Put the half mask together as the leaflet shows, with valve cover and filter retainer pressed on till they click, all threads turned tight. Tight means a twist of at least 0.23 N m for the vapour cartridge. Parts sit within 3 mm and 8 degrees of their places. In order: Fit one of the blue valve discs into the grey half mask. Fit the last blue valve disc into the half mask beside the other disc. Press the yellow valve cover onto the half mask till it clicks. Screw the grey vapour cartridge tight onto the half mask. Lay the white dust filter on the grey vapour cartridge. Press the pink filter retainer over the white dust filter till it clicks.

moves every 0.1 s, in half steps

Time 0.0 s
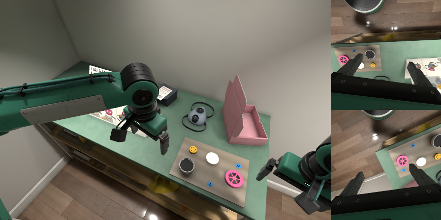C547 R577618282500600500422500563110e622577201 L487608316500600499422500563110e399554285

R501498496 L500498496
B501502501
B503508502
B505517505
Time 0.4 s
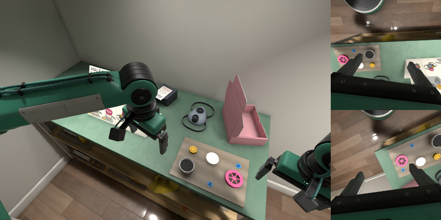C547 R576617283500600500422500562110e621577202 L486608317500600500422500562110e398554286

B508526507
R492500503 B511534510
B513541512
L497500501 B515548514
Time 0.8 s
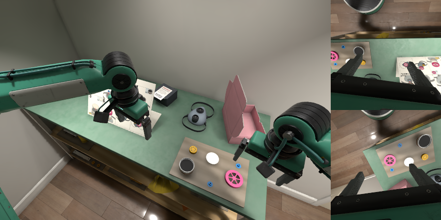C547 R563618299500600500420500560110e612577217 L472608330500600499420500560110e387554295

B517554516
B518558518
B519563519
B520566519
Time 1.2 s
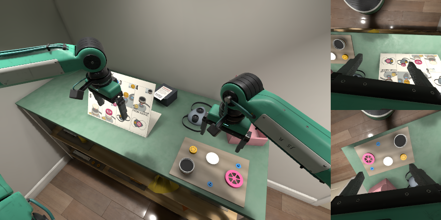C547 R542618325500600500417500555110e595577245 L449608351500600499417500556110e367554311

B521568520
B522570521
B522570521
B521568520
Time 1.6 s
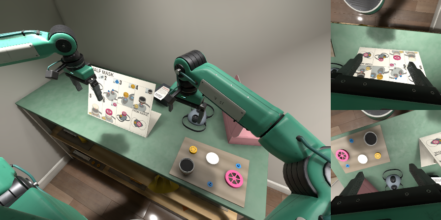C547 R514618353500600500414500550110e573577276 L421609374500600499414500551110e341554328

B520565520
B519562519
B518557517
B516552515
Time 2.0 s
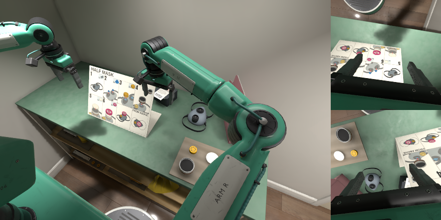C547 R489618376500600500411500546110e552577303 L395608392500600499411500546110e317554342

B515546514
B512538512
B510530509
B507523506
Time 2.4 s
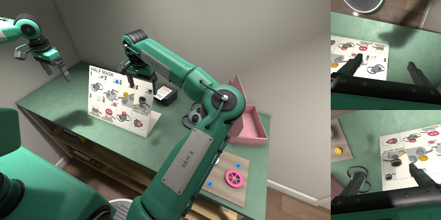C547 R474618390500600500410500543110e537577320 L379609402500600499410501543110e301554351

B505515504
hold
hold
hold
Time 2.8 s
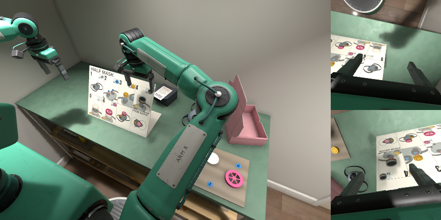C547 R472618392500600500409500542110e534577323 L376608404500600499410500543110e298554353

hold
hold
hold
R501498498
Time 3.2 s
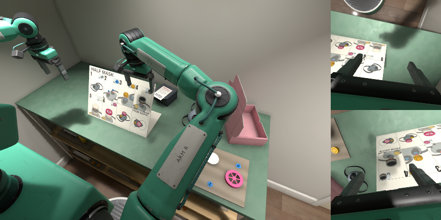C547 R471618392500600500409500542110e534577323 L376609404500600499410500543110e298554353

hold
hold
hold
hold
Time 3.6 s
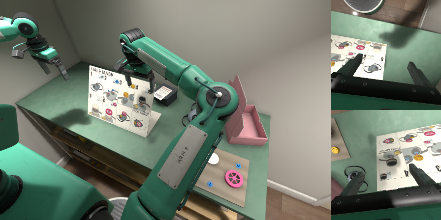C547 R472618392500600500409500542110e534577323 L376608404500600499410500543110e298554353

R526508482
R554518467
R581528452500498500500
R592532446500498500495
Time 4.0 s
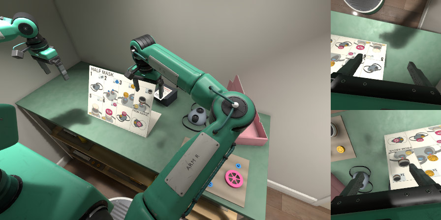C547 R484622385500600500409500542110e543580317 L376608404500600499410500543110e298554353

R595534443
R595534443500498500482e567526427
R595534443e562524423
R595534443498498499468e558530422
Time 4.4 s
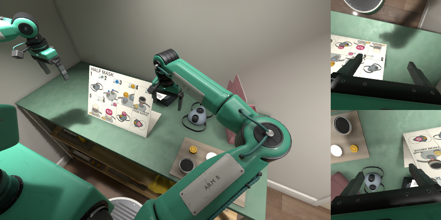C547 R504629373500600500409500541097e558585301 L376608404500600499410500543110e298554353

R595534443e552530422
R597536443500500500478
R595534445500500500500
R597534443498498499487
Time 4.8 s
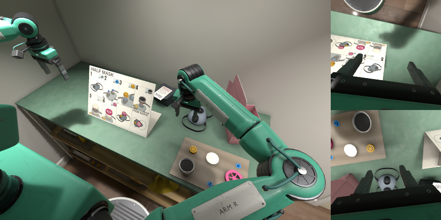C547 R524637362500600500408500540055e568592283 L376608404500600499410500543110e298554353

R595534443
R595534443500500500487e525524415
R595534445
R595534445500498500487
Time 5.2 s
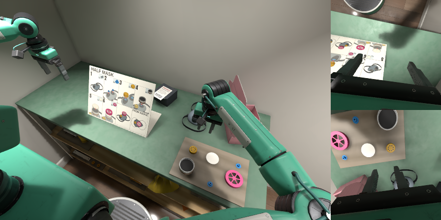C547 R544645350499600500408499540029e574598264 L376608404500600499410500543110e298555353

R595534445
R593534444
R595534445
R595536445501498498500e501516438
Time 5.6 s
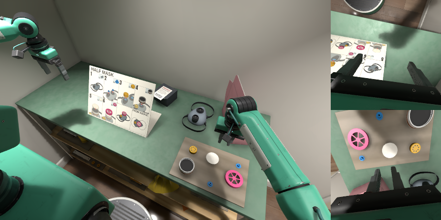C547 R564653339499600500408499539026e575604248 L377608404500600499410500543110e298554353

R593540444e498512439
R588548446
R573566456
R555580468498498499500
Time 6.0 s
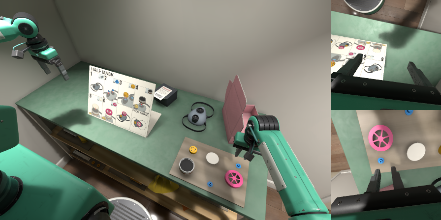C547 R582665329500600500407500538026e575608237 L377608403500600499410500543110e298554353

R531584480
R510572491
R499542497
hold
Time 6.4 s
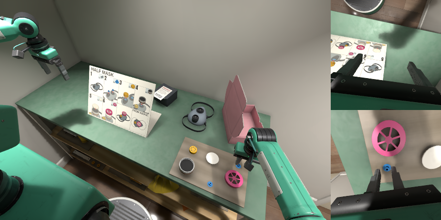C547 R584678327500600499407500537026e575611235 L377608404500600499410500543110e298554353

hold
R498496499
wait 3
R498496499
hold
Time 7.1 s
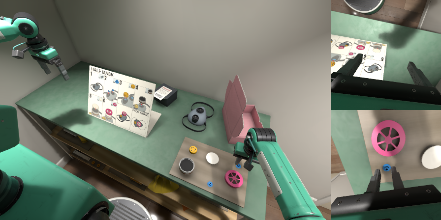C547 R584677327500600500407500537026e575611235 L377608403500600499410500543110e298554353

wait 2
R498500499
R498504499
R499506502
R499508502
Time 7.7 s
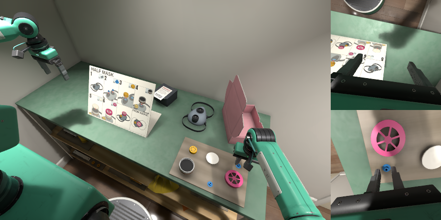C547 R584678328500600500407500537026e575611236 L377608403500600499410500543110e298554353

R499508502
R499508502
R497508501
R498508499
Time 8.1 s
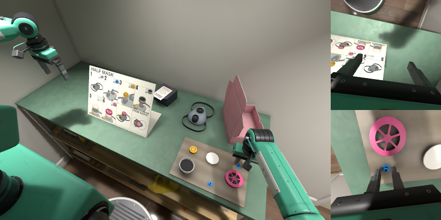C547 R584680329500600500407500537026e575612237 L377608403500600499410500543110e298554353

R498508499
R498508499
R498506499
R499502497
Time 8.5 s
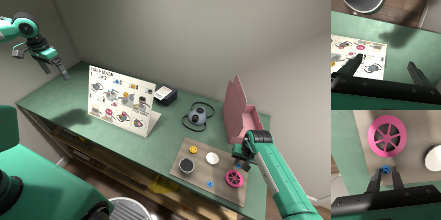C547 R584682329500600500407500537026e575612237 L377608403500600499410500543110e298554353

hold
R499498497500500500497
hold
hold
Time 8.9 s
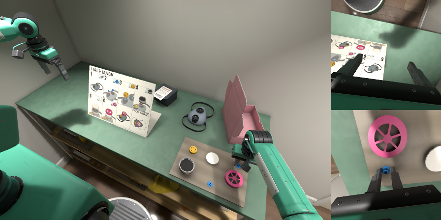C547 R584683328500600499407500537023e575612237 L377608403500600499410500543110e298554353

R498498499500500500497
hold
R498498499502500501497
hold
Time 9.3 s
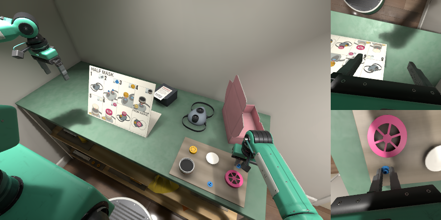C547 R584683329499600500407499537017e575612237 L377608404500600499410500543110e298554353

R499496497501500498497
hold
R498498499500500500497
hold
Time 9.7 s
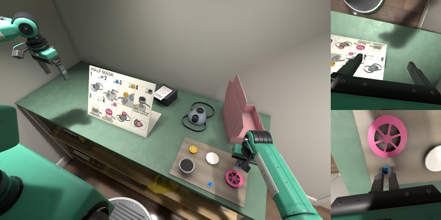C547 R584683329500600500407500537012e575612237 L377608403500600499410500543110e298554353

R498498499500500500497
hold
hold
R491474501
R476452501500504500500
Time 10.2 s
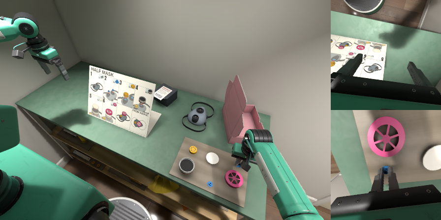C547 R583679329500600500407500537011e575612237 L377608404500600499410500543110e298554353

R443450508500520500500
R414464516500540500500e502488518
R408474537500556500500e504488545
R418480556500566500500e504484566
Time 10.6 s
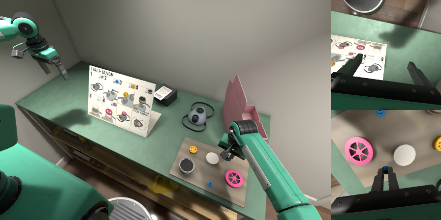C547 R567672334500600500423500564011e575610240 L377608403500600499410500543110e298554353

R437484579500572500500e503490591
R455480594500574500500e499490603
R467480601500574500500e493488607
R478480601500572500500
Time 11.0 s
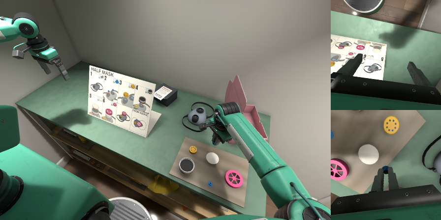C547 R558669354500600499467501594011e575607260 L377609404500600499410500543110e298554353

R483478603503572499500
R488478603503572499500
R490482603503572499500
R492482604501566498500
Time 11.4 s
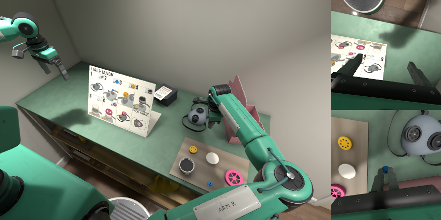C547 R556665377500600499518501598011e570605282 L377608404500600499410500543110e298555353

R491480606501542498500
R492480604503516499500
R492484604
R493492600e434500603
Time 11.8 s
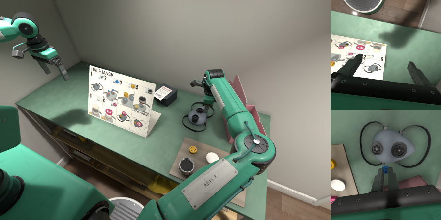C547 R554662399500600500531501595011e560605303 L376608404500600499410500543110e298555353

R495512578e442508583
R498528549e459516557
R503524519
R503506503
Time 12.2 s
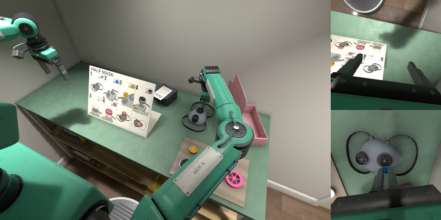C547 R553666409500600500531500595011e552606315 L376609404500600499410500543110e298554353

hold
hold
hold
hold
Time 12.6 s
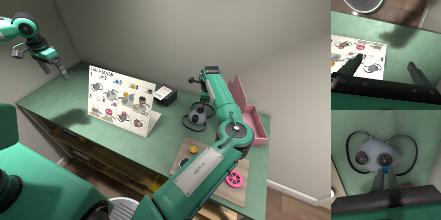C547 R553666409500600500531500595011e552606315 L376608404500600499410500543110e298554353

R501500496
hold
hold
hold
R492504499
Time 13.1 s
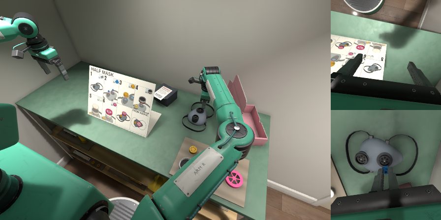C547 R553666408500600500531500595011e552606315 L376608404500600499410500543110e298554353

R485510500
R482514502
R485514500
R492514499
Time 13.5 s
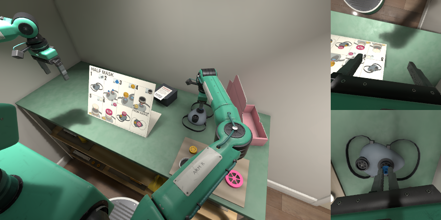C547 R550669409500600500531500595011e551608316 L376608404500600499410500543110e298554353

R497512497
R501510496
R501512498
R501512498
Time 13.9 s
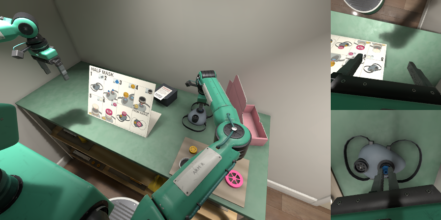C547 R550672409500600500531500595011e551609316 L376608404500600499410500543110e298554353

R499512497
hold
hold
R501500496500500500510
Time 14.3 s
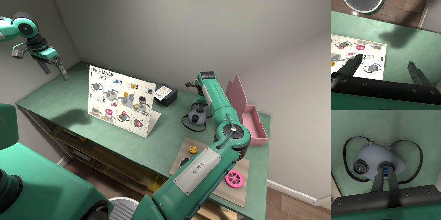C547 R550673409500600500531500595011e551610316 L376608404500600499410500543110e298554353

hold
hold
hold
R500494496
R500476485
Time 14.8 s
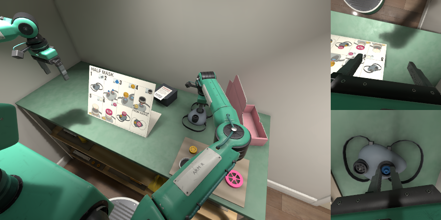C547 R550673409500600500531500595021e551610316 L376608404500600499410500543110e298554353

R499456470
R499460435
R499478403500502500500
R499496386499504502500
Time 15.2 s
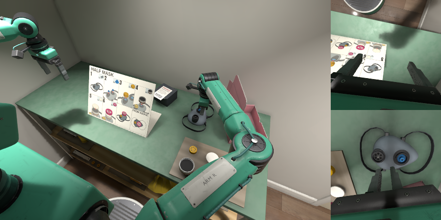C547 R549666394501600500531499595021e560606304 L376608404500600499410500543110e298554353

R498504383499504502500
R498506385499504502500
R497506387499506502500e538498408
R496506385e532498407
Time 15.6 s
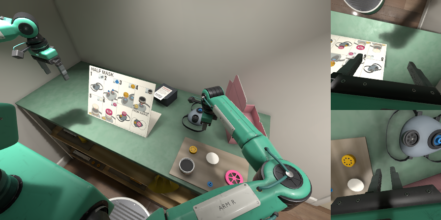C547 R549668371500600501535499594021e570606282 L377608404500600499410500543110e298554353

R495506386498504499503e526500405
R497508387497504501500
R497506387499506502500
R498506385
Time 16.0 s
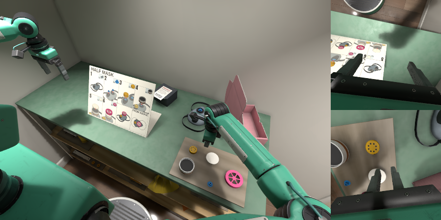C547 R548669347500600501538499593024e575607261 L377608404500600499410500543110e298554353

R496506385500504500500
R498506385498504499500
R497506387497504501500
R497510387497504501500
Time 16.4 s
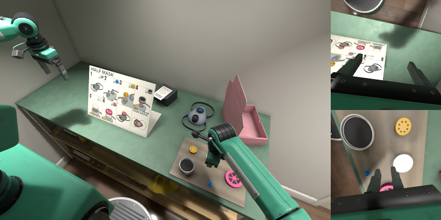C547 R548671324500600500540500592024e575610237 L377608403500600499410500543110e298554353

R497518393499504502500
R496530417500504500500
R498540445500504500500
R499528476
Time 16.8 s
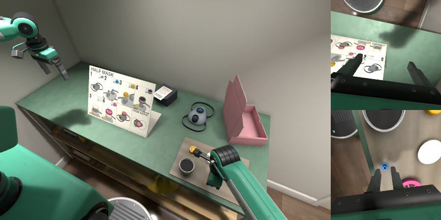C547 R547678308500600501543499590024e571612219 L377608403500600499410500543110e298554353

hold
hold
hold
R499498497
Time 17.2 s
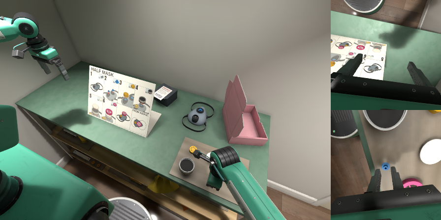C547 R547678308500600500543500590024e571612219 L377608404500600499410500543110e298554353

hold
R499502497
R498506499
R498508499
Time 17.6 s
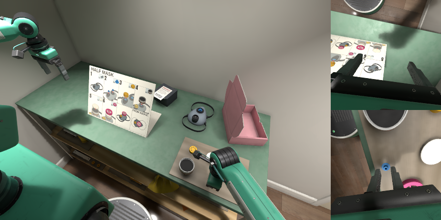C547 R547679308500600500543500590024e571613219 L377608403500600499410500543110e298554353

R499508497
R499510497
R499510497
R498510499
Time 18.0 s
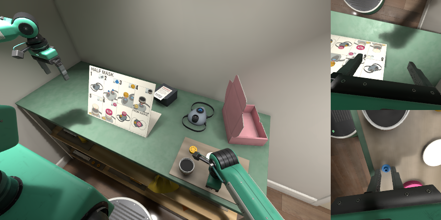C547 R547681308500600500543500590024e571613219 L377608403500600499410500543110e298554353

R498510499
hold
R499502497
hold
R499498497500500500497
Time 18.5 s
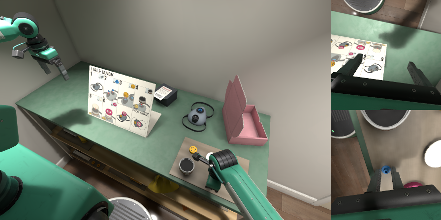C547 R547683308500600500543500590024e571613219 L377608403500600499410500543110e298554353

hold
hold
hold
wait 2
R498500499500500500497
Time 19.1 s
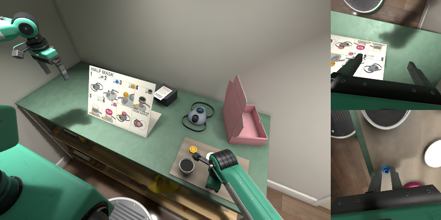C547 R547683308500600500543500590018e571613219 L377608403500600499410500543110e298554353

hold
R498498499500500500497
hold
R499498497500500500497
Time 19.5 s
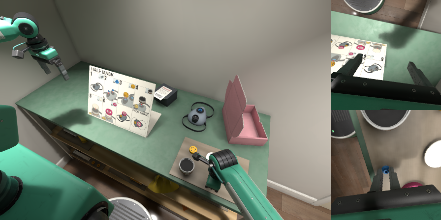C547 R547683308500600500543500590012e571613219 L377608404500600499410500543110e298554353

hold
R499498497500500500497
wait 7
R498498499
hold
hold
hold
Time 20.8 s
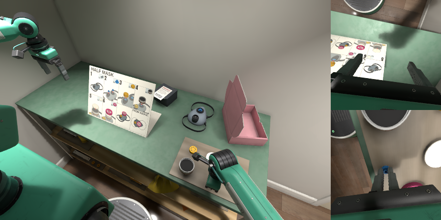C547 R547683308500600500543500590011e571613219 L377608404500600499410500543110e298554353

R496484520
R496470543e515490549
R498466572e520484581 Le502494501
R497470591e518484602
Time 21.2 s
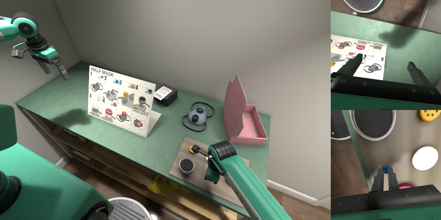C547 R547678317500600500543500590011e573611228 L377608403500600499410500543110e298553353

R495472601e515484611
R494472603
R497474602
R496474604
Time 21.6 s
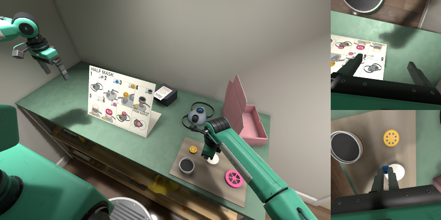C547 R546673339500600500543500590011e576608251 L377608404500600499410500543110e298554353

R495476601
R495476601501500498500
R495476601e480484600
R496474604e475480598
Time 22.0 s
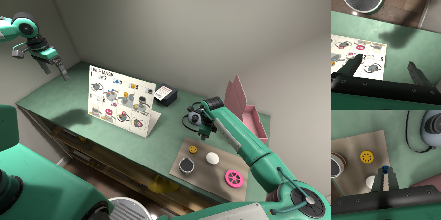C547 R545668361500600499543501590011e573606272 L377608404500600499410500543110e298554353

R497474602
R495474601
R496478599
R497488595
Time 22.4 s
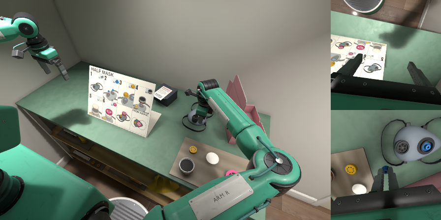C547 R545663382500600499543501590011e566603292 L376608404500600499410500543110e298554353

R498508577
R498524549
R501520520
R501508503
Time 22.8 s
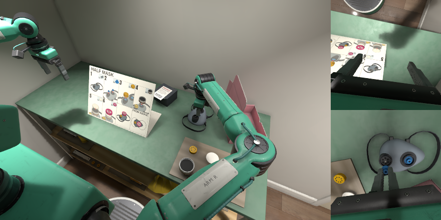C547 R544666394500600499543501590011e561605303 L376608404500600499410500543110e298554353

hold
hold
hold
hold
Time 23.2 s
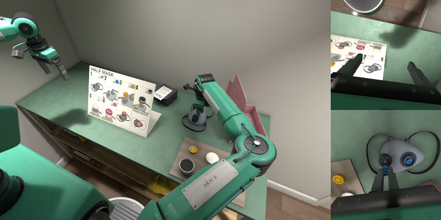C547 R544667394500600500543500590011e561605302 L376608404500600499410500543110e298554353

R493502502
R487508506
R485512505
R488512504
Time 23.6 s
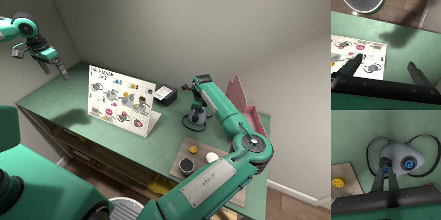C547 R542669395500600500543500590011e560606304 L376608404500600499410500543110e298554353

R493510502
R498510499
R499512497
R499512497
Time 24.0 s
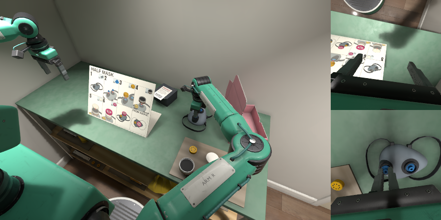C547 R541671396500600500543500590011e559608305 L376608404500600499410500543110e298554353

R501510498
R501508496
R500506496
hold
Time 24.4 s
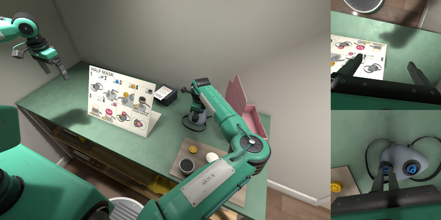C547 R541673396500600500543500590011e560609305 L376608404500600499410500543110e298554353

R501498498
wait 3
R499498497500500500510
hold
hold
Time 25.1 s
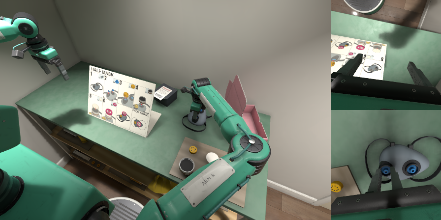C547 R541673396500600500543500590021e559609305 L376608404500600499410500543110e298554353

R501498498
R500486494
R498466484
R494460461500500500508
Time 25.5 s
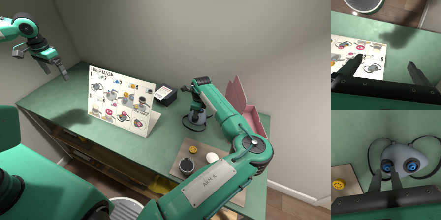C547 R541669394500600500543500590023e560607303 L376608404500600499410500543110e298554353

R489472429
R485490406500500500511e538490431
R484502397e538492420
R484508399499500502511
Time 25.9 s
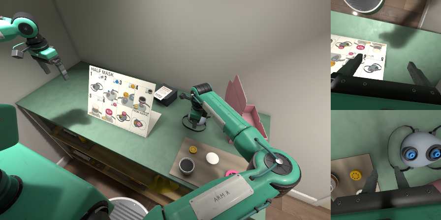C547 R538668375501600500543500590050e567604289 L376609403500600499410500543110e298554353

R484514399499500502500
R483512401
R483520401
R485528417
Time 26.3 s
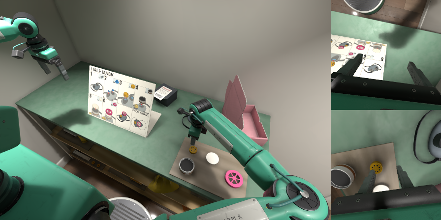C547 R534671355500600501543499590051e573606272 L376608403500600499410500543110e298554353

R490538444
R495534470
R498518489
hold
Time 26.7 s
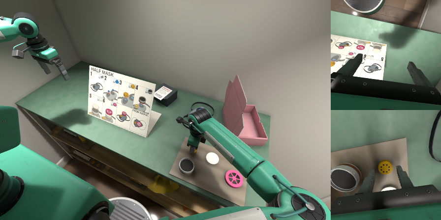C547 R534677349500600500543500590051e574609266 L377608404500600499410500543110e298554353

hold
R499498497
R499502497
R500506496
R500508496e498494506
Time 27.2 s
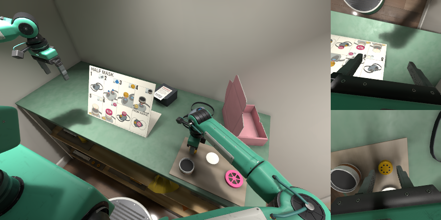C547 R533678349500600500543500590051e574610266 L377608404500600499410500543110e298554353

R500510496e500496504
R499508497 Le502494507
R499510497
R499512497
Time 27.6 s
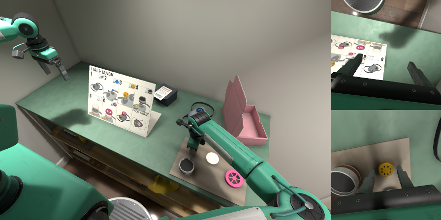C547 R533680349500600500543500590051e574610266 L377609404500600499410500543110e298554353

R500508500
R499510497
R499510497
R499510497
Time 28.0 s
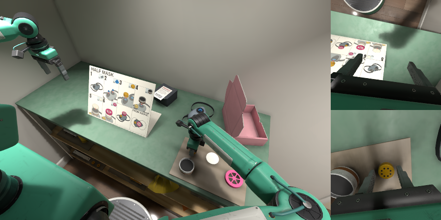C547 R533683349500600500543500590051e574611267 L377608404500600499410500543110e298554353

R501510498
R499508497
hold
hold
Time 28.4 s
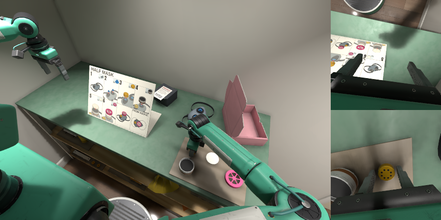C547 R533684349500600500543500590051e574612267 L377608404500600499410500543110e298554353

R500498500500500500460
R500498500500500500460
R501498498500500500460
R499498497500500500490
R499498497500500500490
R498498499500500500490
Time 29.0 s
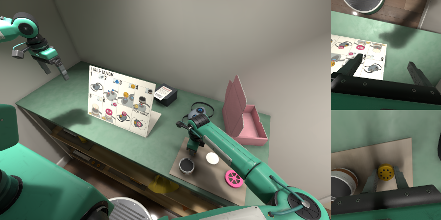C547 R533684349500600500543500590038e574612267 L377608404500600499410500543110e298554353

hold
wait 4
R504482512
R509464531
R514454557e489478545
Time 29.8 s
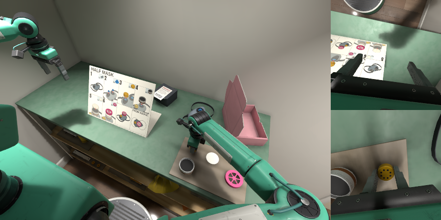C547 R534681352500600500543500590038e574610269 L377608403500600499410500543110e298554353

R520456576 Le504500501
R522456586e480482567
R524456587 Le502490505
R525462585e476494568
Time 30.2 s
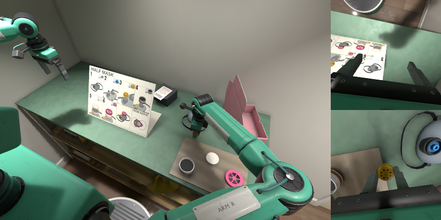C547 R539672369499600499543501590038e570606282 L376609404500600499410500543110e298555353

R523456589503500499500
R522468586
R523472584
R518496565
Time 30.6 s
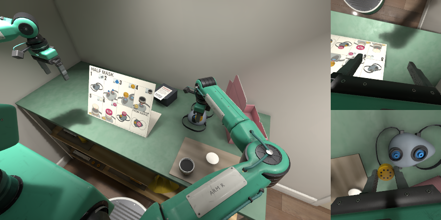C547 R544665388499600499543501590038e564604297 L376608404500600499410500543110e298554353

R510516540
R506518517
hold
hold
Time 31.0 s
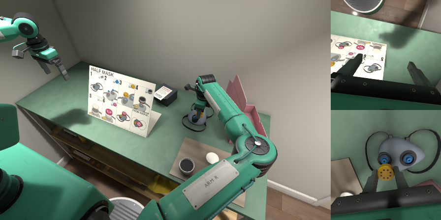C547 R546667394500600500543500590038e561606302 L376608404500600499410500543110e298554353

hold
R494500500
R489504502
R485508505
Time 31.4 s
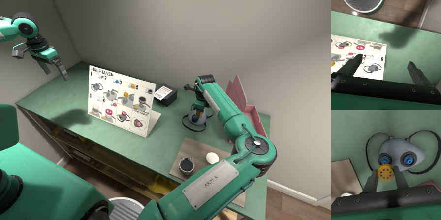C547 R544668394500600500543500590038e561606302 L376608404500600499410500543110e298554353

R483510506
R485510505
R490508503
R496508499
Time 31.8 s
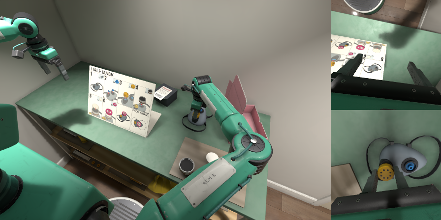C547 R541670396500600500543500590038e560607304 L376608404500600499410500543110e298554353

R499510497
R499510497
R501508498
R501506498
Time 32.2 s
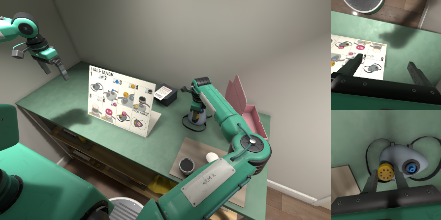C547 R541672396500600500543500590038e560608304 L376608404500600499410500543110e298554353

R501506498
hold
hold
hold
R499502497
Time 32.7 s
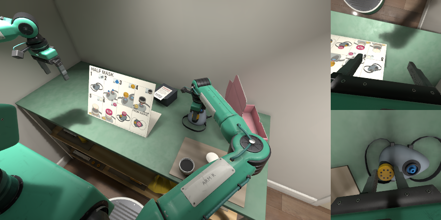C547 R541673396500600500543500590038e560609305 L376608404500600499410500543110e298554353

R499508497
R499514497
R499518497
R499526497
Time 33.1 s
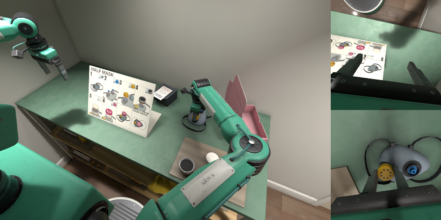C547 R541674396500600500543500590038e559609305 L376608403500600499410500543110e298554353

R501532496
R501534496
hold
hold
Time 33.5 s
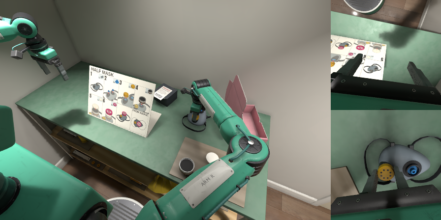C547 R541675396500600501543499590038e559610305 L376608403500600499410500543110e298554353

R499516497
R499502497
R499500497
R499498497500500500514
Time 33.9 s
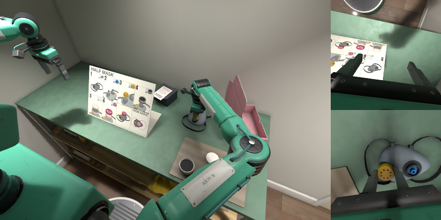C547 R541675396500600500543500590038e560609305 L377609404500600499410500543110e298554353

hold
hold
hold
R500494496
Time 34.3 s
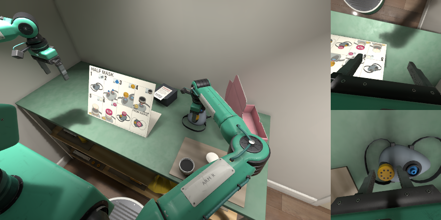C547 R541675396500600500543500590052e560609305 L376608404500600499410500543110e298554353

R498472493
R498448484500500500503
R488442453e519470469
R480454419500498500508e532468440
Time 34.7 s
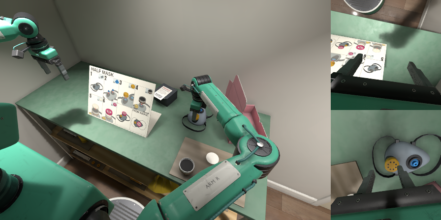C547 R539665389500600500543500591062e562605301 L376608404500600499410500543110e298554353

R475474400500494500500e537484428
R473490393500494500508e536498424
R473498393499494502500e532502424
R473500393499494502508e528502423
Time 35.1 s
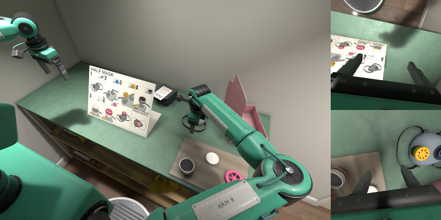C547 R534663368500600501539499592078e569603284 L376609403500600499410500543110e298554353

R471500392497494501500e523502425
R471498392498494499504
R471500392
R471500394499496502500
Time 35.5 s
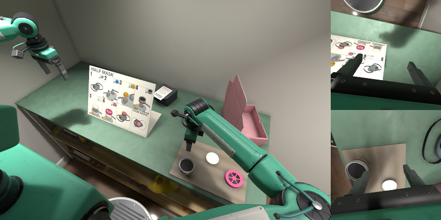C547 R528663346501600501535499594083e574603267 L376608404500600499410500543110e298554353

R471504392499494502500
R474512397499494502500
R479526421497494501500e503508448
R487536452
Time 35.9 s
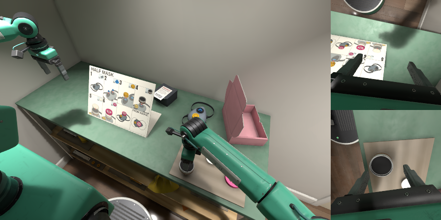C547 R523667328500600500531500595083e576606252 L377608403500600499410500543110e298554353

R492526476
R497510490
R499500497
hold
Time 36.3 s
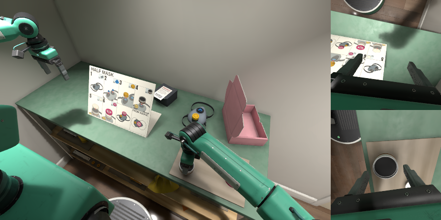C547 R523670326500600500531500595083e576607250 L377608404500600499410500543110e298554353

hold
R499502497
R499508497
R499510497
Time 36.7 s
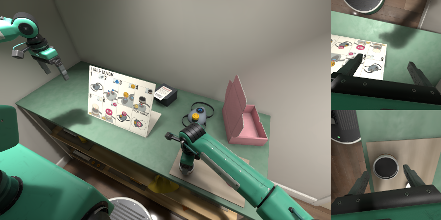C547 R523671326500600499531501595083e576607250 L377608404500600499410500543110e298554353

R499510497
R499508497
R499508497
R501510498
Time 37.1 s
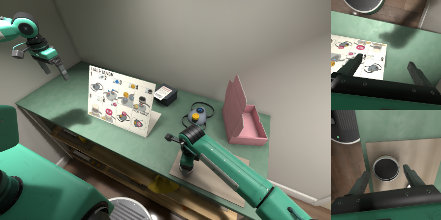C547 R522673326500600500531500595083e576608250 L377608404500600499410500543110e298554353

R501510498
R499508497
R499508497
R499510497
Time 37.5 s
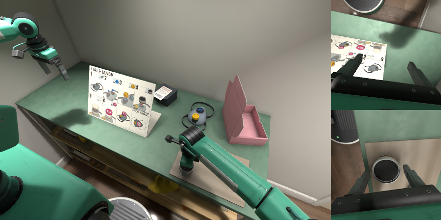C547 R523675326500600500531500595083e576609250 L377608404500600499410500543110e298554353

R501510498
R501510498
R499510497
R499508497
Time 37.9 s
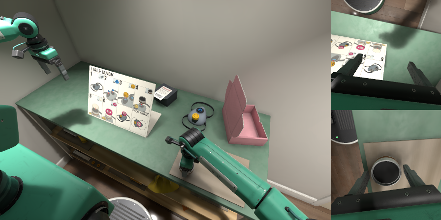C547 R523678325500600500531501595083e576609250 L377608404500600499410500543110e298554353

R498508499
hold
hold
R501498498
R501498498500498500460
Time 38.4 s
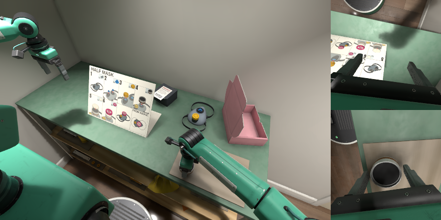C547 R523678326500600500531500595083e576610251 L377608404500600499410500543110e298554353

R499498497500498500460
R498498499502500501460
R499500497502500501490
R501500498500500500490
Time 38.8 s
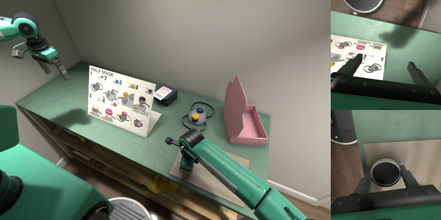C547 R523678326500600500530500595067e576610250 L377608404500600499410500543110e298554353

R501500498500500500490
hold
R499500497501500498500
hold
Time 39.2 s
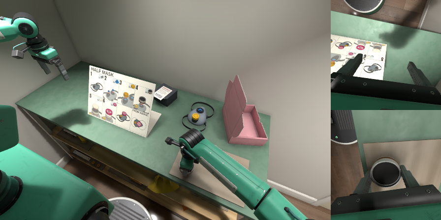C547 R523678326500600500531500595067e576610250 L376608404500600499410500543110e298554353

hold
hold
R508484518
R519470540
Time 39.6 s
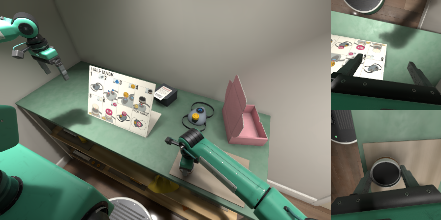C547 R523677327500600500531500595067e576610251 L377608403500600499410500543110e298554353

R530466567
R537468585e493482562
R542470596e493480568 Le503498503
R542472596e492486565
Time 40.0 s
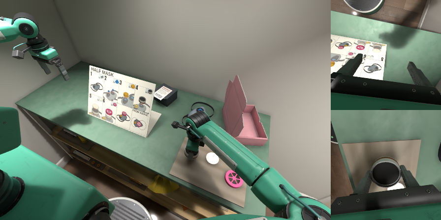C547 R531671344500600499530501595067e575607262 L377608404500600499410500543110e298555353

R542472596e488490568
R543476594e483488571
R544474597
R544472597
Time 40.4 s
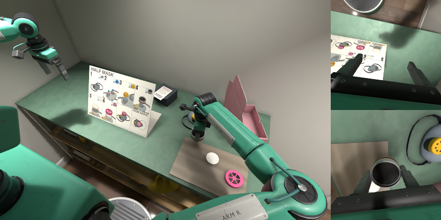C547 R540666364500600499530501595067e572604277 L377608404500600499410500543110e298555353

R544472597
R543474594
R543474594
R543476594
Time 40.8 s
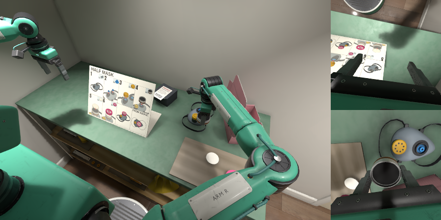C547 R549661385499600499530501595067e566603293 L377608404500600499410500543110e298555353

R542478596
R541486593
R533506571
R521526545
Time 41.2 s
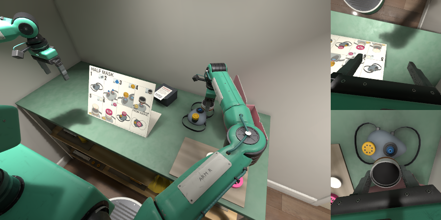C547 R557659404499600499530501595067e555603310 L376608404500600499410500543110e298555353

R512522520
R506508502
hold
hold
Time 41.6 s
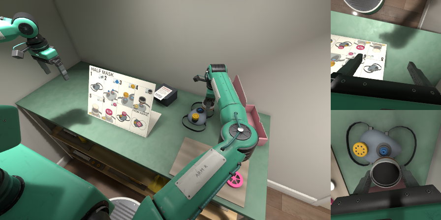C547 R559662406500600500530500595067e553605313 L376608404500600499410500543110e298555353

R491500501
R483502504e490496509
R474504505
R472504506
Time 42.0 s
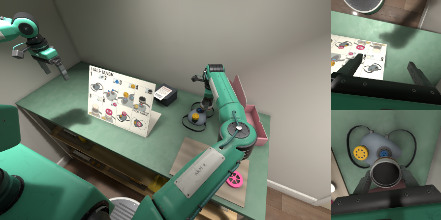C547 R556662407500600500530500595067e552604314 L376608404500600499410500543110e298555353

R470506505
R474506505
R481506503
R487504501
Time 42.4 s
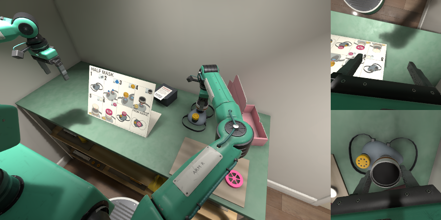C547 R551664409500600500530500595067e551605315 L376608404500600499410500543110e298555353

R494504498
R499506497
R501508496
R501508498
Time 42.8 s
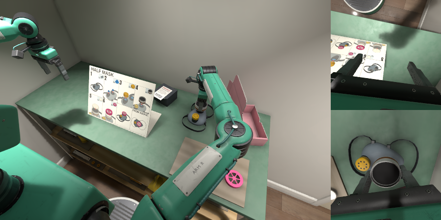C547 R550666409500600500530500595067e551606316 L376608404500600499410500543110e298555353

R501506498
R499506497
hold
hold
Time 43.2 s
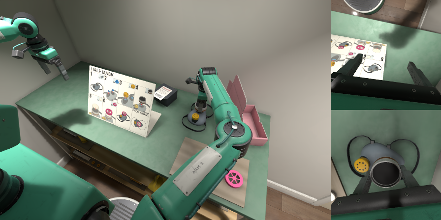C547 R550668409500600500530500595067e551607316 L376608404500600499410500543110e298555353

hold
hold
R501498496
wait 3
R501500496500516500500
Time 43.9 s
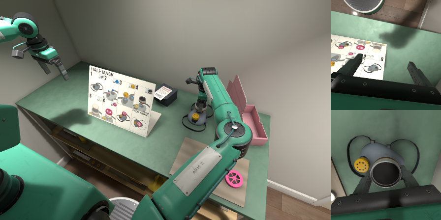C547 R550668409500600500531500595067e551607316 L376608404500600499410500543110e298555353

R501504496500536500500
R500504496500566500500
R499504497501592498500
R499506497501604498500
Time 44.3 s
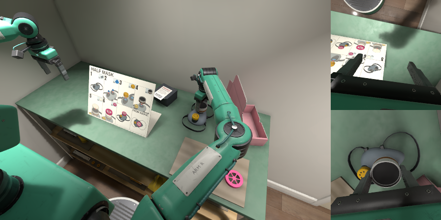C547 R550668409499600499575501566067e551607316 L376608404500600499410500543110e298555353

R499506497501608498500
R499506497501608496500
R499506497501610496500
R501506498501610498500
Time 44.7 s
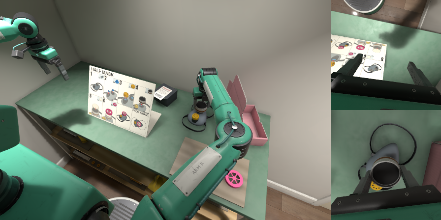C547 R550668409499600500600501493067e551607316 L376608404500600499410500543110e298555353

R501506496501608498500e497494503
R500506496500608496500
R499506497499610497500
R501506498499608497500
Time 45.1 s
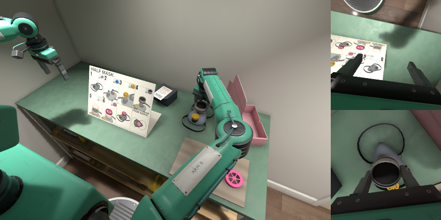C547 R550668409499600501566501425067e551605315 L376608404500600499410500543110e298554353

R501506498499610497500
R501506498499610497500
R501506498499610497500
R501506498499608497500
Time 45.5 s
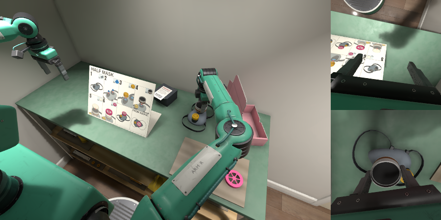C547 R550668409499600501494501400067e551605315 L376608404500600499410500543110e298554353

R499506497498608499500
R499506497498608499500
R499506497498608499500
R499506497498610499500e490494509
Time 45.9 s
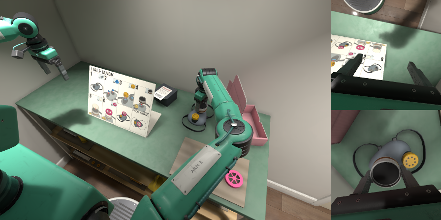C547 R550668409500600501425501434067e551604315 L376608404500600499410500543110e298554353

R499506497498602499500
R499506497498564499500
R499506497499526502500
hold
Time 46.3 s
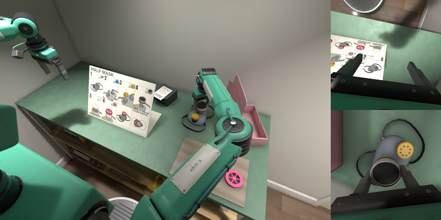C547 R550668409500600501406500467067e550602316 L376608404500600499410500543110e298554353

hold
R500502496
R499498497497500501512
hold
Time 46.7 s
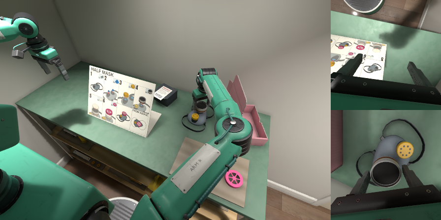C547 R550668409500600500405500467079e550602316 L376608404500600499410500543110e298554353

hold
R500498496
R500498496500492500500
R501498496500456500500
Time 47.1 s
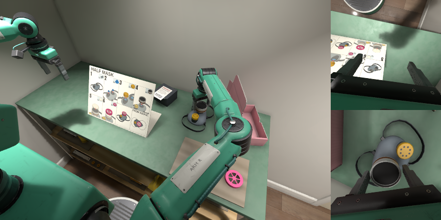C547 R550668409500600499407500462079e550602316 L376608404500600499410500543110e298554353

R501498498500418500500
R501498498500398500500
R499498497500394500500
R500498496500394500500
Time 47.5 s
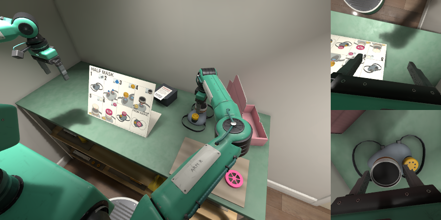C547 R550668409500600500456500410079e551604316 L376608404500600499410500543110e298554353

R501498496500394500500
R501498498499394502500
R501500498499394502500
R499500497500394500500
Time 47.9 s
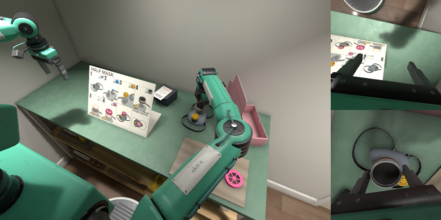C547 R550668409500600500531500405079e551605316 L376608404500600499410500543110e298554353

R499498497500394500500
R499498497500394500500
R501498498500394500500e495502507
R501498496500394500500
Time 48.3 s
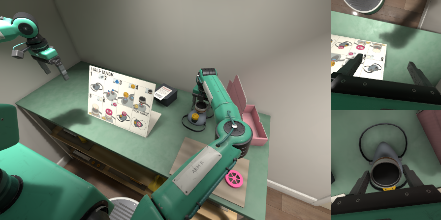C547 R550668409500600500589500454079e551606316 L376608404500600499410500543110e298554353

R501498498500392500500
R499500497499394502500
R499498497499394502500
R501498496500394500500
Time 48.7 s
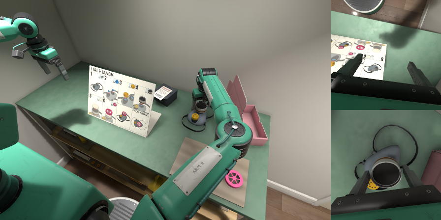C547 R550668409500600500596500529079e551607316 L376608404500600499410500543110e298554353

R501498496500394500500
R499498497500394500500
R499498497500394500500
R499498497500394500500
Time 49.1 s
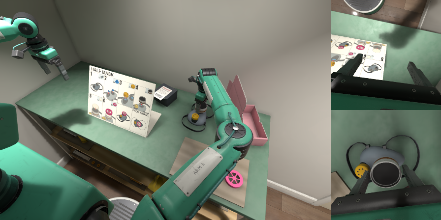C547 R550668409500600500549500587079e551608315 L376608404500600499410500543110e298554353

R501498498499394502500
R501498498497394501500
R499498497500394500500
R499498497500394500500
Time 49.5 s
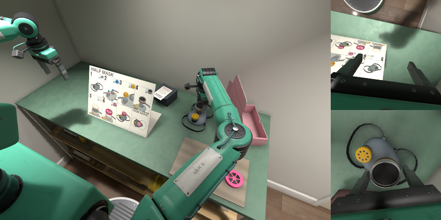C547 R550668409500600500474500597079e551608315 L376608404500600499410500543110e298554353

R501498496500392500500e496500505
R499500497500394500500
R499498497500402500500
R501498498500436500500
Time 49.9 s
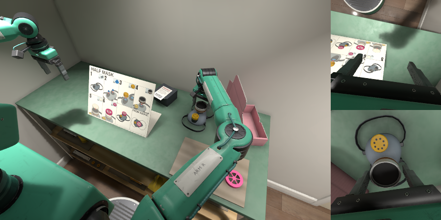C547 R550668409500600500417500555079e551608315 L376608404500600499410500543110e298554353

R501498498500474500500
hold
R499498497500500500460
R500498496500502500460
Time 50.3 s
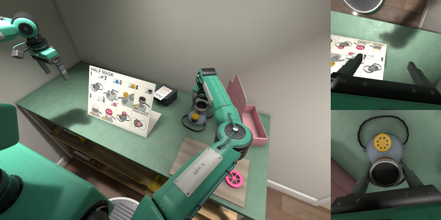C547 R550668409500600500414500551068e551609315 L376608404500600499410500543110e298554353

R501498496500502500460
R501498498500500500490
R501498498500500500490
R499498497500500500490
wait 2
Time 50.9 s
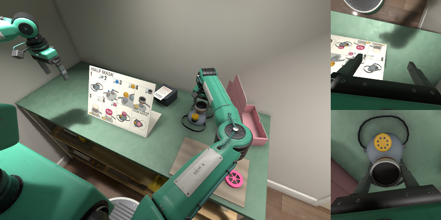C547 R550668409500600500414500552067e551609315 L376608404500600499410500543110e298554353

hold
hold
R499502497500516500500
R499506497500536500500
R501508498500566500500
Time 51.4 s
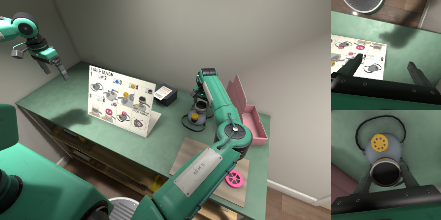C547 R550668409500600500425500566067e551609315 L376608403500600499410500543110e298554353

R501510498500594500500
R501510498500606500500
R501512498500610500500
R501514498501612498500e496502505
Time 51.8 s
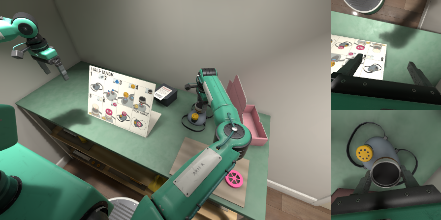C547 R550668409500600500490500600067e551609316 L376608403500600499410500543110e298554353

R501514498501612498500e496500505
R501516498501612498500e496502505
R501518498501610498500e496506505
R501518498501612498500e497504503
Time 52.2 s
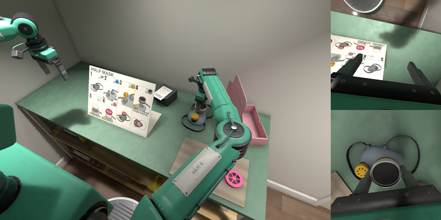C547 R550669409499600500565501576067e551607316 L376609403500600499410500543110e298554353

R501520498501612498500
R501522498501612498500
R501522498501612498500
R501524498501612498500
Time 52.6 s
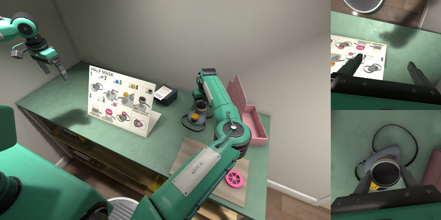C547 R550669409499600500600501507067e551607316 L376608403500600499410500543110e298554353

R501526498501612498500
R501526498499612497500
R501526498499610497500
R501526496499612497500
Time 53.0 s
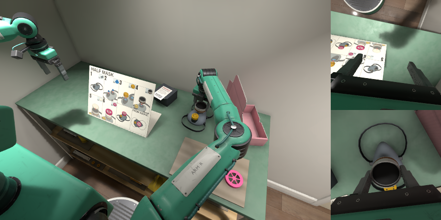C547 R550669409499600500574501433067e551607316 L376608403500600499410500543110e298554353

R501526496499612497500
R501526496499610497500
R501526496499612497500e495502507
R501526496498612499500e495502509
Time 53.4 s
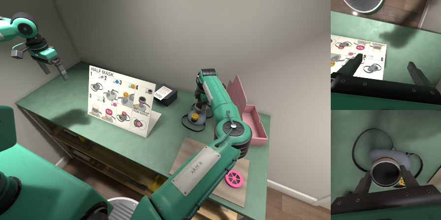C547 R550669409500600501503501400067e551606316 L376608403500600499410500543110e298554353

R501526496498610499500e495506509
R501526496498610499500e495508507
R501526496500610500500e498508506
R501526496500598500500e498508506
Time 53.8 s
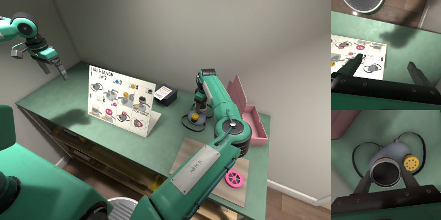C547 R550669409500600500432500427067e550604316 L376608403500600499410500543110e298554353

R501526496500582500500e498510506
R501526496500562500500e498510506
R501526496500542500500e497508507
R501526496500524500500
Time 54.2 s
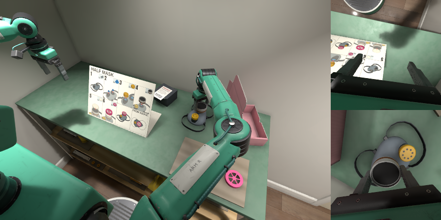C547 R550669409500600500409500458067e550604316 L376608403500600499410500543110e298554353

hold
hold
R501512496
R501502496500500500500
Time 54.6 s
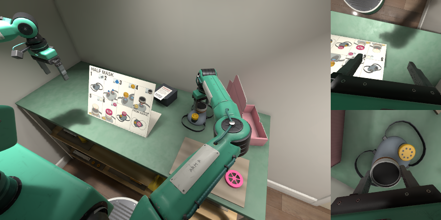C547 R550669409500600500409500459067e550603316 L376608404500600499410500543110e298554353

R501500496
R501498496500500500514
hold
hold
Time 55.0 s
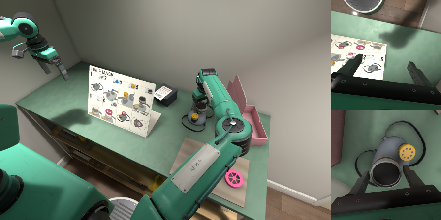C547 R550669409500600500409500459081e550603316 L376608404500600499410500543110e298554353

hold
R500494496
R499470491
R499448480
R495452447500496500500
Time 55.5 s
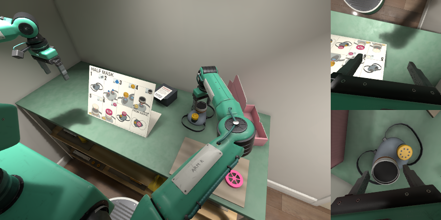C547 R550664407500600500409500459081e552600314 L376608404500600499410500543110e298554353

R492476411500492500497
R491498391500488500500
R491512387499486502500
R491522387497484501500
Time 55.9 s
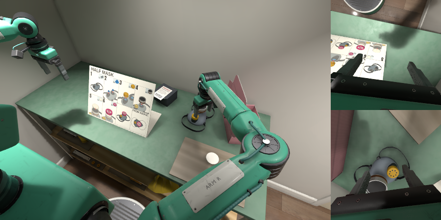C547 R548662387501600501412501452078e564597295 L376608403500600499410500543110e298554353

R492522389497484501500
R494522388499484502500
R501522387499486502497
R510522386499486502500e526512405
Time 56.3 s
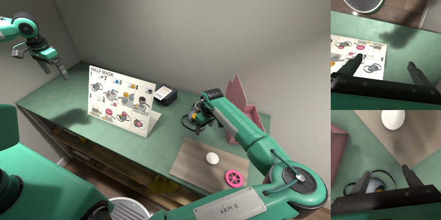C547 R547666364500600501418501443075e572599275 L376608404500600499410500543110e298554353

R517522391497484501500e521510403
R528524395497484501500
R538528403498486499500
R531538431500488500500
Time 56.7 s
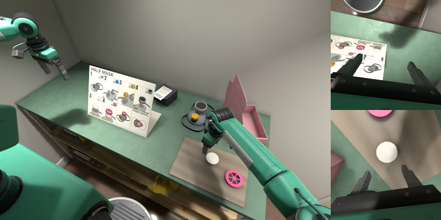C547 R553671343500600500425500434075e575603253 L377608403500600499410500543110e298554353

R519546456500488500500
R508532480
R502510494
hold
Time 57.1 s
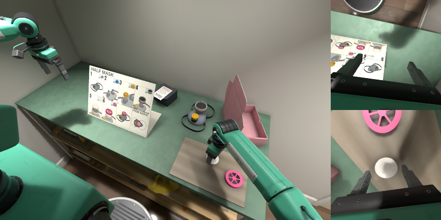C547 R556678337500600500428500430075e576606248 L377608404500600499410500543110e298554353

hold
R499498497
hold
R498502499
R498506499
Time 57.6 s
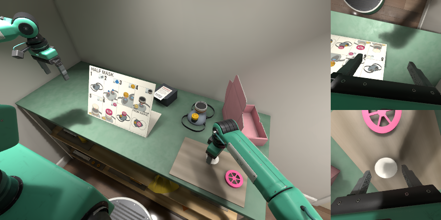C547 R555678337500600500428500430075e576606248 L377608403500600499410500543110e298554353

R498508499
R498510499
R498510499
R499510497
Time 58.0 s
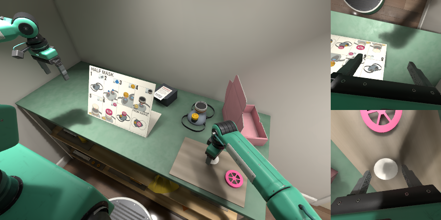C547 R555680337500600500428500430075e576606248 L377608404500600499410500543110e298554353

R499508497
R499510497
R498508499
hold
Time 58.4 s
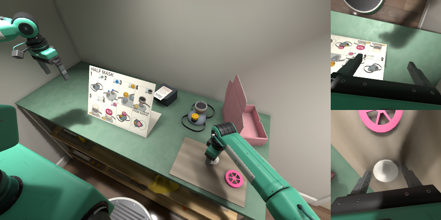C547 R555683337500600500428500430075e576607249 L377608403500600499410500543110e298554353

hold
R501498498500500500497
hold
hold
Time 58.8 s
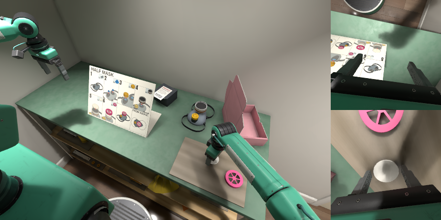C547 R555683337500600500428500430072e576607249 L377608404500600499410500543110e298554353

R499498497500500500497
hold
R498498499500500500497
R498498499
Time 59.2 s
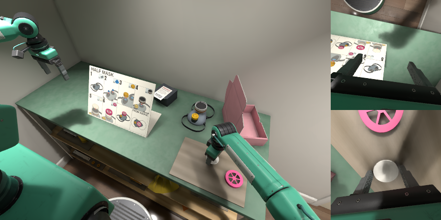C547 R555683337500600500428500430066e576607249 L377608403500600499410500543110e298554353

R498498499500500500497
hold
R499498497500500500497
hold
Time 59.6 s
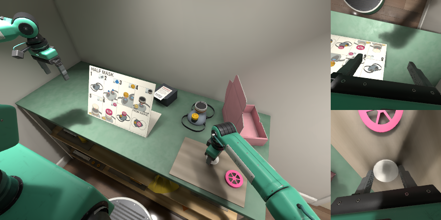C547 R555683337500600500428500430060e576607249 L377608404500600499410500543110e298554353

R499498497500500500497
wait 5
R500498500
hold
R498498499
hold
R498498499
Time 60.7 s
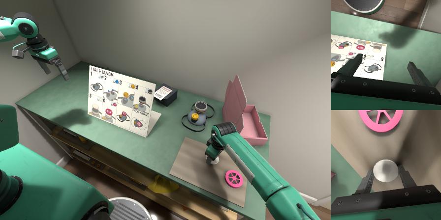C547 R555683338500600500428500430060e576607249 L377608404500600499410500543110e298554353

hold
R499496502
R496482520
R494464543e498480544
R490456569500502500500e495474569
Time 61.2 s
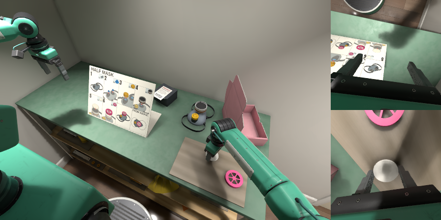C547 R555679342500600500428500430060e576605253 L377608403500600499410500543110e298554353

R488454592500504500500e489474588
R486456602500504500500
R487458604501506498500
R488458603501506498500
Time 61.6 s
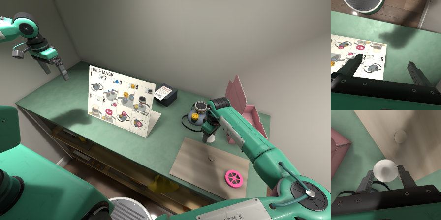C547 R552670363500600499426500433060e572600273 L377608404500600499410500543110e298555353

R487460600503506499500
R486460602502506501500
R487458604500506500500
R488458603501506498500
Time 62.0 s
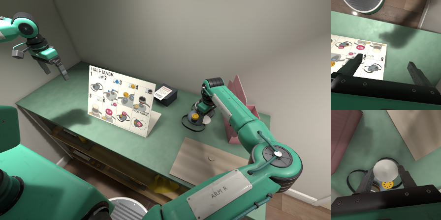C547 R550662385499600499423499436060e565598293 L377608404500600499410500543110e298555353

R489460601503508499500
R488462603503508499500
R489470599501506498500
R490492580501504498500
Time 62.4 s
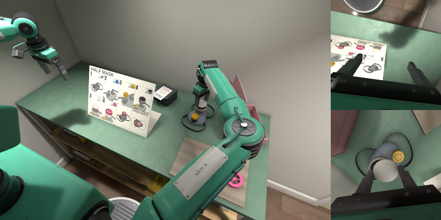C547 R547655406500600499420500440060e552597313 L376608404500600499410500543110e298555353

R492516553503504499500
R499518523
hold
hold
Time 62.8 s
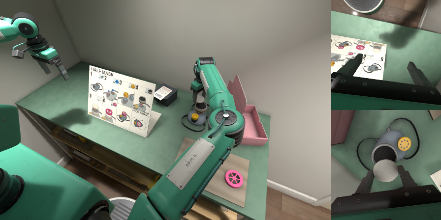C547 R547657414500600500419500442060e546599320 L376608404500600499410500543110e298555353

R500500496500500500500
hold
R501500496
R506500490
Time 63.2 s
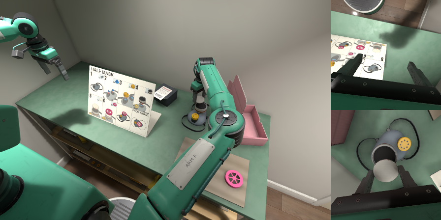C547 R546658414500600500419500442060e546599320 L376608404500600499410500543110e298555353

R509502482
R513508477e513498488
R513512477
R512512481
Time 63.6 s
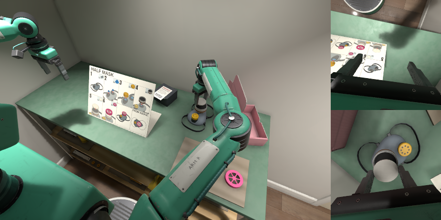C547 R549659411500600500419500442060e549598317 L376608404500600499410500543110e298554353

R508514484
R504510491
R500510496
R499508497
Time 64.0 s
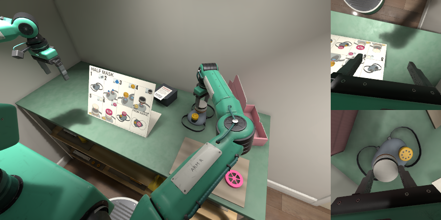C547 R550662409500600500419500442060e550600315 L376608404500600499410500543110e298554353

R501506498
R501504496
R501504496
hold
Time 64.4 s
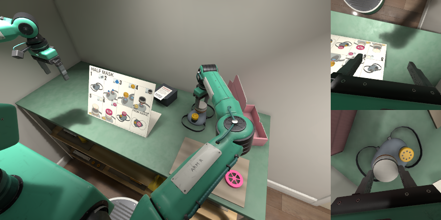C547 R550664409500600500419500442060e551600315 L376608404500600499410500543110e298554353

hold
R499498497
hold
R499498497500500500510
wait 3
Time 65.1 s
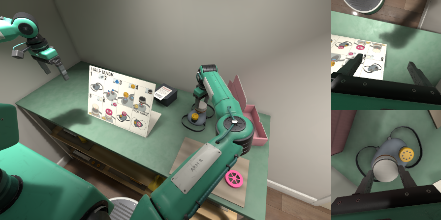C547 R550664409500600500419500442064e550600315 L376608404500600499410500543110e298554353

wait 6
R501498496
hold
hold
hold
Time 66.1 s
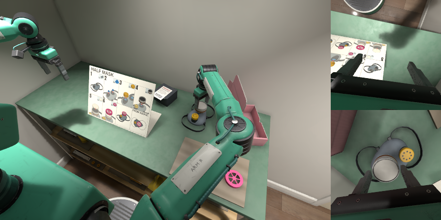C547 R550664409500600500419500442070e551600315 L376608404500600499410500543110e298554353

R502476484
R504456463
R506462429
R507488400500500500504
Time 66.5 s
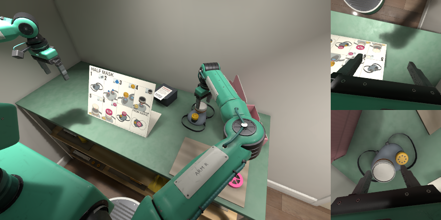C547 R550658402501600500419500442070e556597308 L376608404500600499410500543110e298554353

R509506383
R507514383499500502506
R506518384
R508518385499500502504
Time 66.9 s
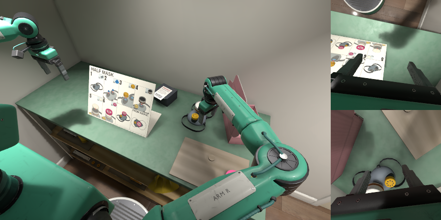C547 R552660378501600501419501442077e568597286 L377608403500600499410500543110e298554353

R509516383e533506399
R509516383497500501504
R509516383
R511518384499500502504
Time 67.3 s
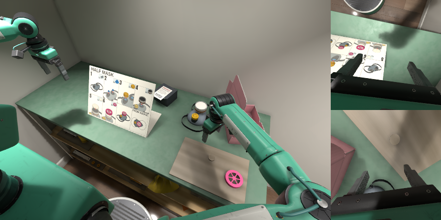C547 R554664354500600500419500442085e574599263 L376608403500600499410500543110e298554353

R515516385
R519516385
R528516389
R538516392
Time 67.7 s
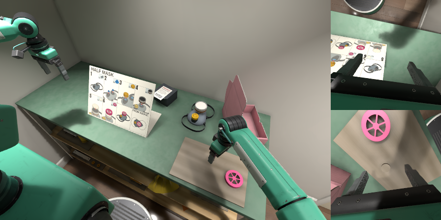C547 R558667330500600501419500441089e575605238 L377608403500600499410500543110e298554353

R560516407
R573520428
R562534451
R542544469
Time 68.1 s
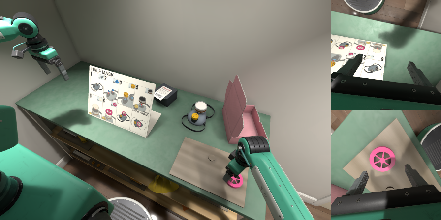C547 R571673314499600500419500442089e572610221 L377608403500600499410500543110e298554353

R520532486
hold
hold
hold
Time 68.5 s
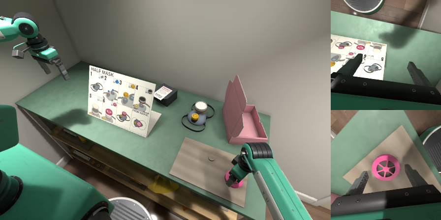C547 R574677313500600500419500442089e571611220 L377608404500600499410500543110e298554353

hold
hold
R497498503
hold
hold
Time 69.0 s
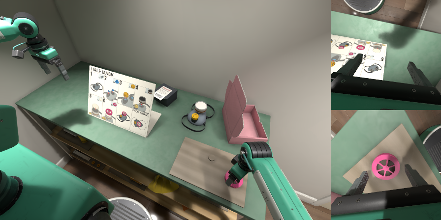C547 R574677313500600500419500442089e572610221 L377608403500600499410500543110e298554353

hold
hold
R499502497
R499506497
R499508497
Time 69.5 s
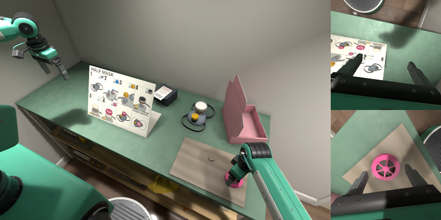C547 R574678313500600500419500442089e571611221 L377608403500600499410500543110e298554353

R498508499
R498510499
R499510497
R499510497
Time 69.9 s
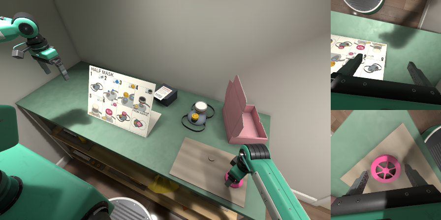C547 R574680313500600500419500442089e572611221 L377608404500600499410500543110e298554353

R498508499
R498508499
R499510497
R499510497
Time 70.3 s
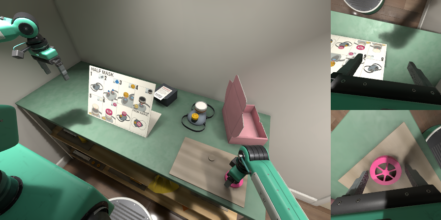C547 R574683313500600500419500442089e572611221 L377608404500600499410500543110e298554353

R498508499
R498504499
hold
hold
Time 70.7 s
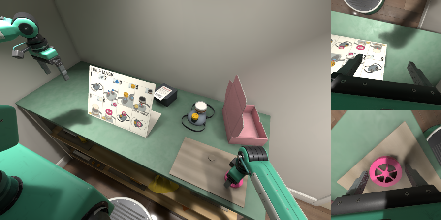C547 R574684313500600500419500442089e572611222 L377608404500600499410500543110e298554353

R499498497500500500460
R499498497500500500460
R498498499500500500460
R498498499500500500490
R498498499500500500490
R499498497500500500490
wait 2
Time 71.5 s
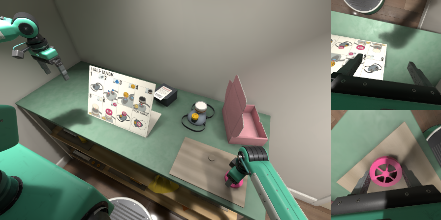C547 R574684313500600500419500442073e572611222 L377608403500600499410500543110e298554353

R498498499
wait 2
R486484514
R470468533e508484535
R451462554e512476556
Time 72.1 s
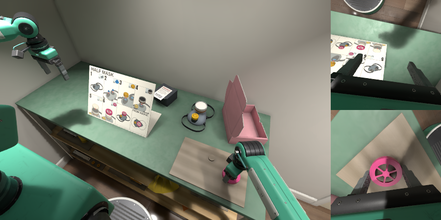C547 R570680318500600500419500442073e573610225 L377608403500600499410500543110e298554353

R439464568e514476579
R435466580e513476593
R439468586e510472596
R450470590
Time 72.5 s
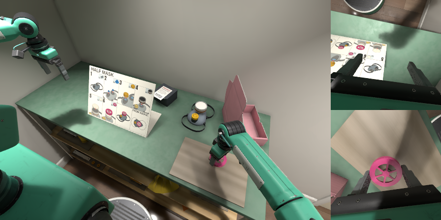C547 R557674335500600500419499442073e575605242 L377608404500600499410500543110e298554353

R459468594
R467468595
R473468597
R478468601
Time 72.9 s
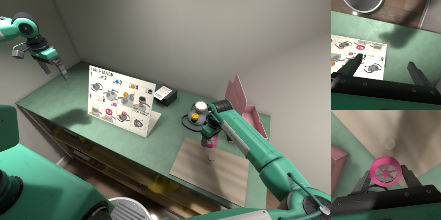C547 R551667356499600499419499442073e574600263 L377608404500600499410500543110e298554353

R484468601
R487468600501500498500e470478598
R489468599
R490466601
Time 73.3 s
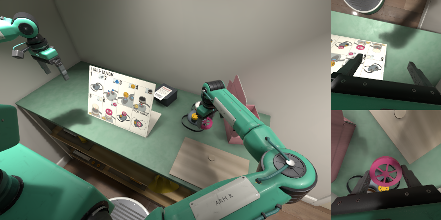C547 R548661377500600499419499441073e568596284 L377608404500600499410500543110e298554353

R493470600
R493468600503500499500
R493470600
R492472602
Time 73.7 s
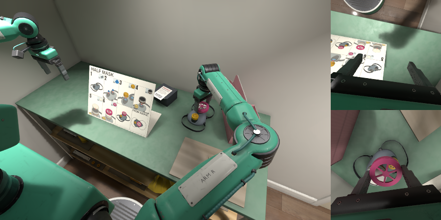C547 R547655399499600499419499442073e558595304 L376608404500600499410500543110e298554353

R492480598
R496502576
R499520547
R501520520
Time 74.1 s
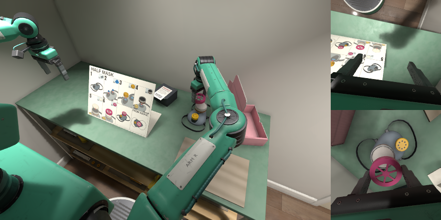C547 R546656414500600500419499441073e546597319 L376609404500600499410500543110e298554353

hold
hold
R501498496
R501500496
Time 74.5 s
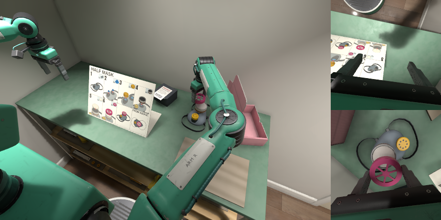C547 R546656414500600500419500442073e546598320 L376608404500600499410500543110e298554353

R505502491
R510504485
R515508478
R516514476
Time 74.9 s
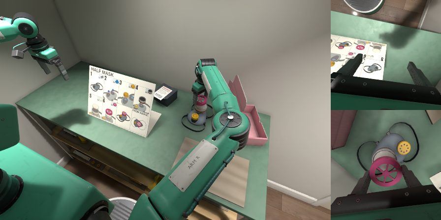C547 R548658411500600500419500442073e548598318 L376608404500600499410500543110e298554353

R514514480
R510512485
R505510491
R502510494
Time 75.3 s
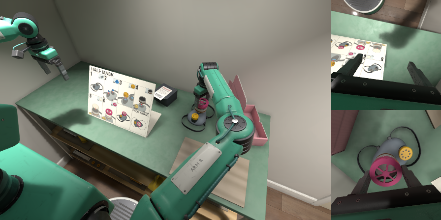C547 R550661409500600500419500442073e550599315 L376608404500600499410500543110e298554353

R500508496
R499506497
R501506498
R501506498
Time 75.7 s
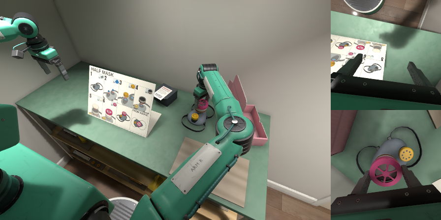C547 R550663409500600500419500442073e550600315 L376608404500600499410500543110e298554353

hold
R499500497
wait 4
R501498496
R502500494
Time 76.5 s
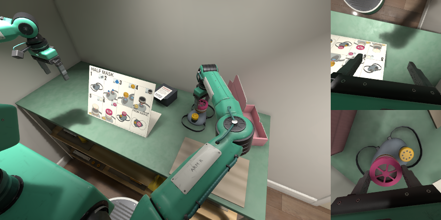C547 R550663409500600500419500442073e550601315 L376608404500600499410500543110e298554353

hold
hold
hold
R501502496
R501508496
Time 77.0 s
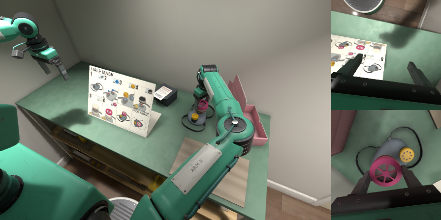C547 R550664409500600500419500442073e551601315 L376608404500600499410500543110e298554353

R501510496
R500512496
R500522496
R501530496
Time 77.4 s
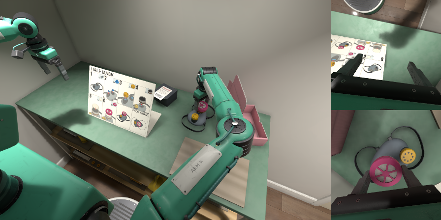C547 R550666409500600500419500442073e551602315 L376608404500600499410500543110e298554353

R501528498
R501534498
R501536498
hold
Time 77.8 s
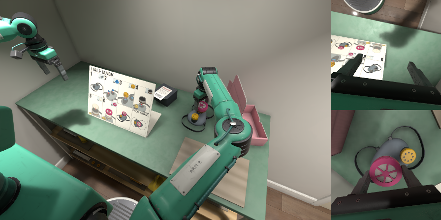C547 R550667409500600501419500442073e550603316 L376608403500600499410500543110e298554353

hold
hold
R501518496
R501504496
R501500498
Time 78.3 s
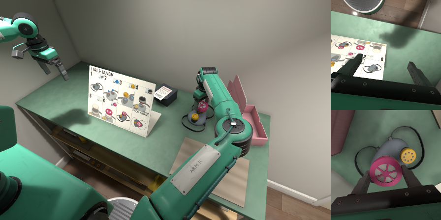C547 R550666409500600500419500442073e551603316 L376609404500600499410500543110e298554353

R499498497500500500514
hold
hold
hold
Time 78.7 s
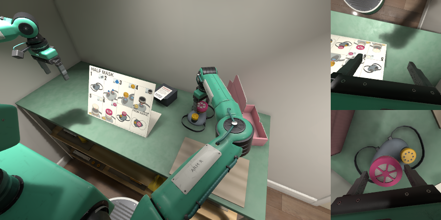C547 R550667409500600500419500442087e551602315 L376608404500600499410500543110e298554353

R501492496
R500468496
R495442496500500500508
R472422494
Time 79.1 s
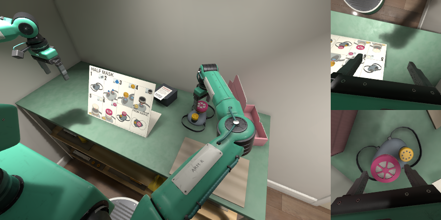C547 R550661408500600500419500442095e551599315 L376608404500600499410500543110e298554353

R445418492500500500507e489452502
R419432488
R403450486500500500508
R397468483
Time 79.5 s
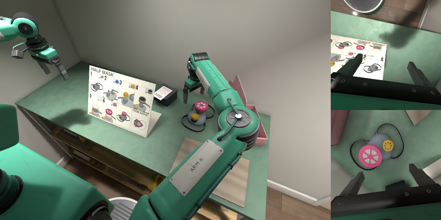C547 R534647406501600500419501442110e549590314 L376608404500600499410500543110e298554353

R399470484
R417476487
R437480490
R469490492
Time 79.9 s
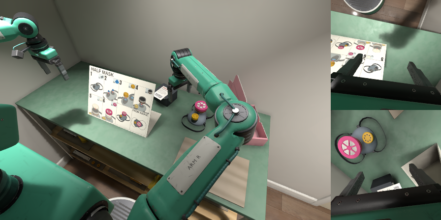C547 R516642404501600500419501442110e547586316 L376608404500600499410500543110e298554353

hold
hold
hold
hold
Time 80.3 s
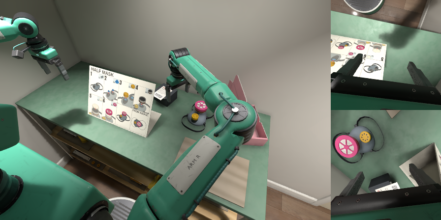C547 R515641404500600500419500442110e546586316 L376608404500600499410500543110e298554353

hold
hold
hold
R501498498
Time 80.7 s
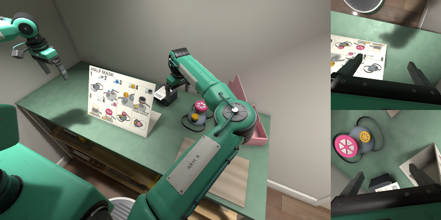C547 R515641404500600500419500441110e546586316 L376608404500600499410500543110e298554353

hold
hold
hold
hold
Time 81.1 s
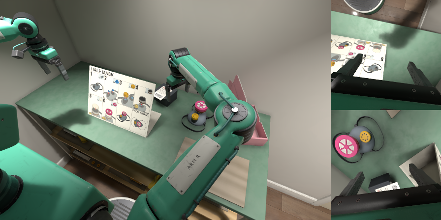C547 R515641404500600500419500442110e546586316 L376608404500600499410500543110e298554353

done
